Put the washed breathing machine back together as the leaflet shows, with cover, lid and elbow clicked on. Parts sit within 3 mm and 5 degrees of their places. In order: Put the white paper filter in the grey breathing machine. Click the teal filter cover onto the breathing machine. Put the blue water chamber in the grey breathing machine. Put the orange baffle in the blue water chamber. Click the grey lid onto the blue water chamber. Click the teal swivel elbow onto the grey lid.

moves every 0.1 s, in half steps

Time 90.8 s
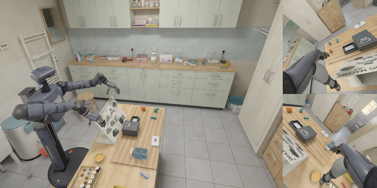C531 R406706483500600500600500504096t515488623i521606624m504606625r487607622l472604602e321633434 L420707601500600500400500496096t515512623i521394624m504394625r487393622l472396602e354703654

hold
B500500502
B501500506
B501500512
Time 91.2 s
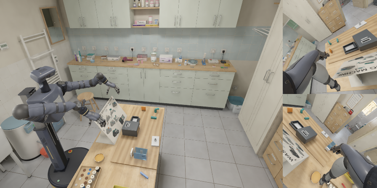C531 R407706485500600500600500505096t515488623i521606624m504606625r487607622l472604602e322633434 L419707602500600500400500495096t515512623i521394624m504394625r487393622l472396602e354703655

B502500519
B503500526
R501500503 L500500504 B503500532
B503500537
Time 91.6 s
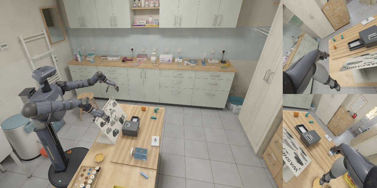C531 R413706496500600500599500513096t515488623i521606624m504606625r487607622l472604602e331633438 L415707614500600500401500487096t515512623i521394624m504394625r487393622l472396602e347703660

B504500542
R499498502 B505500547
B506500553
B506500558
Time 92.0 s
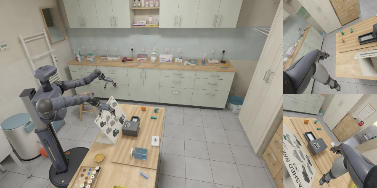C531 R421706517500600500596500528096t515488623i521606624m504606625r487607622l472604602e348633447 L406707635500600500404500472096t515512623i521394624m504394625r487393622l472396602e332703670

R501500503 L499500502 B506500562
B507500566
B507500570
B507501574
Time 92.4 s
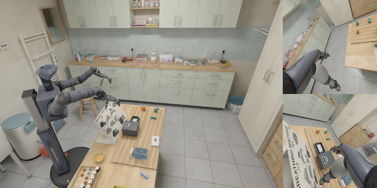C531 R427706548500600500588500547096t515488623i521606624m504606625r487607622l472604602e370633464 L388707660500600500411500454096t515512623i521394624m504394625r487393622l472396602e310703679

L499500502 B508501577
B509501579
B509501581
R499500502 B508501583
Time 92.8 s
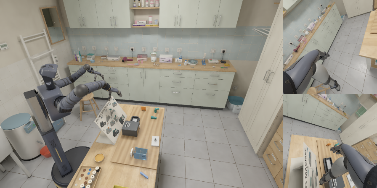C531 R426706585500600500575500567096t515488623i521606624m504606625r487607622l472604602e390633489 L362707685500600500425500434096t515512623i521394624m504394625r487393622l472396602e281703684

L498500499 B508501584
B509501585
B509501585
B509501585
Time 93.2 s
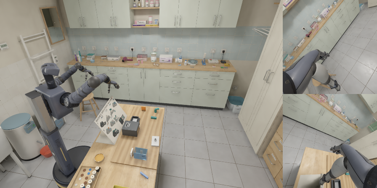C531 R415706623500600500555500583096t515488623i521606624m504606625r487607622l472604602e405633521 L328707703500600500445500417096t515512623i521394624m504394625r487393622l472396602e250703681

B509501585
B508501584
B508501583
B508501581
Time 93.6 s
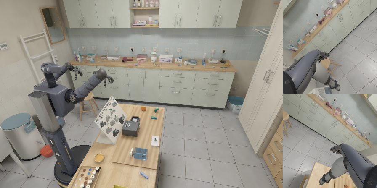C531 R395706656500600500532500595096t515488623i521606624m504606625r487607622l472604602e411633556 L290707711500600500467500405096t515512623i521394624m504394625r487393622l472396602e220703671

B508501578
B508501575
B507501572
B507501568
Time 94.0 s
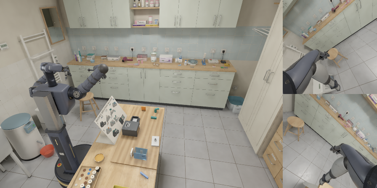C531 R371706681500600500510500599096t515488623i521606624m504606625r487607622l472604602e409633587 L257707711500600500489500401096t515512623i521394624m504394625r487393622l472396602e197703656

B507501564
R501498498 B506501560
L502500501 B505501556
B505501551
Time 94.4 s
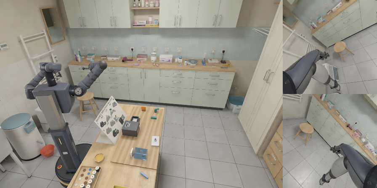C531 R348706696500600500492500600096t515488623i521606624m504606625r487607622l472604602e402633611 L230707705500600500507500400096t515512623i521394624m504394625r487393622l472396602e181703640

B505501546
R501500498 B504501540
B503501535
R503500499 L503498499 B502501529
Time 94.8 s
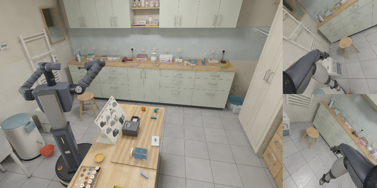C531 R334706703500600500482500598096t515488623i521606624m504606625r487607622l472604602e395633627 L215707700500600500518500402096t515512623i521394624m504394625r487393622l472396602e172703627

B502501523
L503500499 B502501517
R503500499 B501501511
R503500499 L502500501
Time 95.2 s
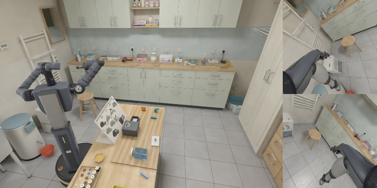C531 R326706706500600500476500597096t515488623i521606624m504606625r487607622l472604602e392633633 L208708697500600500523500403096t515512623i521394624m504394625r487393622l472396602e169703622

hold
hold
hold
hold
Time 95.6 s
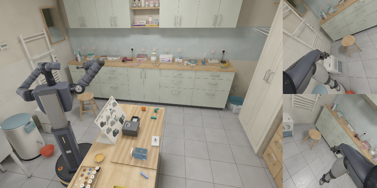C531 R326706706500600500476500597096t515488623i521606624m504606625r487607622l472604602e392633633 L208707696500600500523500403096t515512623i521394624m504394625r487393622l472396602e169703622

B500500500
B502500499
B505500496
B509500492
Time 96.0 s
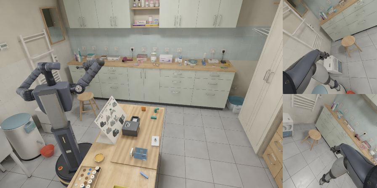C531 R326706706500600500476500597096t515488623i521606624m504606625r487607622l472604602e392633634 L208707697500600500523500403096t515512623i521394624m504394625r487393622l472396602e169703623

B513500487
B517500482
B520499478
R502500501 L502500501 B524499475
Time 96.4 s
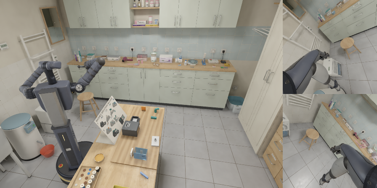C531 R331706713500600500481500598096t515488623i521606624m504606625r487607622l472604602e392633637 L212707709500600500519500402096t515512623i521394624m504394625r487393622l472396602e169703634

B528499473
L501500503 B532499470
R501502503 B535498466
B538498463
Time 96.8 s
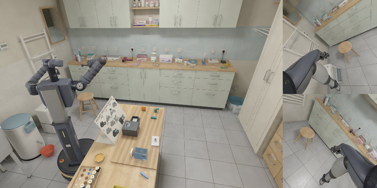C531 R340706723500600500489500599096t515488623i521606624m504606625r487607622l472604602e395633641 L222707729500600500511500401096t515512623i521394624m504394625r487393622l472396602e172703656

B542498462
L503500499 B545497460
B548497457
B551497457
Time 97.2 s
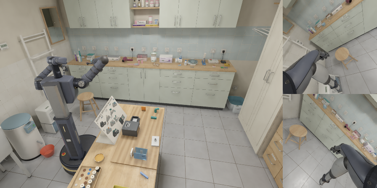C531 R355706735500600500501500600096t515488623i521606624m504606625r487607622l472604602e400633647 L238707755500600500499500400096t515512623i521394624m504394625r487393622l472396602e180703688

B554497456
B557497454
L502500501 B560496452
B562496450
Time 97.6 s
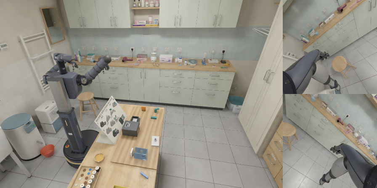C531 R375706748500600500516500599096t515488623i521606624m504606625r487607622l472604602e406633655 L263707785500600500484500401096t515512623i521394624m504394625r487393622l472396602e195703727

B563496450
B565496449
R501500498 B568496447
B570496446
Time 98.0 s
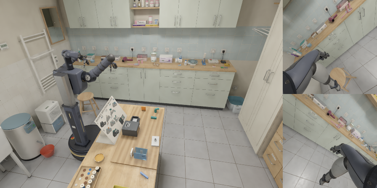C531 R399706760500600500532500595096t515488623i521606624m504606625r487607622l472604602e415633663 L294707815500600500468500405096t515512623i521394624m504394625r487393622l472396602e218703768

B571496444
B572495441
B573495441
B574495441
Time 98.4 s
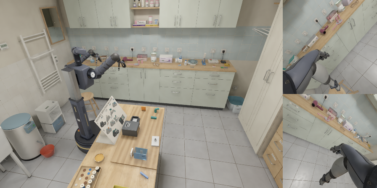C531 R428706768500600500548500587096t515488623i521606624m504606625r487607622l472604602e425634669 L335707841500600500451500413096t515512623i521394624m504394625r487393622l472396602e251703809

B575495441
B575495440
L503500499 B576495440
B576495439
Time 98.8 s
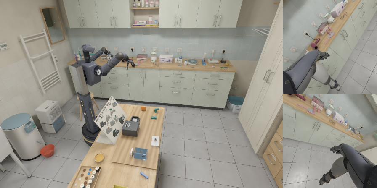C531 R459706771500600500564500577096t515488623i521606624m504606625r487607622l472604602e438634674 L382707861500600500436500424096t515512623i521394624m504394625r487393622l472396602e293703844

R502500497 B576495440
B575495440
B575495441
B575496442
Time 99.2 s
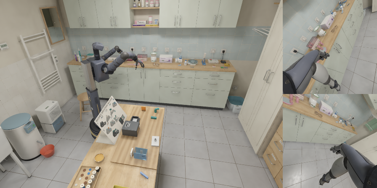C531 R487706768500600500576500565096t515488623i521606624m504606625r487607622l472604602e451634677 L426707869500600500424500435096t515512623i521394624m504394625r487393622l472396602e342703871

B574496443
B572496442
B571496443
B570496445
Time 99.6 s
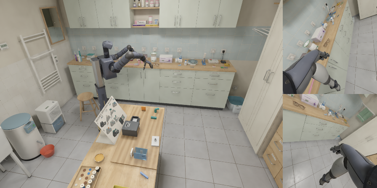C531 R520706759500600500588500548096t515488623i521606624m504606625r487607622l472604602e464634677 L480707871500600500412500452096t515512623i521394624m504394625r487393622l472396602e392703888

B569496446
B567497448
B565497450
B562497451
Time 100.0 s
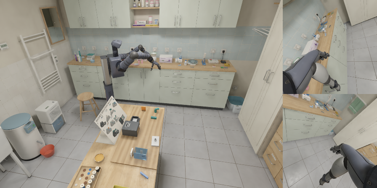C531 R544706747500600500595500533096t515488623i521606624m504606625r487607622l472604602e476634675 L524707863500600500405500468096t515512623i521394624m504394625r487393622l472396602e440703895

B560497452
B558498455
B556498457
R499500502 L499500502 B553498458
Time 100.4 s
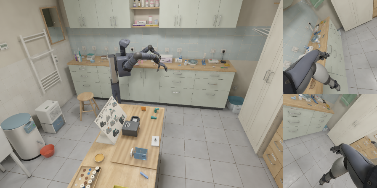C531 R564706733500600500598500519096t515488623i521606624m504606625r487607622l472604602e486634672 L560707851500600500402500481096t515512623i521394624m504394625r487393622l472396602e483703895

B550498460
B547498463
B544499466
R498498499 B541499469
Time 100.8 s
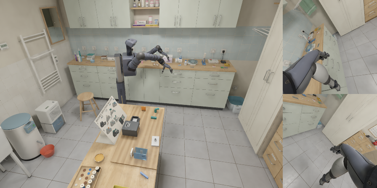C531 R576706722500600500600500509096t515488623i521606624m504606625r487607622l472604602e494633668 L585707840500600500400500492096t515512623i521394624m504394625r487393622l472396602e517703890

B537499470
B534499472
B530499477
B527499480
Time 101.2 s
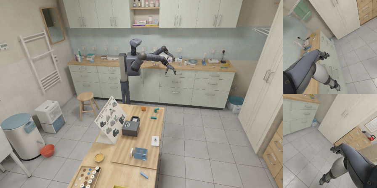C531 R587706710500600500600500499096t515488623i521606624m504606625r487607622l472604602e499633664 L607707826500600500400500501096t515512623i521394624m504394625r487393622l472396602e542703884

B523500482
R498498503 L498498503 B520500486
B516500488
R499500502 B512500489
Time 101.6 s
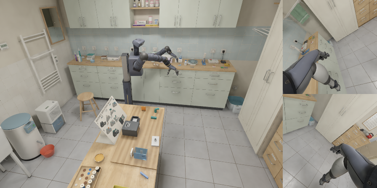C531 R592706705500600500600500495096t515488623i521606624m504606625r487607622l472604602e503633663 L617707820500600500400500505096t515512623i521394624m504394625r487393622l472396602e555703880

B508500492
L496498500 B504500495
B502500496
B503500495
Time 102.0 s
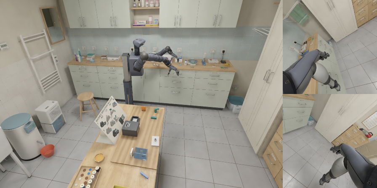C531 R593706703500600500600500494096t515488623i521606624m504606625r487607622l472604602e504633662 L618707819500600500400500506096t515512623i521394624m504394625r487393622l472396602e559703878

B507500493
B512500491
B516500489
B520500487
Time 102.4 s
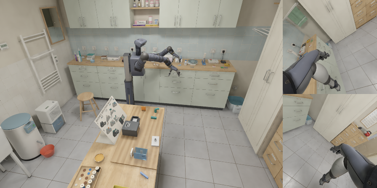C531 R596706699500600500600500491096t515488623i521606624m504606625r487607622l472604602e505633661 L625707813500600500400500510096t515512623i521394624m504394625r487393622l472396602e566703875

B524499484
B528499481
B532499480
R501500498 L504502498 B535499478
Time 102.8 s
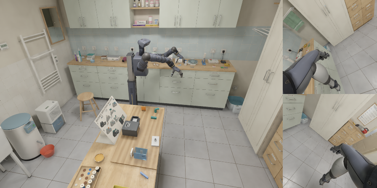C531 R603706689500600500599500484096t515488623i521606624m504606625r487607622l472604602e510633658 L640707802500600500401500516096t515512623i521394624m504394625r487393622l472396602e584703868

B539499474
B543499471
B546499468
R502502497 L501500498 B549498465
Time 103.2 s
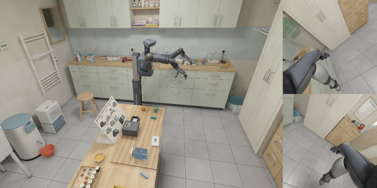C531 R612706678500600500597500477096t515488623i521606624m504606625r487607622l472604602e517633653 L657707787500600500403500524096t515512623i521394624m504394625r487393622l472396602e609703856

B552498463
L499500497 B555498462
B558498460
R500500500 B560498457
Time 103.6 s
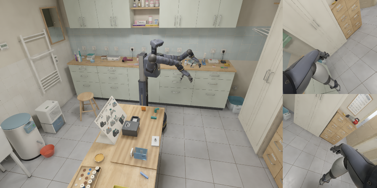C531 R624706656500600500593500464096t515488623i521606624m504606625r487607622l472604602e525633645 L683707758500600500407500536096t515512623i521394624m504394625r487393622l472396602e641703836

B563497455
B565497453
L500500496 B567497453
B569497452
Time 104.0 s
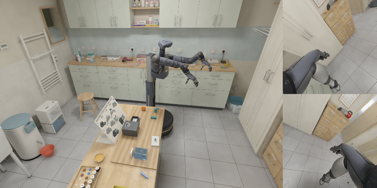C531 R633706631500600500587500451096t515488623i521606624m504606625r487607622l472604602e533633635 L707707723500600500413500549096t515512623i521394624m504394625r487393622l472396602e675703807

B571496450
B572496449
B573496449
B574496449
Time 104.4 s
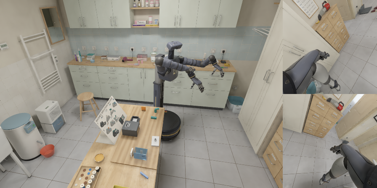C531 R638706603500600500578500438096t515488623i521606624m504606625r487607622l472604602e541633622 L726707682500600500422500563096t515512623i521394624m504394625r487393622l472396602e708703770

B575496448
B575496448
B575496448
B575496448
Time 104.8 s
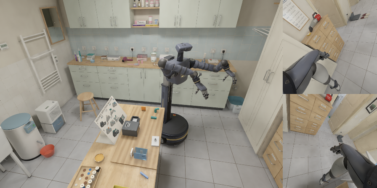C531 R640706576500600500568500427096t515488623i521606624m504606625r487607622l472604602e547633608 L738707642500600500432500573096t515512623i521394624m504394625r487393622l472396602e736703727

B576496448
B576496449
B575496450
B573497450
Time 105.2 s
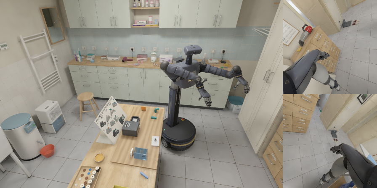C531 R636706543500600500554500416096t515488623i521606624m504606625r487607622l472604602e550633593 L745707589500600500446500584096t515512623i521394624m504394625r487393622l472396602e756703679

B572497451
B571497450
B570497451
B569497453
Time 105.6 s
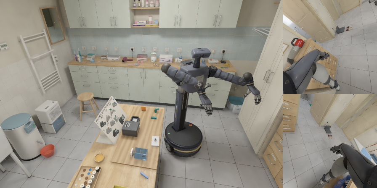C531 R629706516500600500540500409096t515488623i521606624m504606625r487607622l472604602e551633578 L743707545500600500460500592096t515512623i521394624m504394625r487393622l472396602e768703631

B567497454
B564497455
B562497457
B560497459
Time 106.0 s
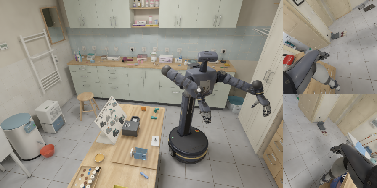C531 R618706492500600500527500404096t515488623i521606624m504606625r487607622l472604602e550633565 L735707506500600500473500596096t515512623i521394624m504394625r487393622l472396602e772703587

B557498461
B554498464
L501498503 B551498465
B548498467
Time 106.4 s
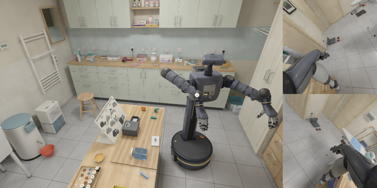C531 R607706474500600500516500401096t515488623i521606624m504606625r487607622l472604602e547633554 L725707474500600500485500599096t515512623i521394624m504394625r487393622l472396602e771703549

B545499470
B542499473
B538499475
B535499477
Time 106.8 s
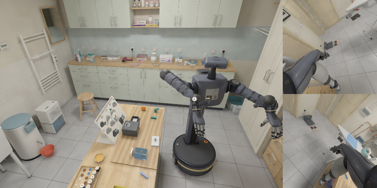C531 R597706461500600500507500400096t515488623i521606624m504606625r487607622l472604602e545633545 L715707450500600500493500600096t515512623i521394624m504394625r487393622l472396602e767703520

B531499480
B527499483
R502500501 L502500504 B523500486
B519500489
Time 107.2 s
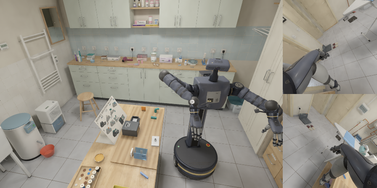C531 R590706453500600500502500400096t515488623i521606624m504606625r487607622l472604602e543633540 L708707436500600500499500600096t515512623i521394624m504394625r487393622l472396602e763703502

B515500490
B511500491
B507500494
hold
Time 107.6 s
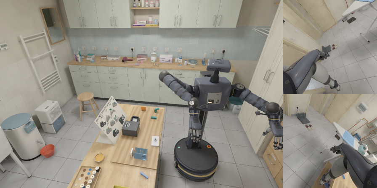C531 R588706450500600500500500400096t515488623i521606624m504606625r487607622l472604602e542633537 L705707431500600500500500600096t515512623i521394624m504394625r487393622l472396602e761703495

hold
L501498503
hold
hold
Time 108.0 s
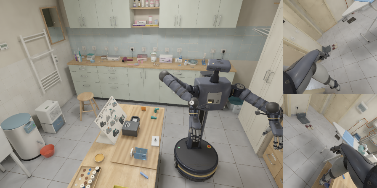C531 R588706450500600500500500400096t515488623i521606624m504606625r487607622l472604602e542633537 L705707432500600500501500600096t515512623i521394624m504394625r487393622l472396602e761703495

hold
hold
hold
hold
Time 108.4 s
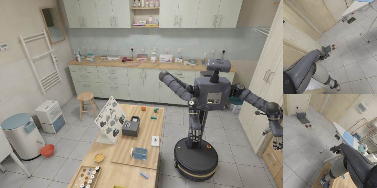C531 R588706450500600500500500400096t515488623i521606624m504606625r487607622l472604602e542633537 L705707431500600500501500600096t515512623i521394624m504394625r487393622l472396602e761703494

B502500496
B505500488
B510500479
R497502498 L497502498 B514500471
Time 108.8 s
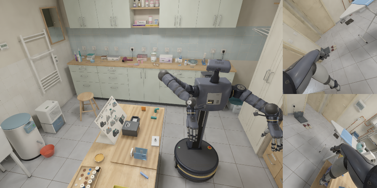C531 R582706451500600500495500400096t515488623i521606624m504606625r487607622l472604602e540633539 L698707427500600500505500600096t515512623i521394624m504394625r487393622l472396602e758703489

B518499463
L497500498 B522499454
R497500501 B525499448
L497500498 B528499442
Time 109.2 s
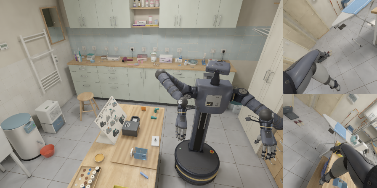C531 R563706454500600500480500402096t515488623i521606624m504606625r487607622l472604602e535633546 L674707412500600500520500598096t515512623i521394624m504394625r487393622l472396602e744703466

B531498435
B533498429
R497502501 B535498425
B537497422
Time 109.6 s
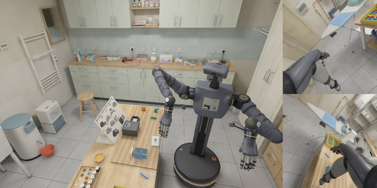C531 R537706463500600500459500409096t515488623i521606624m504606625r487607622l472604602e530634559 L636707398500600500541500591096t515512623i521394624m504394625r487393622l472396602e717703437

B537497419
B537497419
B538497420
B537497421
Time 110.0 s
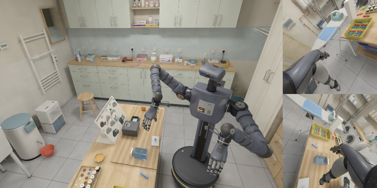C531 R510706480500600500438500421096t515488623i521606624m504606625r487607622l472604602e527634575 L590707393500600500562500578096t515512623i521394624m504394625r487393622l472396602e678703410

L499500502 B536497423
B534497426
R501498503 B532498431
B530498437
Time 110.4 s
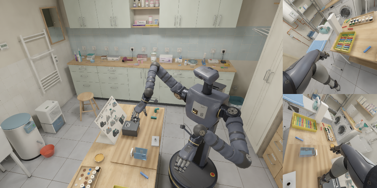C531 R490706500500600500422500437096t515488623i521606624m504606625r487607622l472604602e528634589 L549707397500600500578500563096t515512623i521394624m504394625r487393622l472396602e638703395

B528498442
B524498448
L503498499 B520499456
R503498499 B516499464
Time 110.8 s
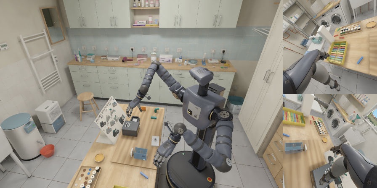C531 R479706516500600500414500449096t515488623i521606624m504606625r487607622l472604602e530634599 L522707405500600500586500551096t515512623i521394624m504394625r487393622l472396602e608703390

L505498499 B513499472
B509499480
R501500498 B504499489
R501500498 L503500499 B501499492
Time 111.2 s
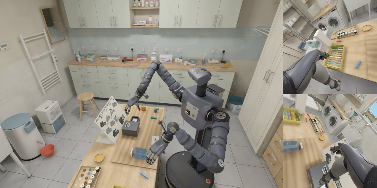C531 R476706520500600500412500453096t515488623i521606624m504606625r487607622l472604602e531633602 L514708408500600500588500547096t515512623i521394624m504394625r487393622l472396602e597703389

L505498499 B500499486
B499499474
L498500503 B499499461
R499500506 L496500507 B500499450
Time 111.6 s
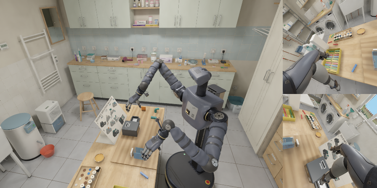C531 R477706533500600500408500461096t515488623i521606624m504606625r487607622l472604602e537633608 L506707418500600500592500539096t515512623i521394624m504394625r487393622l472396602e588703391

B500499442
B500499435
R502500501 B500499429
L502498501 B500499425
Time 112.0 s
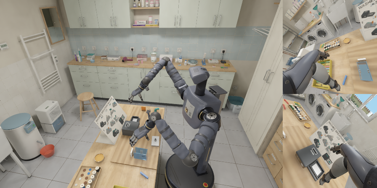C531 R483706562500600500402500480096t515488623i521606624m504606625r487607622l472604602e556634623 L487707444500600500598500519096t515512623i521394624m504394625r487393622l472396602e564703400

B499499424
B499499423
L500500500 B499499424
B499499428
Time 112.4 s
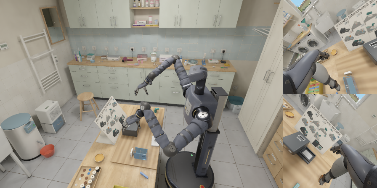C531 R496706593500600500400500503096t515488623i521606624m504606625r487607622l472604602e581634635 L474707477500600500600500496096t515512623i521394624m504394625r487393622l472396602e538703416

B499499435
B499499443
B499499452
B499499462
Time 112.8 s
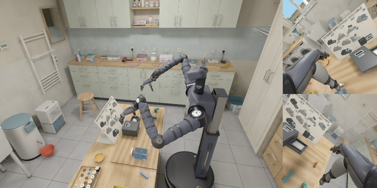C531 R510706612500600500402500520096t515488623i521606624m504606625r487607622l472604602e602634640 L469707502500600500598500480096t515512623i521394624m504394625r487393622l472396602e521703433

R499500497 L500500496 B500499473
R498500496 B500499486
R496500495 L500500496
hold
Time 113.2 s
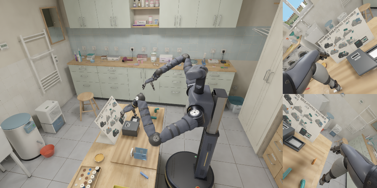C531 R513706616500600500403500523096t515488623i521606624m504606625r487607622l472604602e608633641 L468707507500600500597500476096t515512623i521394624m504394625r487393622l472396602e516703438

hold
hold
hold
hold
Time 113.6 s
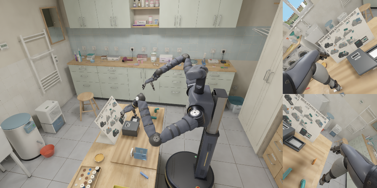C531 R513706616500600500403500523096t515488623i521606624m504606625r487607622l472604602e608633641 L468707507500600500597500477096t515512623i521394624m504394625r487393622l472396602e517703437

hold
R501498498
hold
hold
Lm500501500 B500500500
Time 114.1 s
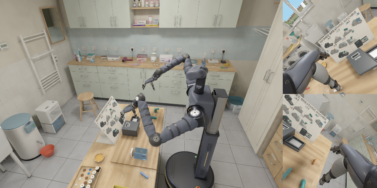C531 R513706616500600500403500523096t515488623i521606624m504606625r487607622l472604602e608633641 L468707506500600500597500477096t515512623i521394624m504394625r487393622l472396602e517703437

Li498500500m500515500r500508501l500501501
Li496500500m500547485r500538496l502520507
Li495500500m501554465r502562471l505552498
R500500500 Lm502539454r503551451l507561471
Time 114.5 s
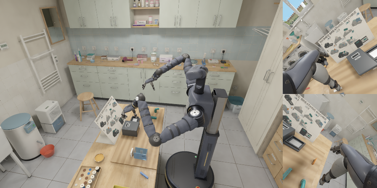C531 R513706616500600500403500523096t515488623i521606624m504606625r487607622l472604602e608633641 L468707507500600500597500477080t515512623i517394624m504441608r487437614l474423609e517703437

Li498500500m502516466r503523453l505538452
Lm501504484l502511465
Ll500499484
Lr500500498
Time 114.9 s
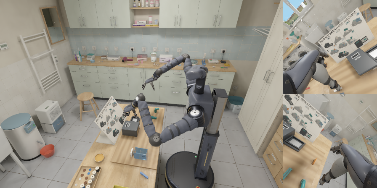C531 R513706616500600500403500523096t515488623i521606624m504606625r487607622l472604602e608633641 L468707507500600500597500477072t515512623i515395624m506456575r490460568l479461563e517703437

Lr500500499
Ri501500500r500492501l500499501 Ll500500499
Ri502500500m501500500r500462496l502480507
Rm502500500r502438471l505448498
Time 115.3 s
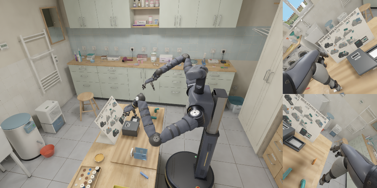C531 R513706616500600500403500523096t515488623i523605624m505606625r487578620l473590608e608633641 L468707507500600500597500477072t515512623i515394624m506456575r490460566l478461560e517703437

Ri502500500m502500500r503449450l507439471
Rr503477453l505462452
Rl502489465
Rr500500492l500501484
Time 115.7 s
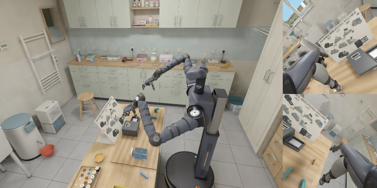C531 R513706616500600500403500523096t515488623i524605624m506606625r490540568l479539563e608633641 L468707507500600500597500477072t515512623i515394624m506456575r490460566l478461560e517703437

hold
R502500501r500500499
R505498508500502500500l500500499
R511496521500504500500
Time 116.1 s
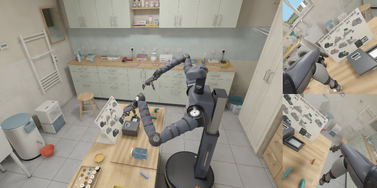C531 R514706617500600500403500524096t515488623i524605624m506606625r490540566l478539560e609634641 L468707506500600500597500477072t515512623i515394624m506456575r490460566l478461560e517703437

R519496535502506501500
R526496546501508503500
R535498554499512502500
R541502560499512502500
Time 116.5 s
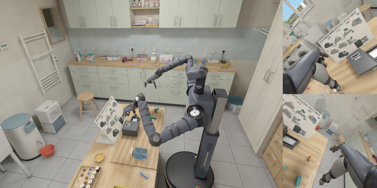C531 R520705627498600500405499531096t515488623i524605624m506606625r490540566l478539560e617638645 L468707507500600500597500477072t515512623i515394624m506456575r490460566l478461560e517703437

R545508557497512501500
R548516552496510500500e559564531
R547526542494508499500e555578533
R542536530492506498500e546588532
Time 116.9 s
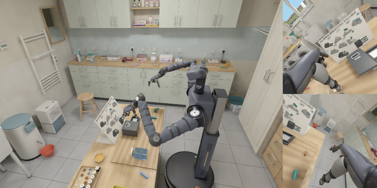C531 R530710638498600495407500538096t515488623i524605624m506606625r490540566l478539560e630652652 L468707507500600500597500477072t515512623i515394624m506456575r490460566l478461560e517703437

R536544515492502498500e536594529
R525548494489496498500e522602525
R514550473489490498500e504606521
R502548454490484497500e484604518
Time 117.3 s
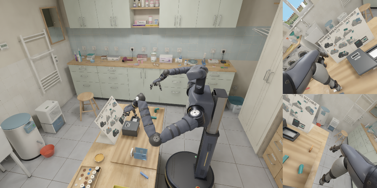C531 R535719636499599488406503535096t515488623i524605624m506606625r490540566l478539560e636674658 L469707507500600500597500477072t515512623i515394624m506456575r490460566l478461560e517703437

R491542438492478498500e466604514 Le498498499
R483534427494474499500e453602509
R476524416497468501500e433588502
R474518412502468501500e427576498
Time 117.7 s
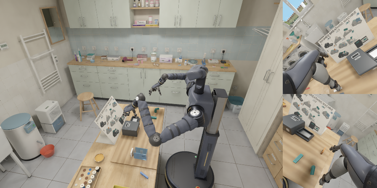C531 R531727618503599484401505513096t515488623i524605624m506606625r490540566l478539560e625695660 L468707507500600500597500477072t515512623i515394624m506456575r490460566l478461560e517703437

R473506409505466503500e418558493
R475498410507466504500e417544490
R481494416509468505500e420532485
R484490425511472504500e425520485
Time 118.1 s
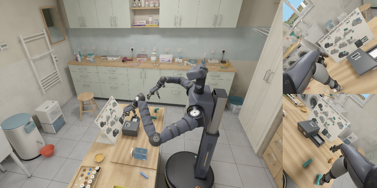C531 R526726599503600491401502488096t515488623i524605624m506606625r490540566l478539560e608705657 L468707507500600500597500477072t515512623i515394624m506456575r490460566l478461560e517703437

R488488434511474504500e432510485
R491490445509478505500e446504486
R493492458509484505500e458502489
R497492470507488504500e468500490
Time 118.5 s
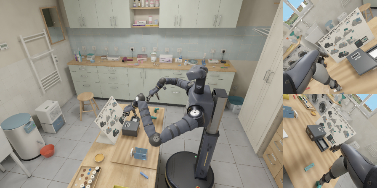C531 R524724589500600499403500474096t515488623i524605624m506606625r490540566l478539560e595707654 L468707506500600500597500477072t515512623i515394624m506456575r490460566l478461560e517703437

R499494483503492502500e483500494
hold
R500500500
hold
hold
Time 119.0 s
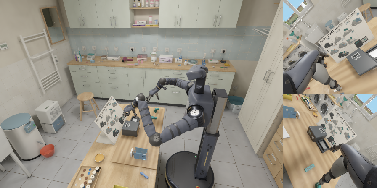C531 R523724588500600500404500472096t515488623i524605624m506606625r490540566l478539560e593707654 L468707507500600500597500477072t515512623i515394624m506456575r490460566l478461560e517702437

R501504498500494500500t500507501i500490501m500492500 L500506496500508500500t500493502i500507502
R501510498500486500500t500512501i500485501m500488500 L501512491497518501500t500488502i500511502
R501522498500478500500t500513501i500487500m500488500 L503524483496530502500t500489501i500512501
R501532498500472500500t500512500i500489500m500488500 L503536476493540503500t500490500i500511500
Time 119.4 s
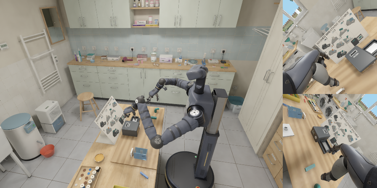C531 R524728587500600500408500460076t515501624i524590625m506593625r490540566l478539560e594708654 L469711504499600498592500461053t515500625i515408626m506456575r490460566l478461560e519704434

R502544497500468500500t500513500i500488500m500488500 L504550467493546503500t500492499i500503499
R503552495498466499500t500512500i500488500m500488500 L502556462495548504500t500497500i500504500
R503558495498464499500t500512500i500488500m500488500 L503562457495548504500i500501500
R502562497500466500500t500510500i500495500m500488500 L505564456495546504500t500494500i500509500m500500499r500500499l501500499
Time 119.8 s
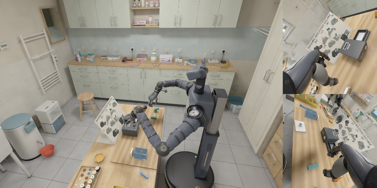C531 R524739586500600500422500437045t515516624i524574625m506577625r490540566l478539560e599711654 L469724495494600494572500431046t515495625i515412625m506456574r490460566l478461560e527709422

R502564497500466500500t500508500i500495500m500495500 L505562456497546505500t500498500i500502500m500501500
R503564495500466500500t500502500m500496500 L504562458497548505500t500493500i500508500m500500499l500500499
R503564495500466500500i500499500m500499500 L504564455497548505500t500501500i500497500m500500501l500500501
R503564495500466500500t500506499i499496499m500495499r500500499l501500499 L504564455497546505500m500500501r500500501l500500501
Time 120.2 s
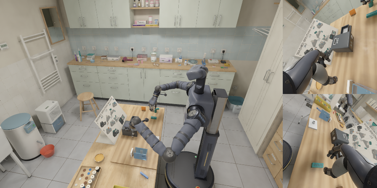C531 R525753585501600500440500420037t515520624i524571625m506572625r490540566l478539560e600716653 L470738486488599495544500410040t515491625i515416626m506456574r490460566l479461560e536712413

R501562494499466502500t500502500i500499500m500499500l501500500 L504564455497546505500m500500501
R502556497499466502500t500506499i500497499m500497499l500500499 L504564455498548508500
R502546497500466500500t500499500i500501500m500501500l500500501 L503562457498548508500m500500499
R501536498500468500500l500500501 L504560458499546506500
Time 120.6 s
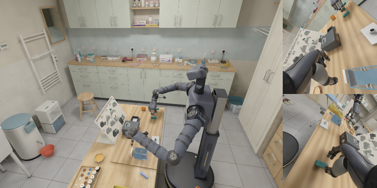C531 R525764584500600500463500407030t515525624i524569625m506570625r490540566l479539560e598720650 L470751477482598498510500400043t515493625i515414625m506456574r490460566l479461560e542715409

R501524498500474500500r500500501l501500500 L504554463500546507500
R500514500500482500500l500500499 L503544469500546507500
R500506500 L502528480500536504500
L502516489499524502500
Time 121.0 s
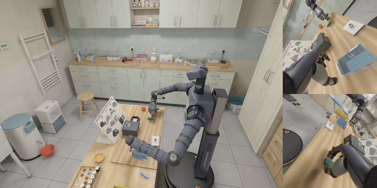C531 R525767584500600499473500404033t515523624i523570625m506571625r490540566l479539559e596722649 L471759471479598505481501402043t515493625i515414625m506457574r490460566l479461560e542718410

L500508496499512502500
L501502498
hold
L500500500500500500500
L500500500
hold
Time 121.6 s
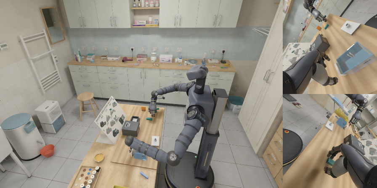C531 R525767584500600499473500404033t515523624i523570625m506571625r490540566l479539559e596722649 L471760471478597505477500403043t515493625i515414625m506457574r490460566l479461560e542718411

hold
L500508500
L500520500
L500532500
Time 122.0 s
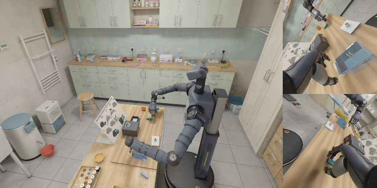C531 R525767584500600499473500404033t515523624i523570625m506571625r490540566l479539559e596722649 L471763471478597505477500403043t515493625i515414625m506457574r490460566l479461560e542719411

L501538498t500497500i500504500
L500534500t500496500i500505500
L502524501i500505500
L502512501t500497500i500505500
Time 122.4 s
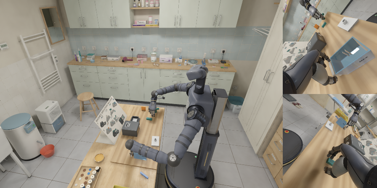C531 R525767584500600499473500404033t515523624i523570625m506571625r490540566l479539559e596722649 L471769471478597505477500403037t515489625i515419625m506457574r490460566l479461560e543721412

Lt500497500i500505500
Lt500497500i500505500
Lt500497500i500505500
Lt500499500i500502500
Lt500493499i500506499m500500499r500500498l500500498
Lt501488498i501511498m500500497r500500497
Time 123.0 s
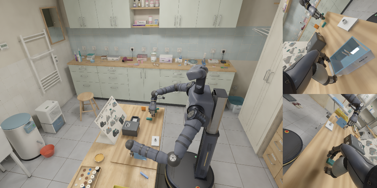C531 R525767584500600499473500404033t515523624i523570625m506571625r490540566l479539559e596722649 L471770471478597505477500403032t515487625i515424625m506457574r490460566l479461560e543721412

Lt501487498i501512498m500500497l501500497
R498500499 L500498500t500486499i501514498m500500497r500500497
R490500497502498501500 L500486500m500500497r500500497l501499497
R476500493 L499470502m500500497r500500497
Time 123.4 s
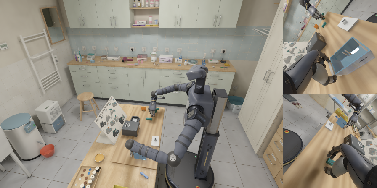C531 R524767584500600500473500404033t515523624i523570625m506571625r490540566l479539559e595723648 L471768471478597505478500403031t515486625i515424625m506456570r491460562l479461556e543721412

R459500487 L497444512t501486498m500500497r500500497l500500498
R447500484 L495428527m500500497r500500497l500500498
R453500485500498500500 L487430556
R468500490 L483444583m500500497r499499498l500499498
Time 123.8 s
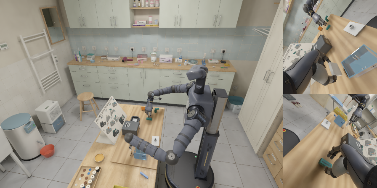C531 R514767581500600500474500403033t515523624i523570625m506571625r490540566l479539559e586725643 L469755477478597505477500403031t515486624i515424625m506456566r491460559l479460553e539718414

R486500496 L479458597e446494554
L478466601e447496561
Re500494504 L479472604m500499499r500499499l500499499
R500498500 L479476604
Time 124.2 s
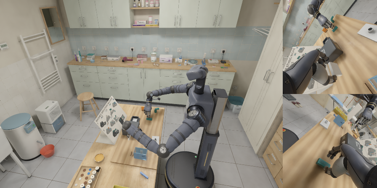C531 R513767581500600500474500403033t515523624i523570625m506571625r490540566l479539559e584725643 L465747499478598505477500403031t515486624i515424625m506456564r490459557l479459552e527718428

L479476604
L479476604r500499499
L479476604502498501500
L479480604
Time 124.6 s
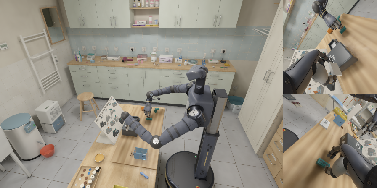C531 R512767581500600500474500403033t515523624i523570625m506571625r490540566l479539559e584724643 L460742522479598505478500402031t515486624i515424625m506455563r490458556l478458551e518716446

L479494597
L482510585
L488522554
L496526521
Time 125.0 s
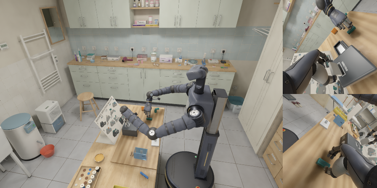C531 R512767581500600500474500403033t515523624i523570625m506571625r490540566l479539559e584724643 L456743540479598505478500402031t515486624i515424625m506455563r490458556l478458551e514714462

L501518503
hold
hold
hold
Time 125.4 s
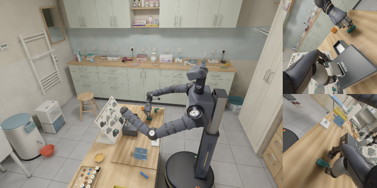C531 R512767580500600500474500403033t515523624i523570625m506571625r490540566l479539559e584724643 L456746540478597506478501402031t515486624i515424625m506455563r490458556l478458551e514715462

hold
hold
hold
hold
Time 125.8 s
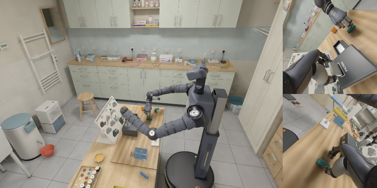C531 R512767581500600500474500403033t515523624i523570625m506571625r490540566l479539559e584725643 L456746540478597506478501402031t515486624i515424625m506455563r490458556l478458551e514715462

R500510500 L501502503
R500520500 L501504503t500486498r500499500
R500532500500502500500 L501506503498500499500
R499536502t500503500i500497500m500497500 L500508500
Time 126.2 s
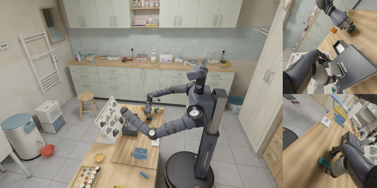C531 R512772581500600500474500404032t515523624i523570625m506571625r490540566l479539559e585726642 L457747540479598505478500402031t515486624i515424625m506455563r490457556l478458551e514715463

R500534500500502500500t500504500m500496500 L500510500
R500524500t500504500i500496500m500496500 L500514500
R500512500t500503500i500497500m500496500 L500514500
Rt500503500i500496500m500496500 L500516500
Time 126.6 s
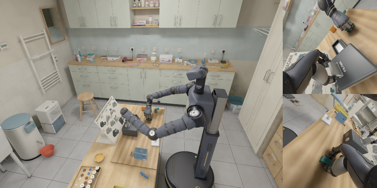C531 R512777581500600500473500404023t515528624i523566625m506565625r490540566l479539559e585728641 L456750540479598505478500402031t515486624i515424625m506455563r490457556l478458551e515716463

Rt500503500i500496500m500496500 L500520500
Rt500503500i500496500m500496500 L500526500
Rt500499500i500498500m501500500 L500530500
Rt500504499i500499500m500499499r500500499 L500528500
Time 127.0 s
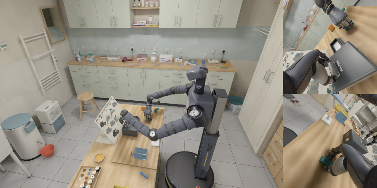C531 R512777581500600500473500404020t515528624i524563625m507563625r490540566l479539559e585728641 L456755540479598505478500402031t515486624i515424625m506455563r490457556l478458551e516718463

Rt501510497i499498499m500497498r500500497l500501498 L500518500
Rt501513497i499496499m499495498l501500497
Ri499495498r500500497l501501497
Ri500494498m500494498r500500497l501501498
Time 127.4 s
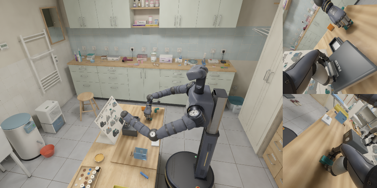C531 R512777581500600500473500404017t515531624i523563625m506563625r490540563l479540556e585728641 L456757540479598505478500402031t515486624i515424625m506455563r490457556l478458551e516719464

Rr500500497l500500498
Rr500500497l500500498
Rr500500497l500500498
hold
R500498500t501514496i499493498m499493498r499501498l500501498 Lt500490499i501511498
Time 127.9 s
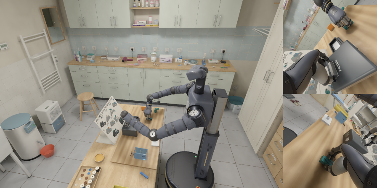C531 R512777581500600500473500404017t515530624i524563625m507563625r491540559l479540553e585728641 L456757540479598505478500402031t515486624i515424625m506455563r490457556l478458551e516719464

R500490500t501516495i498492498m499492497 Lt500497500i500504500
R500476500t501517495r500501498 L501498498t500501500i500499500
R497452498500502500500i499491498m500491497r500501499l500501499 Lt500502500i500498500
R492430493500506500500i499491497 L500496500t500503500i500497500
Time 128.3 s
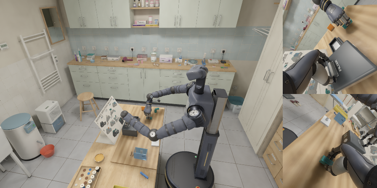C531 R512773581500600500473500404017t515531624i523563625m506562625r490541557l478541552e585726642 L456757540479598505478500402034t514488624i514423626m506455563r490457556l478458551e516719463

R476422481500518500500 L500484500t500504500i500496500
R459426471500532500500r500501499 L502470497i500495500m500501504r500501502l500501501e495482490
R443438459500544500500 L513458475t500507500i500490500m500500506r500502506l500502505
R432454450500552500500 L522456448t501505500m500500506r500501505l500501504
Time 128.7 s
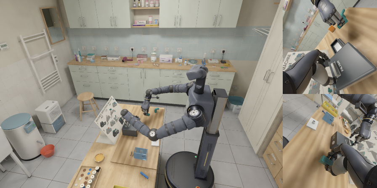C531 R506757576500600500456500410017t515530624i524562625m507562625r490542556l478542551e578722640 L457752540478598505478500402040t514492624i514417626m506456566r490458558l478459552e515717460

R426468444500556500500 L534474420500502500500i501495500m500500506r500501502
R424476440500556500500 L542496404m500501505r500500502l500500502
R421484441502556501500 L544512396
R419488441502556501500 L544514396r499500503
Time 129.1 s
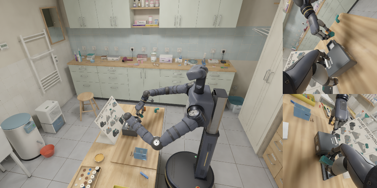C531 R487750563501600500421501439017t515530624i523562625m507562625r490542556l478542551e564722629 L466748519478597505478500403048t515496624i515411626m506457573r490459563l478460557e522720440

R420490442501556503500 L545514399l501500502
R421490441501556503500 L545512399499502497500r500500502
R421490441502556501500 L546512397
R423492442502556501500 L546514397r500501501l500501501
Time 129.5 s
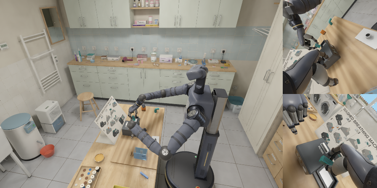C531 R470748550501600500403501477017t515530624i523562625m507562625r490542556l478542551e550720610 L475751497478597505477500403048t515496624i515411626m506457574r490459565l479460559e534720421

R427496447502556501500 L544514396r500501501
R436502454502554501500 L545512399e566462421
R458510470501544503500e475476426 L542512404499502497500
R479514485501530503500e486480461 L539510412
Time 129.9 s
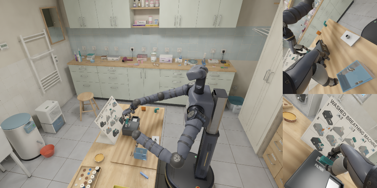C531 R457748540501600500401501514017t515530624i523562625m507562625r490542556l478542551e541714590 L485754475479598505476500403048t515496624i515411626m506457574r490460566l478461559e548713403

R492510498 L529506436
R500504500500504500500 L518504462
R499502502 L508504484
hold
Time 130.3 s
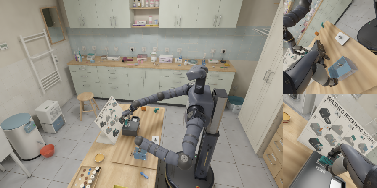C531 R456749540501600500402501521017t515530624i523562625m507562625r490542556l478542551e540713588 L489755465479598505476500403048t515496624i515411626m506457574r490460566l478461559e555707397

L500500500
hold
hold
R502500501 Li500499500m500500501
Lt500504500i502495500m499499512
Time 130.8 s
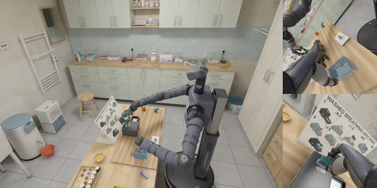C531 R456749540500600500402501521017t515530624i523562625m507562625r490542556l478542551e540713588 L489755465480598505476500403048t515497624i515410626m506457575r490460566l478461559e555707397

Lt500509500i505490500m499489532
Lt500513499i506490500m499461546
Lt500511498i506489498m501441535
Lt500507499m501457516
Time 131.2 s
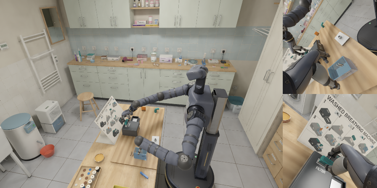C531 R456749540501600500402501521017t515530624i523562625m507562625r490542556l478542551e540713588 L489755465480598505476500403093t515510623i523396625m506409625r490460566l478461559e555707397

Lm501475502
Li501499500m501490500
hold
hold
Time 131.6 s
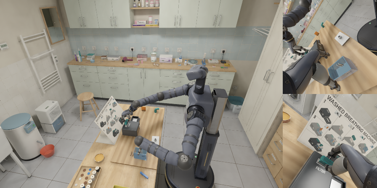C531 R456749540501600500402501521017t515530624i523562625m507562625r490542556l478542551e540713588 L489755465480598505476500403096t515512623i524394624m507394626r490460566l478461559e555707397

hold
R501502498502502501500 L500512500t500487501i500508501m500508499
R501504498502504501500e497492501 L501528498t500484501i500512501m500512499
R501508498499504502500e497490505 L501540498t500490501i500513500m500512500
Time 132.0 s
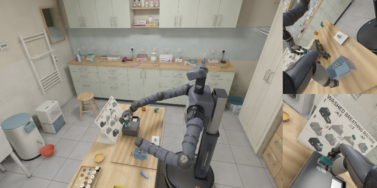C531 R456750540500600501403500523017t515530624i523562625m507562625r490542556l478542551e540712588 L489759465480598505476500403080t515499624i524405625m507404625r490460566l478461559e556708397

R500508500499504502500e497492505 L501546498t500494500i500505500m500506500
R500512500e498494503 L502542501t500494500i500505500m500505500
R500512500e500494504 L500532500i500506500m500505500
R500512500e497494501 L500518500t500495500i500505500m500505500
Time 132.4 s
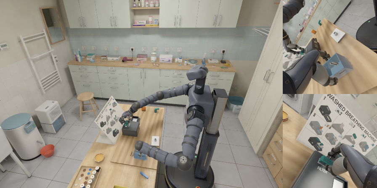C531 R456753540499600500403499524017t515530624i523562625m507562625r490542556l478542551e540711589 L489767465480598505476500403066t515493624i524413625m507411625r490460566l478461559e556711398

R502512501e500496504 Lt500495500i500505500m500505500
R502514501 Lt500495500i500505500m500505500
R500514500 Lt500496500i500505500m500505500
R500514500 Lt500501500i500505500m500505500
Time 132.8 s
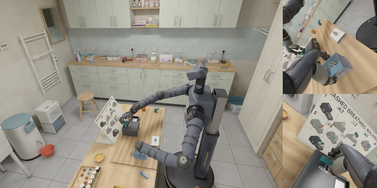C531 R456755540499600500403499524017t515530624i523562625m507562625r490542556l478542551e540711589 L489767465480598505476500403057t515489624i524417625m507417625r490460566l478461559e556711398

R500514500e499496502 Li499500500m500505500
R500518500e498492503 Lt500497500i500501500m500501500
R502524501e500496504 Lt500487500i500504500m500502500r500500498l501499499
R502528501 Lt501480498i500508499m500505499r500500497l501499497
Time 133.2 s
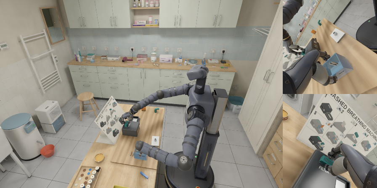C531 R456756540498600500403498524016t515531624i523562625m507562625r490542556l478542551e539709590 L490767465479598505476500403056t515489624i524418625m507418625r490460566l479461559e556711398

R502532501 Lt501480497i499510499m499508498r500500497
R502534501 Lt501481497i499511499m499510498r500500497l501500497
Lt501481497i499512499r500500497
Lm500510498r500500497l500500498
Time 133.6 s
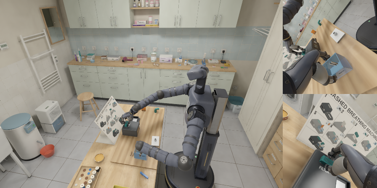C531 R456756540498600500403498524016t515530624i523561625m507561624r490542556l478542551e539709590 L490767465479598505476500403054t515487624i524419625m506418625r490460561l479460555e556711398

Lr500500497l500500498
R502530501
Li499511499r500499497l500499498
L493502500
hold
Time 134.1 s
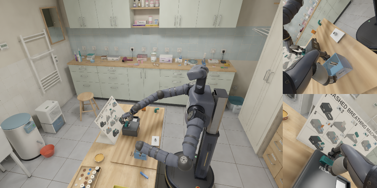C531 R456756540498600500403498524016t515530624i523561625m507561624r490542556l478542551e539709590 L490767465479598505476500403054t515487624i524419625m506419625r490459557l479459552e556712398

L493502500r500499499l500499499
hold
hold
Lr499499499
R502522501t501510497i499496499m500496498 L496496500
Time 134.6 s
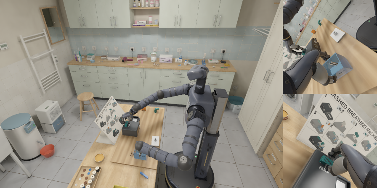C531 R455756540498600500403498524016t515530624i523561625m507561624r490542556l478542551e539709590 L489767465479598505476500403054t515487624i524419625m506419625r490458556l478458551e556712399

R502506501t500501500i500499500m500499500 L496482500t501483498i499510499m500508499r500498499
R500496500t500499500i500501500m500501500 L497460501
R500494500t500497500i500502500m500502500 L498430503500498500500t501484498i499509499r500499500
R503490499t500497500i500504500m500503500 L499408509500492500500
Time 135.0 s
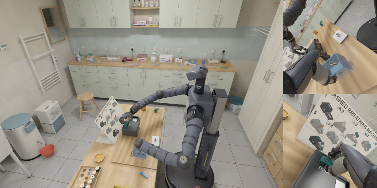C531 R455756540500600500403500524021t515528624i523563625m507563625r490542556l478542551e539709590 L488759465479598505477500403054t515488624i523419625m507419625r490457556l478458551e555709398

R503482499t500496500i500505500m500505500r500499502l500499501 L500396516499482497500
R505470508t501503499i500500501m499500500r500498510l501497508 L498394527499474497500
R510456522500498500500t501510498i500496499m499496499r500499508l501498507 L494400541501468498500
R521458543503490499500t500504500i500496500m500497500r500500506l500499506 L492408556501466498500
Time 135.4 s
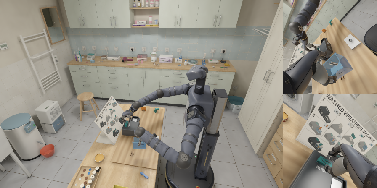C531 R457749541499600500403499523020t515530623i523565625m506564624r490540564l479539557e539706593 L488736470480598501495500400054t515488624i523419625m507419625r490457556l478458551e553704398

R536480568503478499500t500503500i500499500l500500502 L490416571499466497500t500484498
R544502585504466498500t500498501m500500501e539504613 L487428583499466497500
R546512591505454499500t500501500i500499500m500499500 L484444596501466498500
R547514589505448499500t500499501i500500501m500500501 L483458602501466498500
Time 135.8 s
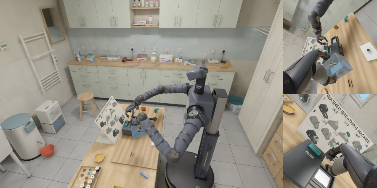C531 R465747558499600504400499500017t515531624i523563625m506563625r490540566l479539559e547707614 L485721487482598496520500402054t515488624i523419625m507419625r490457556l478458551e539706408

R549516586505448499500t500503500i500498500m500498500 L484470605501464498500
R547516585506448501500t500499500i501500500m500501500 L485482606500464500500
R546516586506448501500t500499500m500501500 L484492607500466500500
R548516587506448501500i500501500m500501500 L483500609501466498500
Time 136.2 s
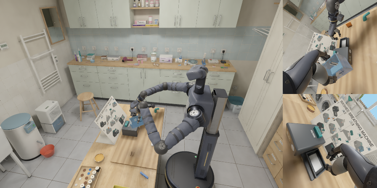C531 R475751577496600508408499461017t515531624i524563625m506563625r490540566l479539559e561708634 L481716510485599492545499410054t515488624i523419625m507419625r490457556l478458551e523707428

R548514587505448503500e570488566 L482506611503466499500
R548514587505448503500 L481510608503466499500
R547514589505448503500 L482516606501466498500
R548516587503448502500 L484522605500466500500
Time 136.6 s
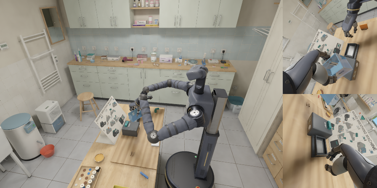C531 R486754596490599510429499429018t515531624i524563625m506563625r490540566l479539559e576706646 L478718534489599489566499425054t515488624i523419625m507419625r490457556l478458551e514707451

R547514589504448505500 L484530605502466501500
R544514585504448505500 L483540602503464499500e493500601
R542514577504448505500 L484552596503464499500t502485498
R534510563502452504500 L484566584502466501500
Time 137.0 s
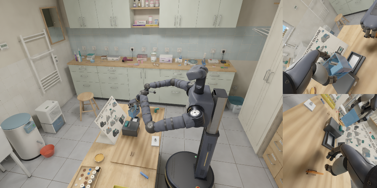C531 R495757614482598507461500408018t515531624i524563625m506563625r490540566l479539559e587707651 L474726556493599488583499445054t515488624i523419625m507419625r490457556l478458551e512707474

R524508542501464503500 L487580572502466501500
R512504523501478503500 L490590555503466499500
R505502508 L493596535503466499500
R502500501 L496586519501470498500
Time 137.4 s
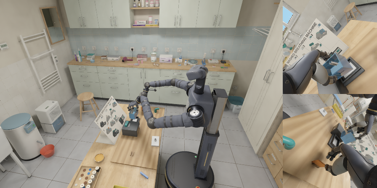C531 R498758620479598504479499402018t515531624i524563625m506563625r490540566l479539559e588707652 L472741568496599487594500465054t516488624i523419625m507419625r490457556l478458551e516713489

L499562506501478498500
L500536500502486501500
hold
hold
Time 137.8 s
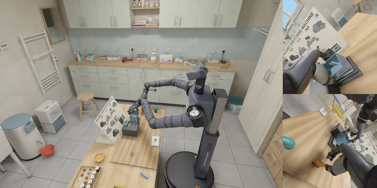C531 R498758620479598504479499402018t515531624i524563625m506563625r490540566l479539559e588707652 L472753570497599488598500479054t516488624i523419625m507419625r490457556l478458551e519717493

Lt500484498m500507498
L500500500
hold
hold
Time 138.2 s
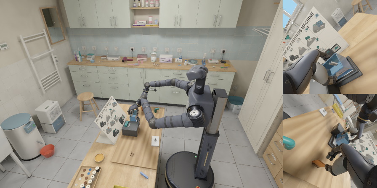C531 R498758620479598504478499402018t515531624i524563625m506563625r490540566l479539559e588707652 L472753570497599488598500479054t515488624i523419625m507419625r490457556l478458551e519717493

hold
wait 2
L505498499
hold
hold
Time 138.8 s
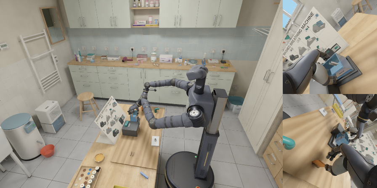C531 R498758620479598504478499402018t515531624i524563625m506563625r490540566l479539559e588707652 L473753570497599488598500479054t515488624i523419625m507419625r490457556l478458551e519717492

hold
R500510500 L500502500501500498500
R499522502 L501506503
R499536502 L501508503t500485499i500507500m500506499
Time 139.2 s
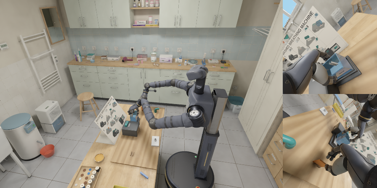C531 R498761620479598504478499402018t515531624i524563625m506563625r490540566l479539559e588708651 L473754570498599488598499479054t515488624i523419625m507419625r490457556l478458551e519717493

R499540502t500504500i500496500m500496500 L502510501502502501500
R500538500i500495500m500495500e496506495 L500510500e499500495
R500528500t500504500i500495500m500495500e497502498 L501510498
R501514498502500501500t500504500i500495500m500495500e498502499 L499508495
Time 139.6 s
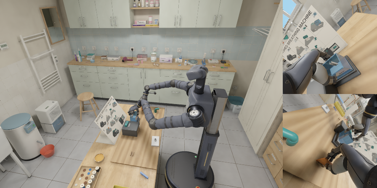C531 R498769620480598504478499402008t515535624i524558626m506558625r490540566l479539559e587710651 L473756570498599489598500478054t515488625i524419626m507419625r490457556l478458551e519718492

Rt500504500i500495500m500495500e500502500 L500508493498500499500
Rt500504500i500494500m500495500 L501506498496500500500
Rt499500500i500495500m500495500 L502508504492500502500e499488513
Rt500504499i499498499m500499499 L502510508489500503500e498478520
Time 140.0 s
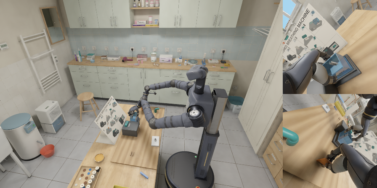C531 R498769620479598505478500402003t515536625i524553626m506553626r490540566l479539559e587710651 L473758570497599484598500478054t515488625i524419626m507418625r490457556l478458551e519717493

Rt501510497i499497498m500498498r500500498l500500498 L502512508489500503500e500482523
Rt502515495i499496498m500496497r500500497 L503518507493500500500e501488514
Ri499495497l501500497 L502522501e500496504
Ri498493497m499493497r500500497 L501514498
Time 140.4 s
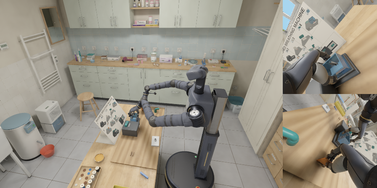C531 R498769620479598505478500402000t515539624i524554625m507554625r490540563l479539557e587710651 L473762571496598480598499478054t516488625i524418626m507418625r490457556l478458551e519715496

Rt501512496r500500497l501501498
Rl500500498
Rr500500497l500500498
hold
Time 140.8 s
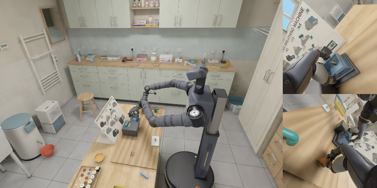C531 R498769620479598505478500402000t515538624i523554625m506554625r491540560l479539554e587710651 L473762571496598480598499478054t516488625i524418626m507418625r490457556l478458551e519715496

Rm500494497r500501497l500501498
hold
hold
Ri499493498r499501499l500501499 Lt500493500i499504500m500504500
L502498501t501500500i500501500m500501500e496488500
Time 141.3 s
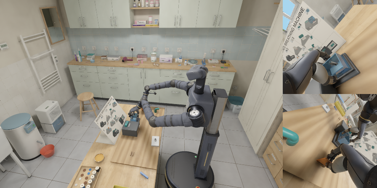C531 R498769620479598505478500402000t515538624i524554626m507554625r490542557l478541552e587710651 L473762571496598480598499478055t516488625i524418626m507418625r490457556l478458551e519715496

Lt500501500i500499500m500499500e494482499
R500498500t501512496i498494498r500501499l500501499 L500496500t500503500i500497500m500497500
R500486500 L500484500t500504500i500496500m500496500e490476497
R499472497 L502470497t499496500i500499500m500501500r500503510l501503508e485464493
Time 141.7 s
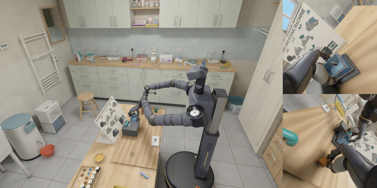C531 R498767620479598505478500402000t515538624i523554626m507554625r490543556l478542551e587710651 L473760571496598480598499478062t516491625i524414626m507414626r490457556l478459552e518711495

R492452486 L507446488500502500500t499489500i500499500m499500500e482462480
R483438466501500498500t501511496 L518432474500506500500i500499500e479466462
R471438440500500496500 L538446448503516499500t500490500m500499500
R459448424499500495500 L554474423505528499500t500499499i500503499m500505499
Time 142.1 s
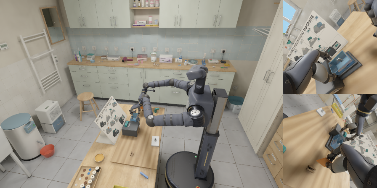C531 R493755611481598504478500402001t515538624i523554626m507554625r490543556l478542551e583706650 L479749563494598482595500470050t515479625i524414626m506415625r490460566l479461559e513705486

R454456414498500492500 L561498411507538497500t500499500i500502500m500504500
R452458413498500492500 L564512410506544494500t500498500i500509500m500511500
R454458414498500492500 L565518411506544494500i500512500m500511500
R455458416498500492500e429476448 L566520414506544494500i500512500m500505500e522508366
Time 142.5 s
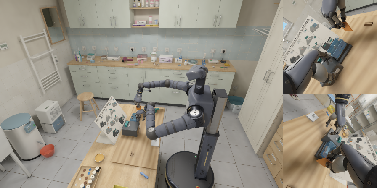C531 R483746593487599503479500402001t515538624i523554626m507554625r490543556l478542551e568704641 L492751544492599489581500442036t515477625i524425626m506428625r490460566l479461559e513709457

R454458414500500493500 L564518413506546494500i500505500m500504500
R454460414500500493500 L564518410504546493500t500498500m500501500
R456478418498500492500 L563520412504546493500t500493498i500502499m500504499r500500499l500499499
R461496430498500492500 L564520413504546493500t500500499i500502500m500501500r500500501l500499500
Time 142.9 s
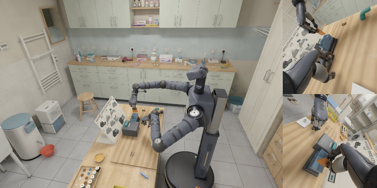C531 R474739574494600502479500402001t515538624i523554626m507554625r490543556l478542551e553700627 L506755525493600495557500418028t515473624i524430625m506430625r490460565l479461559e522708430

R476512455499500495500 L564520413504546493500t500502500r500500501l500500501
R490520482 L562520416502544492500
R498516496 L558526423503544490500
L549532434502544492500
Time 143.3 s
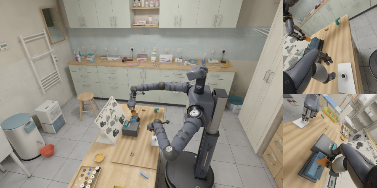C531 R471742570496600501479501402001t515538624i523554626m507554625r490543556l478542551e549701620 L519760508497600499527500404031t515476624i524430626m506430625r490460566l479461560e537703408

L530532455501534494500
L513530478501522494500
R499500502498500499500 L504518493500512496500
hold
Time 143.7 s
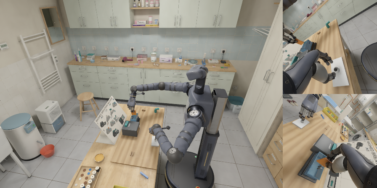C531 R471743570496600501479500402001t515538624i523554626m507554625r490543556l478542551e549701620 L522765503500600500512500401031t515476624i524430626m506430625r490460566l479461560e542701404

R502500501 L500500500
hold
hold
hold
hold
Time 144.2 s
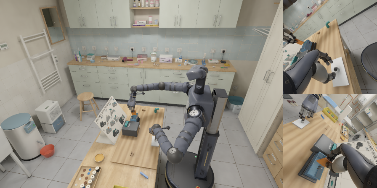C531 R471743570496600501479500402001t515538624i523554626m507554625r490543556l478542551e549701620 L522765503500600500512500401031t515476624i524430626m506430625r490460566l479461560e542701404

R500502500496500500500 L500510500
R500506500494498499500 L500522500
R500510500494498499500 L502534501
R501510498496498500500 L502540501t500496500i500505500m500504500e497512505
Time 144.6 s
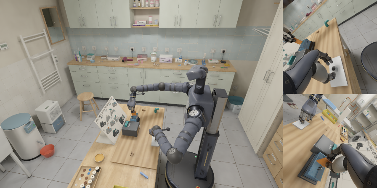C531 R471744570497600497480496402001t515538624i523554626m507554625r490543556l478542551e549702620 L522770503500600500512500401031t515476624i524430626m506430625r490460566l479461560e542703404

R500510500 L500536500t500495500i500506500m500505500e495506504
R500510500 L500528500i500506500m500505500
R497510501 Lt500496500i500506500m500505500
R495508501499500502500 L503504499t500496500i500506500m500505500
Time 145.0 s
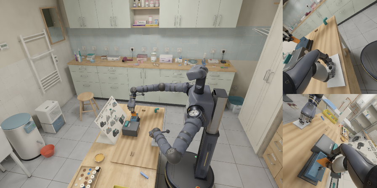C531 R471746570497600496480496402001t515538624i523554626m507554625r490543556l478542551e549704620 L522775503500600500512500401018t515471624i524438626m506437625r490460566l479461560e541704405

R500506500501500510500 Lt500496500i500506500m500505500
R508508498503500518500e524506533 Lt500501500i500501499m500505500
R514510499505500522500 Lt500498500i499504499m500501500
R517512499504500521500 Lt501492498i499505499m500501499r500500498l500500499
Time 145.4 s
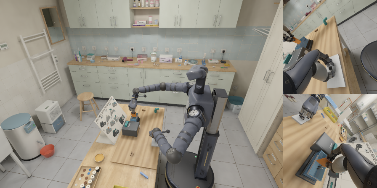C531 R472748570484599499481496402000t515538624i523554626m507554625r490543556l478542551e553705625 L523775503500600500512500401016t515472625i524441626m506440626r490460566l479461560e542704405

R511520497502500513500 Lt501489497i499505499m500502498r500500497l501500497
R504528498 Lr500500497
R501532498 Lt501490498i499507498m500504499r500500497l501499497
R501534498500500500500 Lr500500497
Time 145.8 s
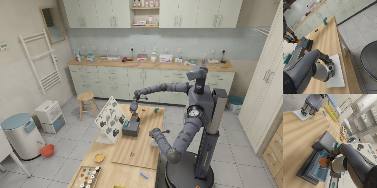C531 R473754570480598499481495402000t515538624i523554626m507554625r490543556l478542551e556709627 L523775503500600500512500401015t515470624i524441626m506440625r490460562l479461556e542704405

R500532500 L500500500r500500497l500500498
R500532500 Lm500504498r500500497l500500498
R500532500
R500528500 Lt501490497r500499497l500499498
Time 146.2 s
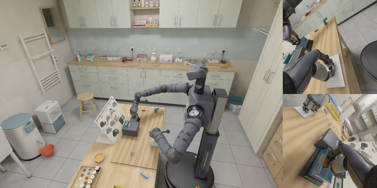C531 R473761570480598499481495402001t515538624i523554626m507554625r490543556l478542551e556712626 L523775503500600500512500401014t515470625i524441626m506440625r490460559l479460554e542704405

R500518500
hold
Lr500499499l500499499
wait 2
Rt501506498i500497499m499498499 Lr499499499l500499499
R500498500t500499500i500499500m500499500 Lt502489497
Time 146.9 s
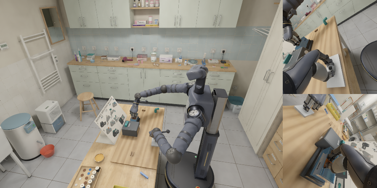C531 R473763570480598499481495402001t515537624i524554626m506554625r490543556l478542551e556713625 L523775503500600500512500401014t515470624i524441626m506440625r490458557l478458551e542704405

Rt500499500i500502500m500502500
R500498500t500498500i500503500m500503500
R500496500t500497500i500504500m500504500
R500490500t500494500i500508500m500507500r500499502l500499501 L500498500
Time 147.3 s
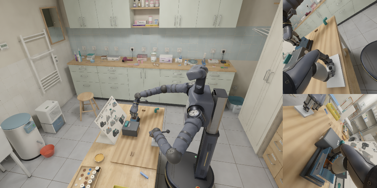C531 R473762570480598499481495402009t515534624i524557626m507558625r490543556l478542551e556713626 L523775503500600500512500401014t515470624i524441626m507440625r490457556l478458551e542704405

R500484500t500496500i500506500r500497503l501498505 L500486500
R502478501r500498506l500499503 L499470502
R505470503r500499504l501498505 L492446509
R509466505500502500500t500497500i500503499m500503500e504478516 L482426522502500501500
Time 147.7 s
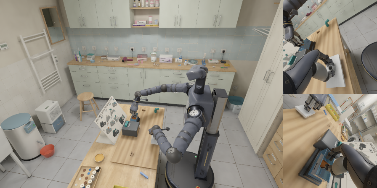C531 R474757570480598499481495402017t515531624i524563626m507563625r490540562l479539556e556711627 L521766505500600500513500401014t515470624i524441626m507440625r490457556l478458551e541702405

R520470514500510500500t500491500i500509499m500509500r500500502l501499504 L468428546
R533480527501520498500i500509500m500509500r500500502l500500502 L452442567501502503500
R541494532499534497500t500494500r500500502l500500502 L442456580502502504500
R543500533499548495500r500500502 L439468585502502504500
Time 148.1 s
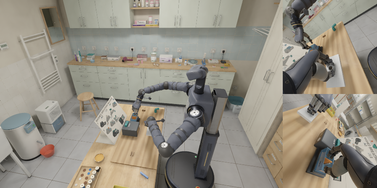C531 R481753576481598503462496408035t515522624i524572625m507572625r490540564l479539559e563708636 L511755519498600501511502401014t515470624i524441626m507440625r490457556l478458551e531701415

R544502531499554495500r500500502 L438474584502504504500t502488497i498507497
R543504529498554496500 L438474584502504504500t502487496i498508497m499505498e445498583
R543506529498556496500 L438474584504502505500t502486496e452490579
R542506530498556496500 L438476584504502505500t502485496i498509497
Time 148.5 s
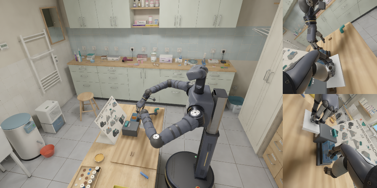C531 R490754582487599509428497431035t515522624i524572626m507572625r490540566l479539560e574706645 L497749538496600503509504400014t515469624i524441626m506440625r490457556l478458551e519701433

R541504532498556496500 L438476584502502504500
R541504532496556495500 L438476584502502504500t502486496
R541504532495556497500 L436476583503502507500
R543504533497556498500 L439480582503502507500
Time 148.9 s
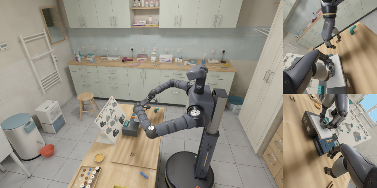C531 R500755589493599510406497467035t515522624i524572626m507572625r490540566l479539560e583707649 L483744556494600505507505400014t515469624i524441626m506440625r490457556l478458551e512700452

R544504531497556498500 L442494577504502505500
R542506530497556498500 L450510568504502505500
R541506532497556498500e516504505 L468524541
R541504532497554498500e513498506 L485526517502502504500
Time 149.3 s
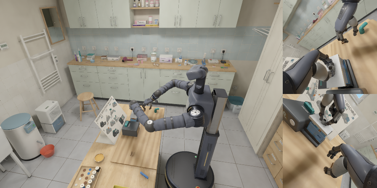C531 R509756597498600509400497508035t515522624i524572626m507572625r490540566l479539560e588709651 L474747569492599507505507400014t515469624i524441626m506440625r490457556l478458551e510702469

R542504530497554498500 L495518501
R545506530497556498500
R544506531496556500500
R543506533496554500500
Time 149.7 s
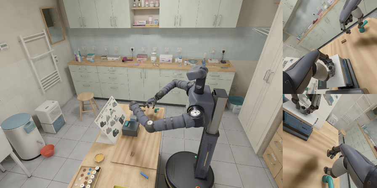C531 R519757603501600505412498548035t515522624i524572626m507572625r490540566l479539560e592711652 L474748569491599507504508400014t515469624i524441626m506440625r490457556l478458551e511703470

R543506533496554500500
R542506530497556501500
R539506528497556501500
R532506524497556501500e494510494
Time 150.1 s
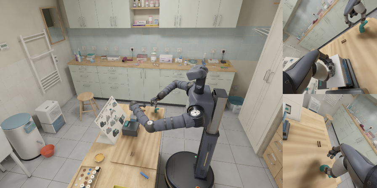C531 R528759610501600502439499579035t515522624i524572626m507572625r490540566l479539560e594713652 L474748569491599507504508400014t515469624i524441626m506440625r490457556l478458551e511703469

R527504521497554501500 L500500500
R521502515497552501500
R514502508497542501500e481500493
R509502505498528499500e478478501
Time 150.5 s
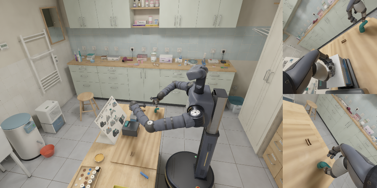C531 R532759613500600500470500595035t515522624i524572626m507572625r490540566l479539560e592715651 L474748569491599507504508400014t515469624i524441626m506440625r490457556l478458551e511703469

R503500502500514500500e486480503
R502500501 Lt501486496
hold
hold
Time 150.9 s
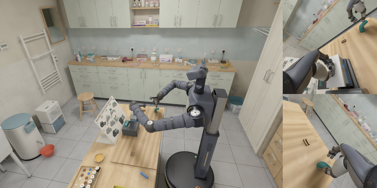C531 R532759613500600500473500596035t515522624i524572626m507572625r490540566l479539560e590712651 L474748569491599507504508400014t514469624i524441626m506440625r490457556l478458551e511703469

hold
R500514500 L500502500501500498500
R501528498 L500504500503500495500
R501542498 L499506502
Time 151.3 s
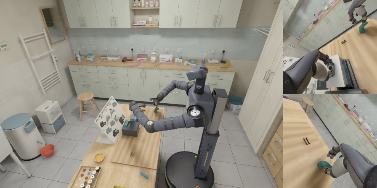C531 R532763613500600500473500596035t515522624i524572626m507572625r490540566l479539560e590713651 L474749569493599509505509401014t514469624i524441626m506440625r490457556l478458551e511704470

R498548499t500504500i500495500m500496500 L499508502499502497500
R500544500t500505500m500495500 L500510500
R500534500t500505500i500494500m500495500 L500510500
R501518498t500504500i500494500m500495500 L499506502
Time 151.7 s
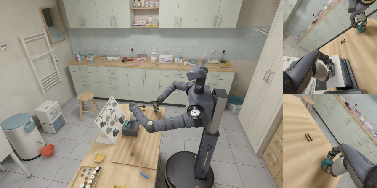C531 R532772613500600500473500596025t515527624i524566626m507567625r490540566l479539560e591717650 L474751569494599508504508400014t514469624i524441626m506440625r490457556l478458551e511705471

Rt500504500i500494500m500495500 L499504506
Rt500504500i500494500m500495500 L498502508
R500500500t500504500i500494500m500495500 L496502507
Rt500502499i500498499m500498499 L495504504496500495500
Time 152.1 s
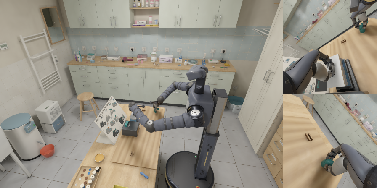C531 R532772613500600500473500596018t515529625i524560626m507563626r490540566l479539560e591717649 L473752571494600508504508400014t515469624i524441626m506440625r490457556l478458551e511705472

Rt500507498i499497498m499497498r500501499l500500498 L495508504492498490500
Rt501512496i499495498m499495497r500500497l501500497 L495508504490498489500
Rt501512496m499494497 L497508501490500489500
Rt501512497i499495499m500493498r500500497l501501497 L501510498
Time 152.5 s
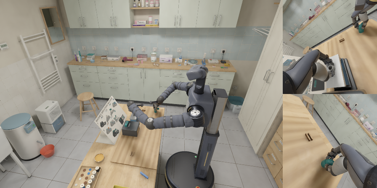C531 R532772613500600500473500596015t515531624i524560625m506563625r490540563l479539557e591717649 L473754571502600501505501400014t514469624i524441626m506440625r490457556l478458551e512704479

Ri499494498m500492497r500500497 L502512497497500498500
Rr500500497l500500498 L501514498e502502501
Rr500500497l500500498 L501520498e501504503
Rt500509498i499496499m500493497l500500498 L501526498e503508499
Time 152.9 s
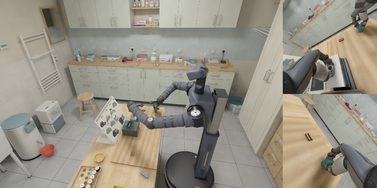C531 R532772613499600500473500596015t515531624i524559625m506563626r490540559l479540554e591717649 L473755571502600501505501400013t514469624i524441626m506441625r490457556l478458551e512704479

Rt500507498i499497499r500501497l500501498 L501530498e504514500
Rt500508498l500501498 Le504514500
Rt500510497i499495499m500492497
Rt500511497r499501499l500501499
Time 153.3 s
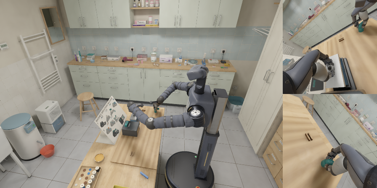C531 R532772613499600500473500596015t515531624i524559625m506563626r490541557l478541552e591717649 L473755571502600501505501400013t514470624i524442626m506441624r490457556l478458551e512705480

hold
R498500499t500512496i499495498m499491496r499502499 L500524496t501489497i499506498
R498488499i499494498 L499510497t500496499i500502499m500501499
R497470498 L499494497t500501500i500499500m500499500
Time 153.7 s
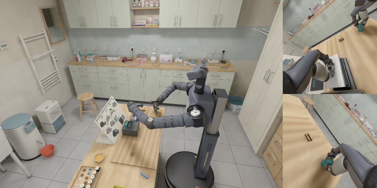C531 R532770613499600500473500596015t515532624i524559625m506563626r490543556l478542551e591717649 L473755571503600500505500400015t514470624i524441625m506441624r490457556l478458551e512704480

R488444493499498497500e482476503 L501492498t500502500i500498500m500498500
R478424482500492500500t500507498i499497499m500493497e466468498 L502492497t500503500i499497500m500497500
R455424466500480500500t501508498e448454494 L501484498t500504500i500496500m500496500
R434440451500466500500e434444486 L500472496i500493500m500493500r500501502l501502503
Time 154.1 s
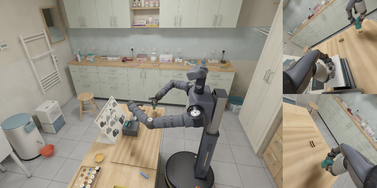C531 R525756608500600500463500593015t515531624i524559625m506563625r490543556l478542551e584710649 L473752570503600500505500400023t514474624i524437626m506436624r490458556l478458551e511704479

R419456441500456500500e434452478 L503454483t501501500r500502506l500501503
R415466439500450500500 L508444463501496498500m501497501r500500505l500501504e490470452
R414470437500448500500 L514452434502488501500r500500503l500501502e492472413
R416470435499448502500t500511497i499496498m500492497 L522466410499480502500r500500502l500500502
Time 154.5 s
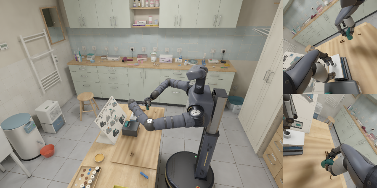C531 R506748595501600500432501573015t515531624i524559625m506563625r490543556l478542551e571702644 L475742560502600500511500401028t515475624i524432626m506432625r490459562l478460556e510698468

R416472435499448502500t501512497 L523478400500474500500r500500502l501502503
R413472438499448502500t501513496i499495498 L523482400500470500500r500500502
R413474438499450502500m500491496 L523486400500470500500r500500502l501501503
R413474438499450502500 L524484402500470500500
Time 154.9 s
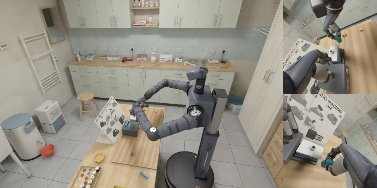C531 R490743583501600500411501546015t515532624i523559625m506563625r490543556l478542551e561699636 L479739541501600501530501405028t515475624i524432626m507432625r490459564l479461559e513695443

R419478441499448502500 L522486406497468501500r500501501e535482411
R427482447498450503500 L520488416497470501500r500501501e536478421
R447496463498462503500 L515490441498478499500
R469508481498474503500 L509494466498484499500
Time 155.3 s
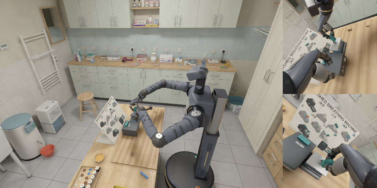C531 R474740571500600500401500511015t515532624i524559625m506563625r490543556l478542551e554698629 L484736522500600501550500414028t515475624i524432626m507432625r490460566l479461560e521692426

R487510494 L504496486
R497504501499496502500t500510497i499496499m500492496
R500500500t500508498i499497499m500493497
L500500500500500500500
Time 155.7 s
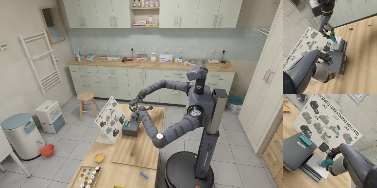C531 R473741570500600499400500507015t515531624i523559625m506563625r490543556l478542551e553699628 L484735521500600500552500415028t515475624i524432626m507432625r490460566l479461560e522692424

hold
L500500500
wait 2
R501502498500498504500
R502506497499496509500
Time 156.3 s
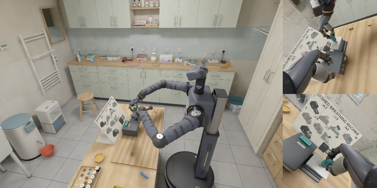C531 R473741570499600499400499507015t515531624i523559625m506563625r490543556l478542551e554699629 L484735521500600500552500415028t515475624i524432626m507432625r490460566l479461560e522692424

R501508498499496509500
R501508498499496506500
R501512498500498504500
R500514500
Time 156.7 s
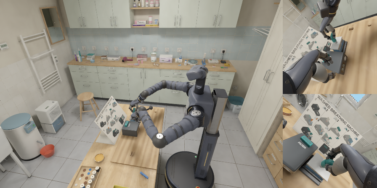C531 R473743570493600499400493504015t515531624i523559625m506563625r490543556l478542551e555701630 L484735521500600500552500415028t515475624i524432626m507432625r490460566l479461560e522692424

R500516500
R500518500
R500524500i500498500
R500528500
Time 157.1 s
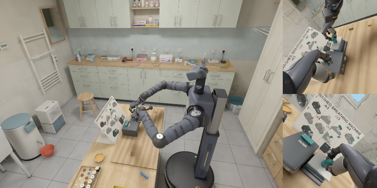C531 R473747570493600499400493504015t515531624i523559625m506563625r490543556l478542551e556703630 L484735521500600500552500415028t515475624i524432626m507432625r490460566l479461560e522692424

R500524500
R503522499
R502528501t501510497i499497499m499491496
R502534501t501512497i499496499
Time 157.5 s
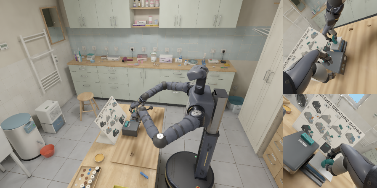C531 R473748570491600498400491504015t514531624i523559625m506563625r490543556l478542551e556705630 L485735521500600500552500415028t515475624i524432626m507432625r490460566l479461560e522692424

R502534501t502513497i499494498m500492498
Rt502510497i499496498m500494498
Rt501505499i500498499m500496499r500500501l500500501
Rt501505499r500499502l501499502
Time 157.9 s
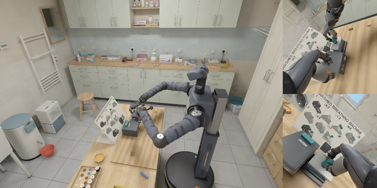C531 R473749570491600498400491505015t514531623i523559625m506563625r490543557l478541552e556705630 L485735521500600500552500415028t515475624i524432626m507432625r490460566l479461560e522692424

R502528501t501504500i500498500m500497500
R502514501t500502500i500499500m500499500r500500499l500500499
R500498500t500499500i500501500m500501500
R499496502t500498500i500502500m500502500
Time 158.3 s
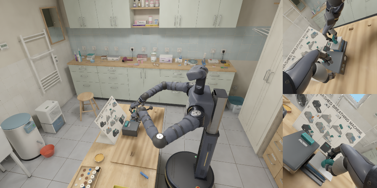C531 R473748570493600499400493504017t514530624i524560625m506565625r490542556l478541551e556705629 L484736521500600500552500415028t515475624i524432626m507432625r490460566l479461560e522692424

R500494500t500497500i500503500m500503500
R502484501t500496500i500505500m500504500
R502470501t500496500i500506500r500499502l500500501
R506446509t500488501i500513501m500510500r500497503l501498503e503468511
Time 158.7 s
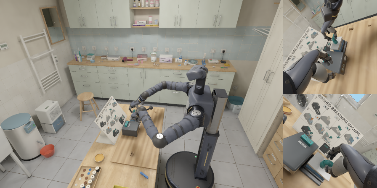C531 R473744570493600499400493504027t514525624i524566625m506569625r490541557l478541552e556703630 L484735521500600500552500415028t515475624i524432626m507432625r490460566l479461560e522692424

R512426519t501486501i500516501m500513500r500499506l501498505e510456522
R522416537i500513500m500511500r500500504l501499503
R534418548r500499503
R533422553t500498500r500500502l500500502
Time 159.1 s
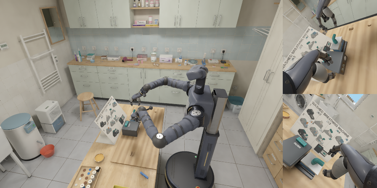C531 R478728577492600499400493505053t515513625i524581625m506581626r490540562l478539556e560694636 L484735521500600500552500415028t515475624i524432626m507432625r490460566l479461560e522691424

R531434549r500500502
R523452535r500500502
R515470521r500500502l501500502
R506488509
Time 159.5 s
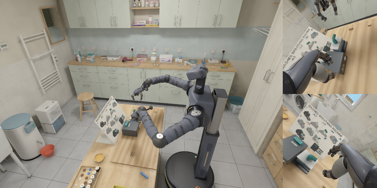C531 R483717585493600499400493504055t515512625i524582625m506582626r490540565l479539558e566690642 L484735521500600500552500415028t515475624i524432626m507432625r490460566l479461560e522691424

hold
R499500502r500500501l500500501
hold
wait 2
R496508495t500505500i500495500m500495500
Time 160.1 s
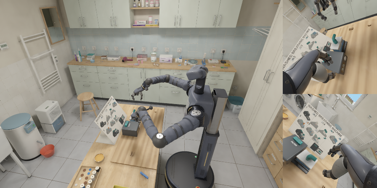C531 R483717585493600499400493504055t515512625i524582625m506582626r490540566l479539560e566690642 L484735521500600500552500415028t515475624i524432626m507432625r490460566l479461560e522691424

R490520489501502498500
R481542481500504496500i500495500m500495500
R474560473500506496500t500504500i500495500m500495500e473518475
R469574470500506496500t500504500i500495500m500495500e469524467
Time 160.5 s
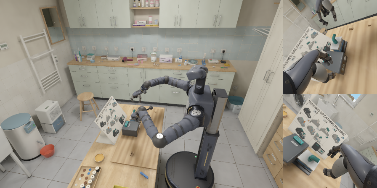C531 R479725582495600499400495507043t515517625i524575625m506575626r490540566l479539560e562693638 L484735521500600500552500415028t515475624i524432626m507432625r490460566l479461560e522691424

R469580470500506496500t500504500e470530465
R476580474500506496500t500504499m500498499r500500499
R483572482502506497500t500503500i500497500m500496500r500501500
R491552492501504498500t500504500i500495500m500495500
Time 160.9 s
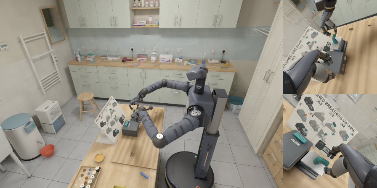C531 R474742576499600500401499512034t515522624i524571625m506571625r490540566l479539560e556699631 L484735521500600500552500415028t515475624i524432626m507432625r490460566l479461560e522691424

R498534496501502498500t500504500i500495500
Rt500505500i500495500m500495500
R500504500t500505500i500495500m500495500
Rt500504500i500495500m500495500r500499500
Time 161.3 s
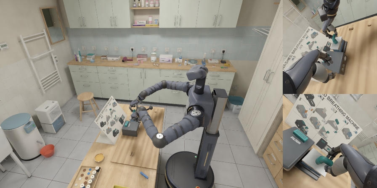C531 R473746576500600500401500512024t515527624i524566625m506565625r490541566l479539560e556701630 L484735521500600500552500415028t515475624i524432626m507432625r490460566l479461560e522691424

Rt500505500i500495500m500495500
Rt500503499i500499499m500499499
R503500499t500508498i499497499m500497498r500500498l500500498
R503500499500504500500t501514496i499494498m500494497r500500497l501500497
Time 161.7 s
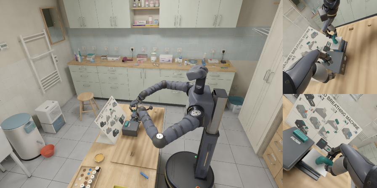C531 R474746576500600500401500513019t515530624i524563625m506563625r490540565l478539559e556702630 L484735521500600500552500415028t515475624i524432626m507432625r490460566l479461560e522691424

R503498499500508500500t501514496i499493498r500500497
R503498499500510500500t501514496i499492498m500492497r500500497l501501497
R503500499500512500500r500500497
R503500499500510500500r500500497l500500498
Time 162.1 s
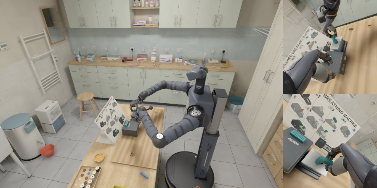C531 R474746576500600500402500521018t514530624i524562625m507563625r490540561l479540555e555702629 L484735521500600500552500415028t515475624i524432626m507432625r490460566l479461560e522691424

R503500499500508500500t503514496r500500497l500500498
hold
Rr500501497l500501498
hold
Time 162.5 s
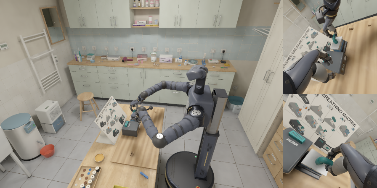C531 R474746576500600500403500523018t514530624i524562625m507563625r490540558l479541553e555702629 L484735521500600500552500415028t515475624i524432626m507432625r490460566l479461560e522691424

hold
Rt504514496r500501499l500501499
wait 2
Rt505521493i498490497m499488496r499502499
R500500500500502500500t506527490i498487496m499485494
R500500500500508500500t506527489i498487495
R502500501500512500500t506528489i498487495m498485493
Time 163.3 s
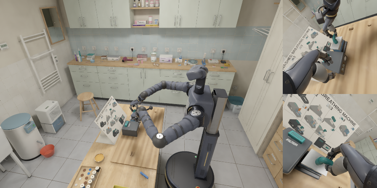C531 R474746576500600500403500525017t514531624i524561625m507563625r490543556l478542551e554702628 L484735521500600500552500415028t515475624i524432626m507432625r490460566l479461560e522691424

R500500500500514500500t507528489i497487495m498484493
R500500500500514500500
R502500501500514500500
R501500503500512500500
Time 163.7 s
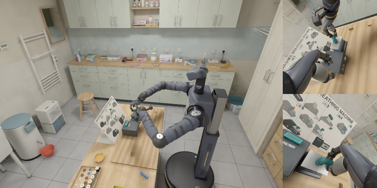C531 R474746576500600500406500533016t512531624i524560625m506563626r490543556l478542551e553702627 L484735521500600500552500415028t515475624i524432626m507432625r490460566l479461560e522691424

Rt510529489i498488496
hold
hold
Rt512529488
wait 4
Rt513529489m499482492
hold
hold
Rt513529488
hold
hold
R498502499t514529488
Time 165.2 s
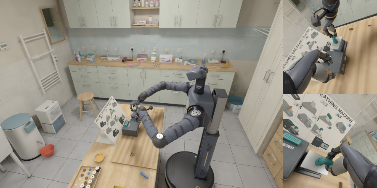C531 R474746576500600500407500536016t513531624i524560625m508564626r490543556l478542551e553702626 L484735521500600500552500415028t515475624i524432626m507432625r490460566l479461560e522691424

Rt511523492i498491497m498486494
R498504499t504508498i499497499m499495498
Rt500499500i500501500m500501500
R499502502t500498500i500502500m500502500
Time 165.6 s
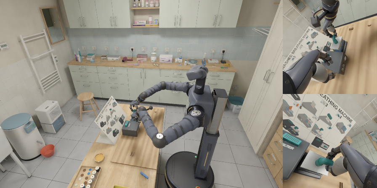C531 R474746576500600500407500536019t512529624i524561625m507565626r490543556l478542551e553702626 L484735521500600500552500415028t515475624i524432626m507432625r490460566l479461560e522691424

Rt501497500i500503500m500503500
Rt501496500i500504500m500504500
Rt502494500i500508500m500506499r500498503l501498502
Rt502496500m499504499r501497504l500499503
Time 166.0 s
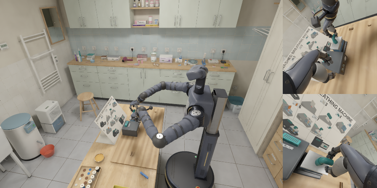C531 R474747576500600500407500537029t513525624i524567625m508570626r490542557l478541552e553703626 L484735521500600500552500415028t515475624i524432626m507432625r490460566l479461560e522691424

Rm499501500r500498506l500498506
hold
Rl500500503
Rr500500502l501500502
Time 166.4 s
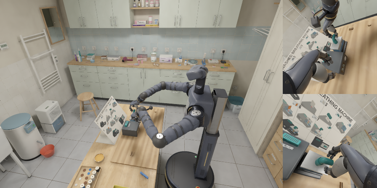C531 R474747576500600500407500537033t514523624i524571625m507571626r490540563l478539558e553703626 L484735521500600500552500415028t515475624i524432626m507432625r490460566l479461560e522691424

Rr500500502
Rr500500502
R500498500r500500502l500500501
R500488500e499488502
R502474501t501496500i500504500m500504500e498480503
R506452506t501489500i500511500m500511500
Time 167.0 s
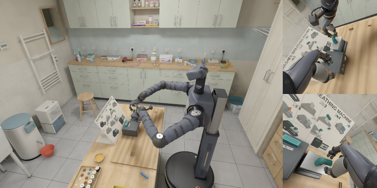C531 R474744576500600500407500537035t515522624i524572625m507572626r490540566l478539560e552700626 L484735521500600500552500415028t515475624i524432626m507432625r490460566l479461560e522691424

R511434513
R520424529t500494500
R531424542
R535430547
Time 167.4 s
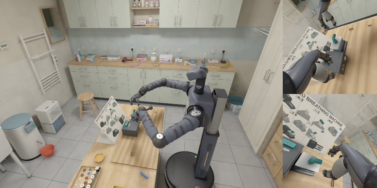C531 R478729582500600500407500537055t515512624i524582625m507582626r490540566l478539560e556694632 L484735521500600500552500415028t515475624i524432626m507432625r490460566l479461560e522691424

R532440543e531466537
R524458531e522476525
R515474518e512488512
R505490508
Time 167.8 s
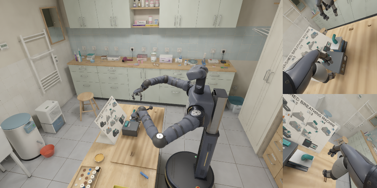C531 R483719589500600500407500537055t515512624i524582625m507582626r490540566l478539560e561689637 L484735521500600500552500415028t515475624i524432626m507432625r490460566l479461560e522691424

R501498503
hold
hold
hold
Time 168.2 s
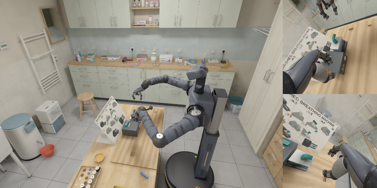C531 R483719589500600500407500537055t515512624i524582625m507582626r490540566l478539560e561689638 L484735521500600500552500415028t515475624i524432626m507432625r490460566l479461560e522691424

hold
hold
hold
hold
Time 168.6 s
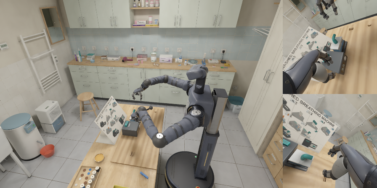C531 R483719589500600500407500537055t515512624i524582625m507582626r490540566l478539560e561689638 L484735521500600500552500415028t515475624i524432626m507432625r490460566l479461560e522691424

hold
hold
hold
hold
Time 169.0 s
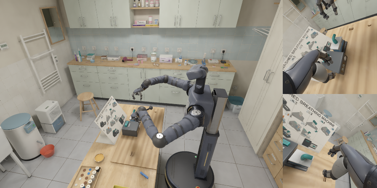C531 R483719589500600500407500537055t515512624i524582625m507582626r490540566l478539560e561689638 L484735521500600500552500415028t515475624i524432626m507432625r490460566l479461560e522691424

done
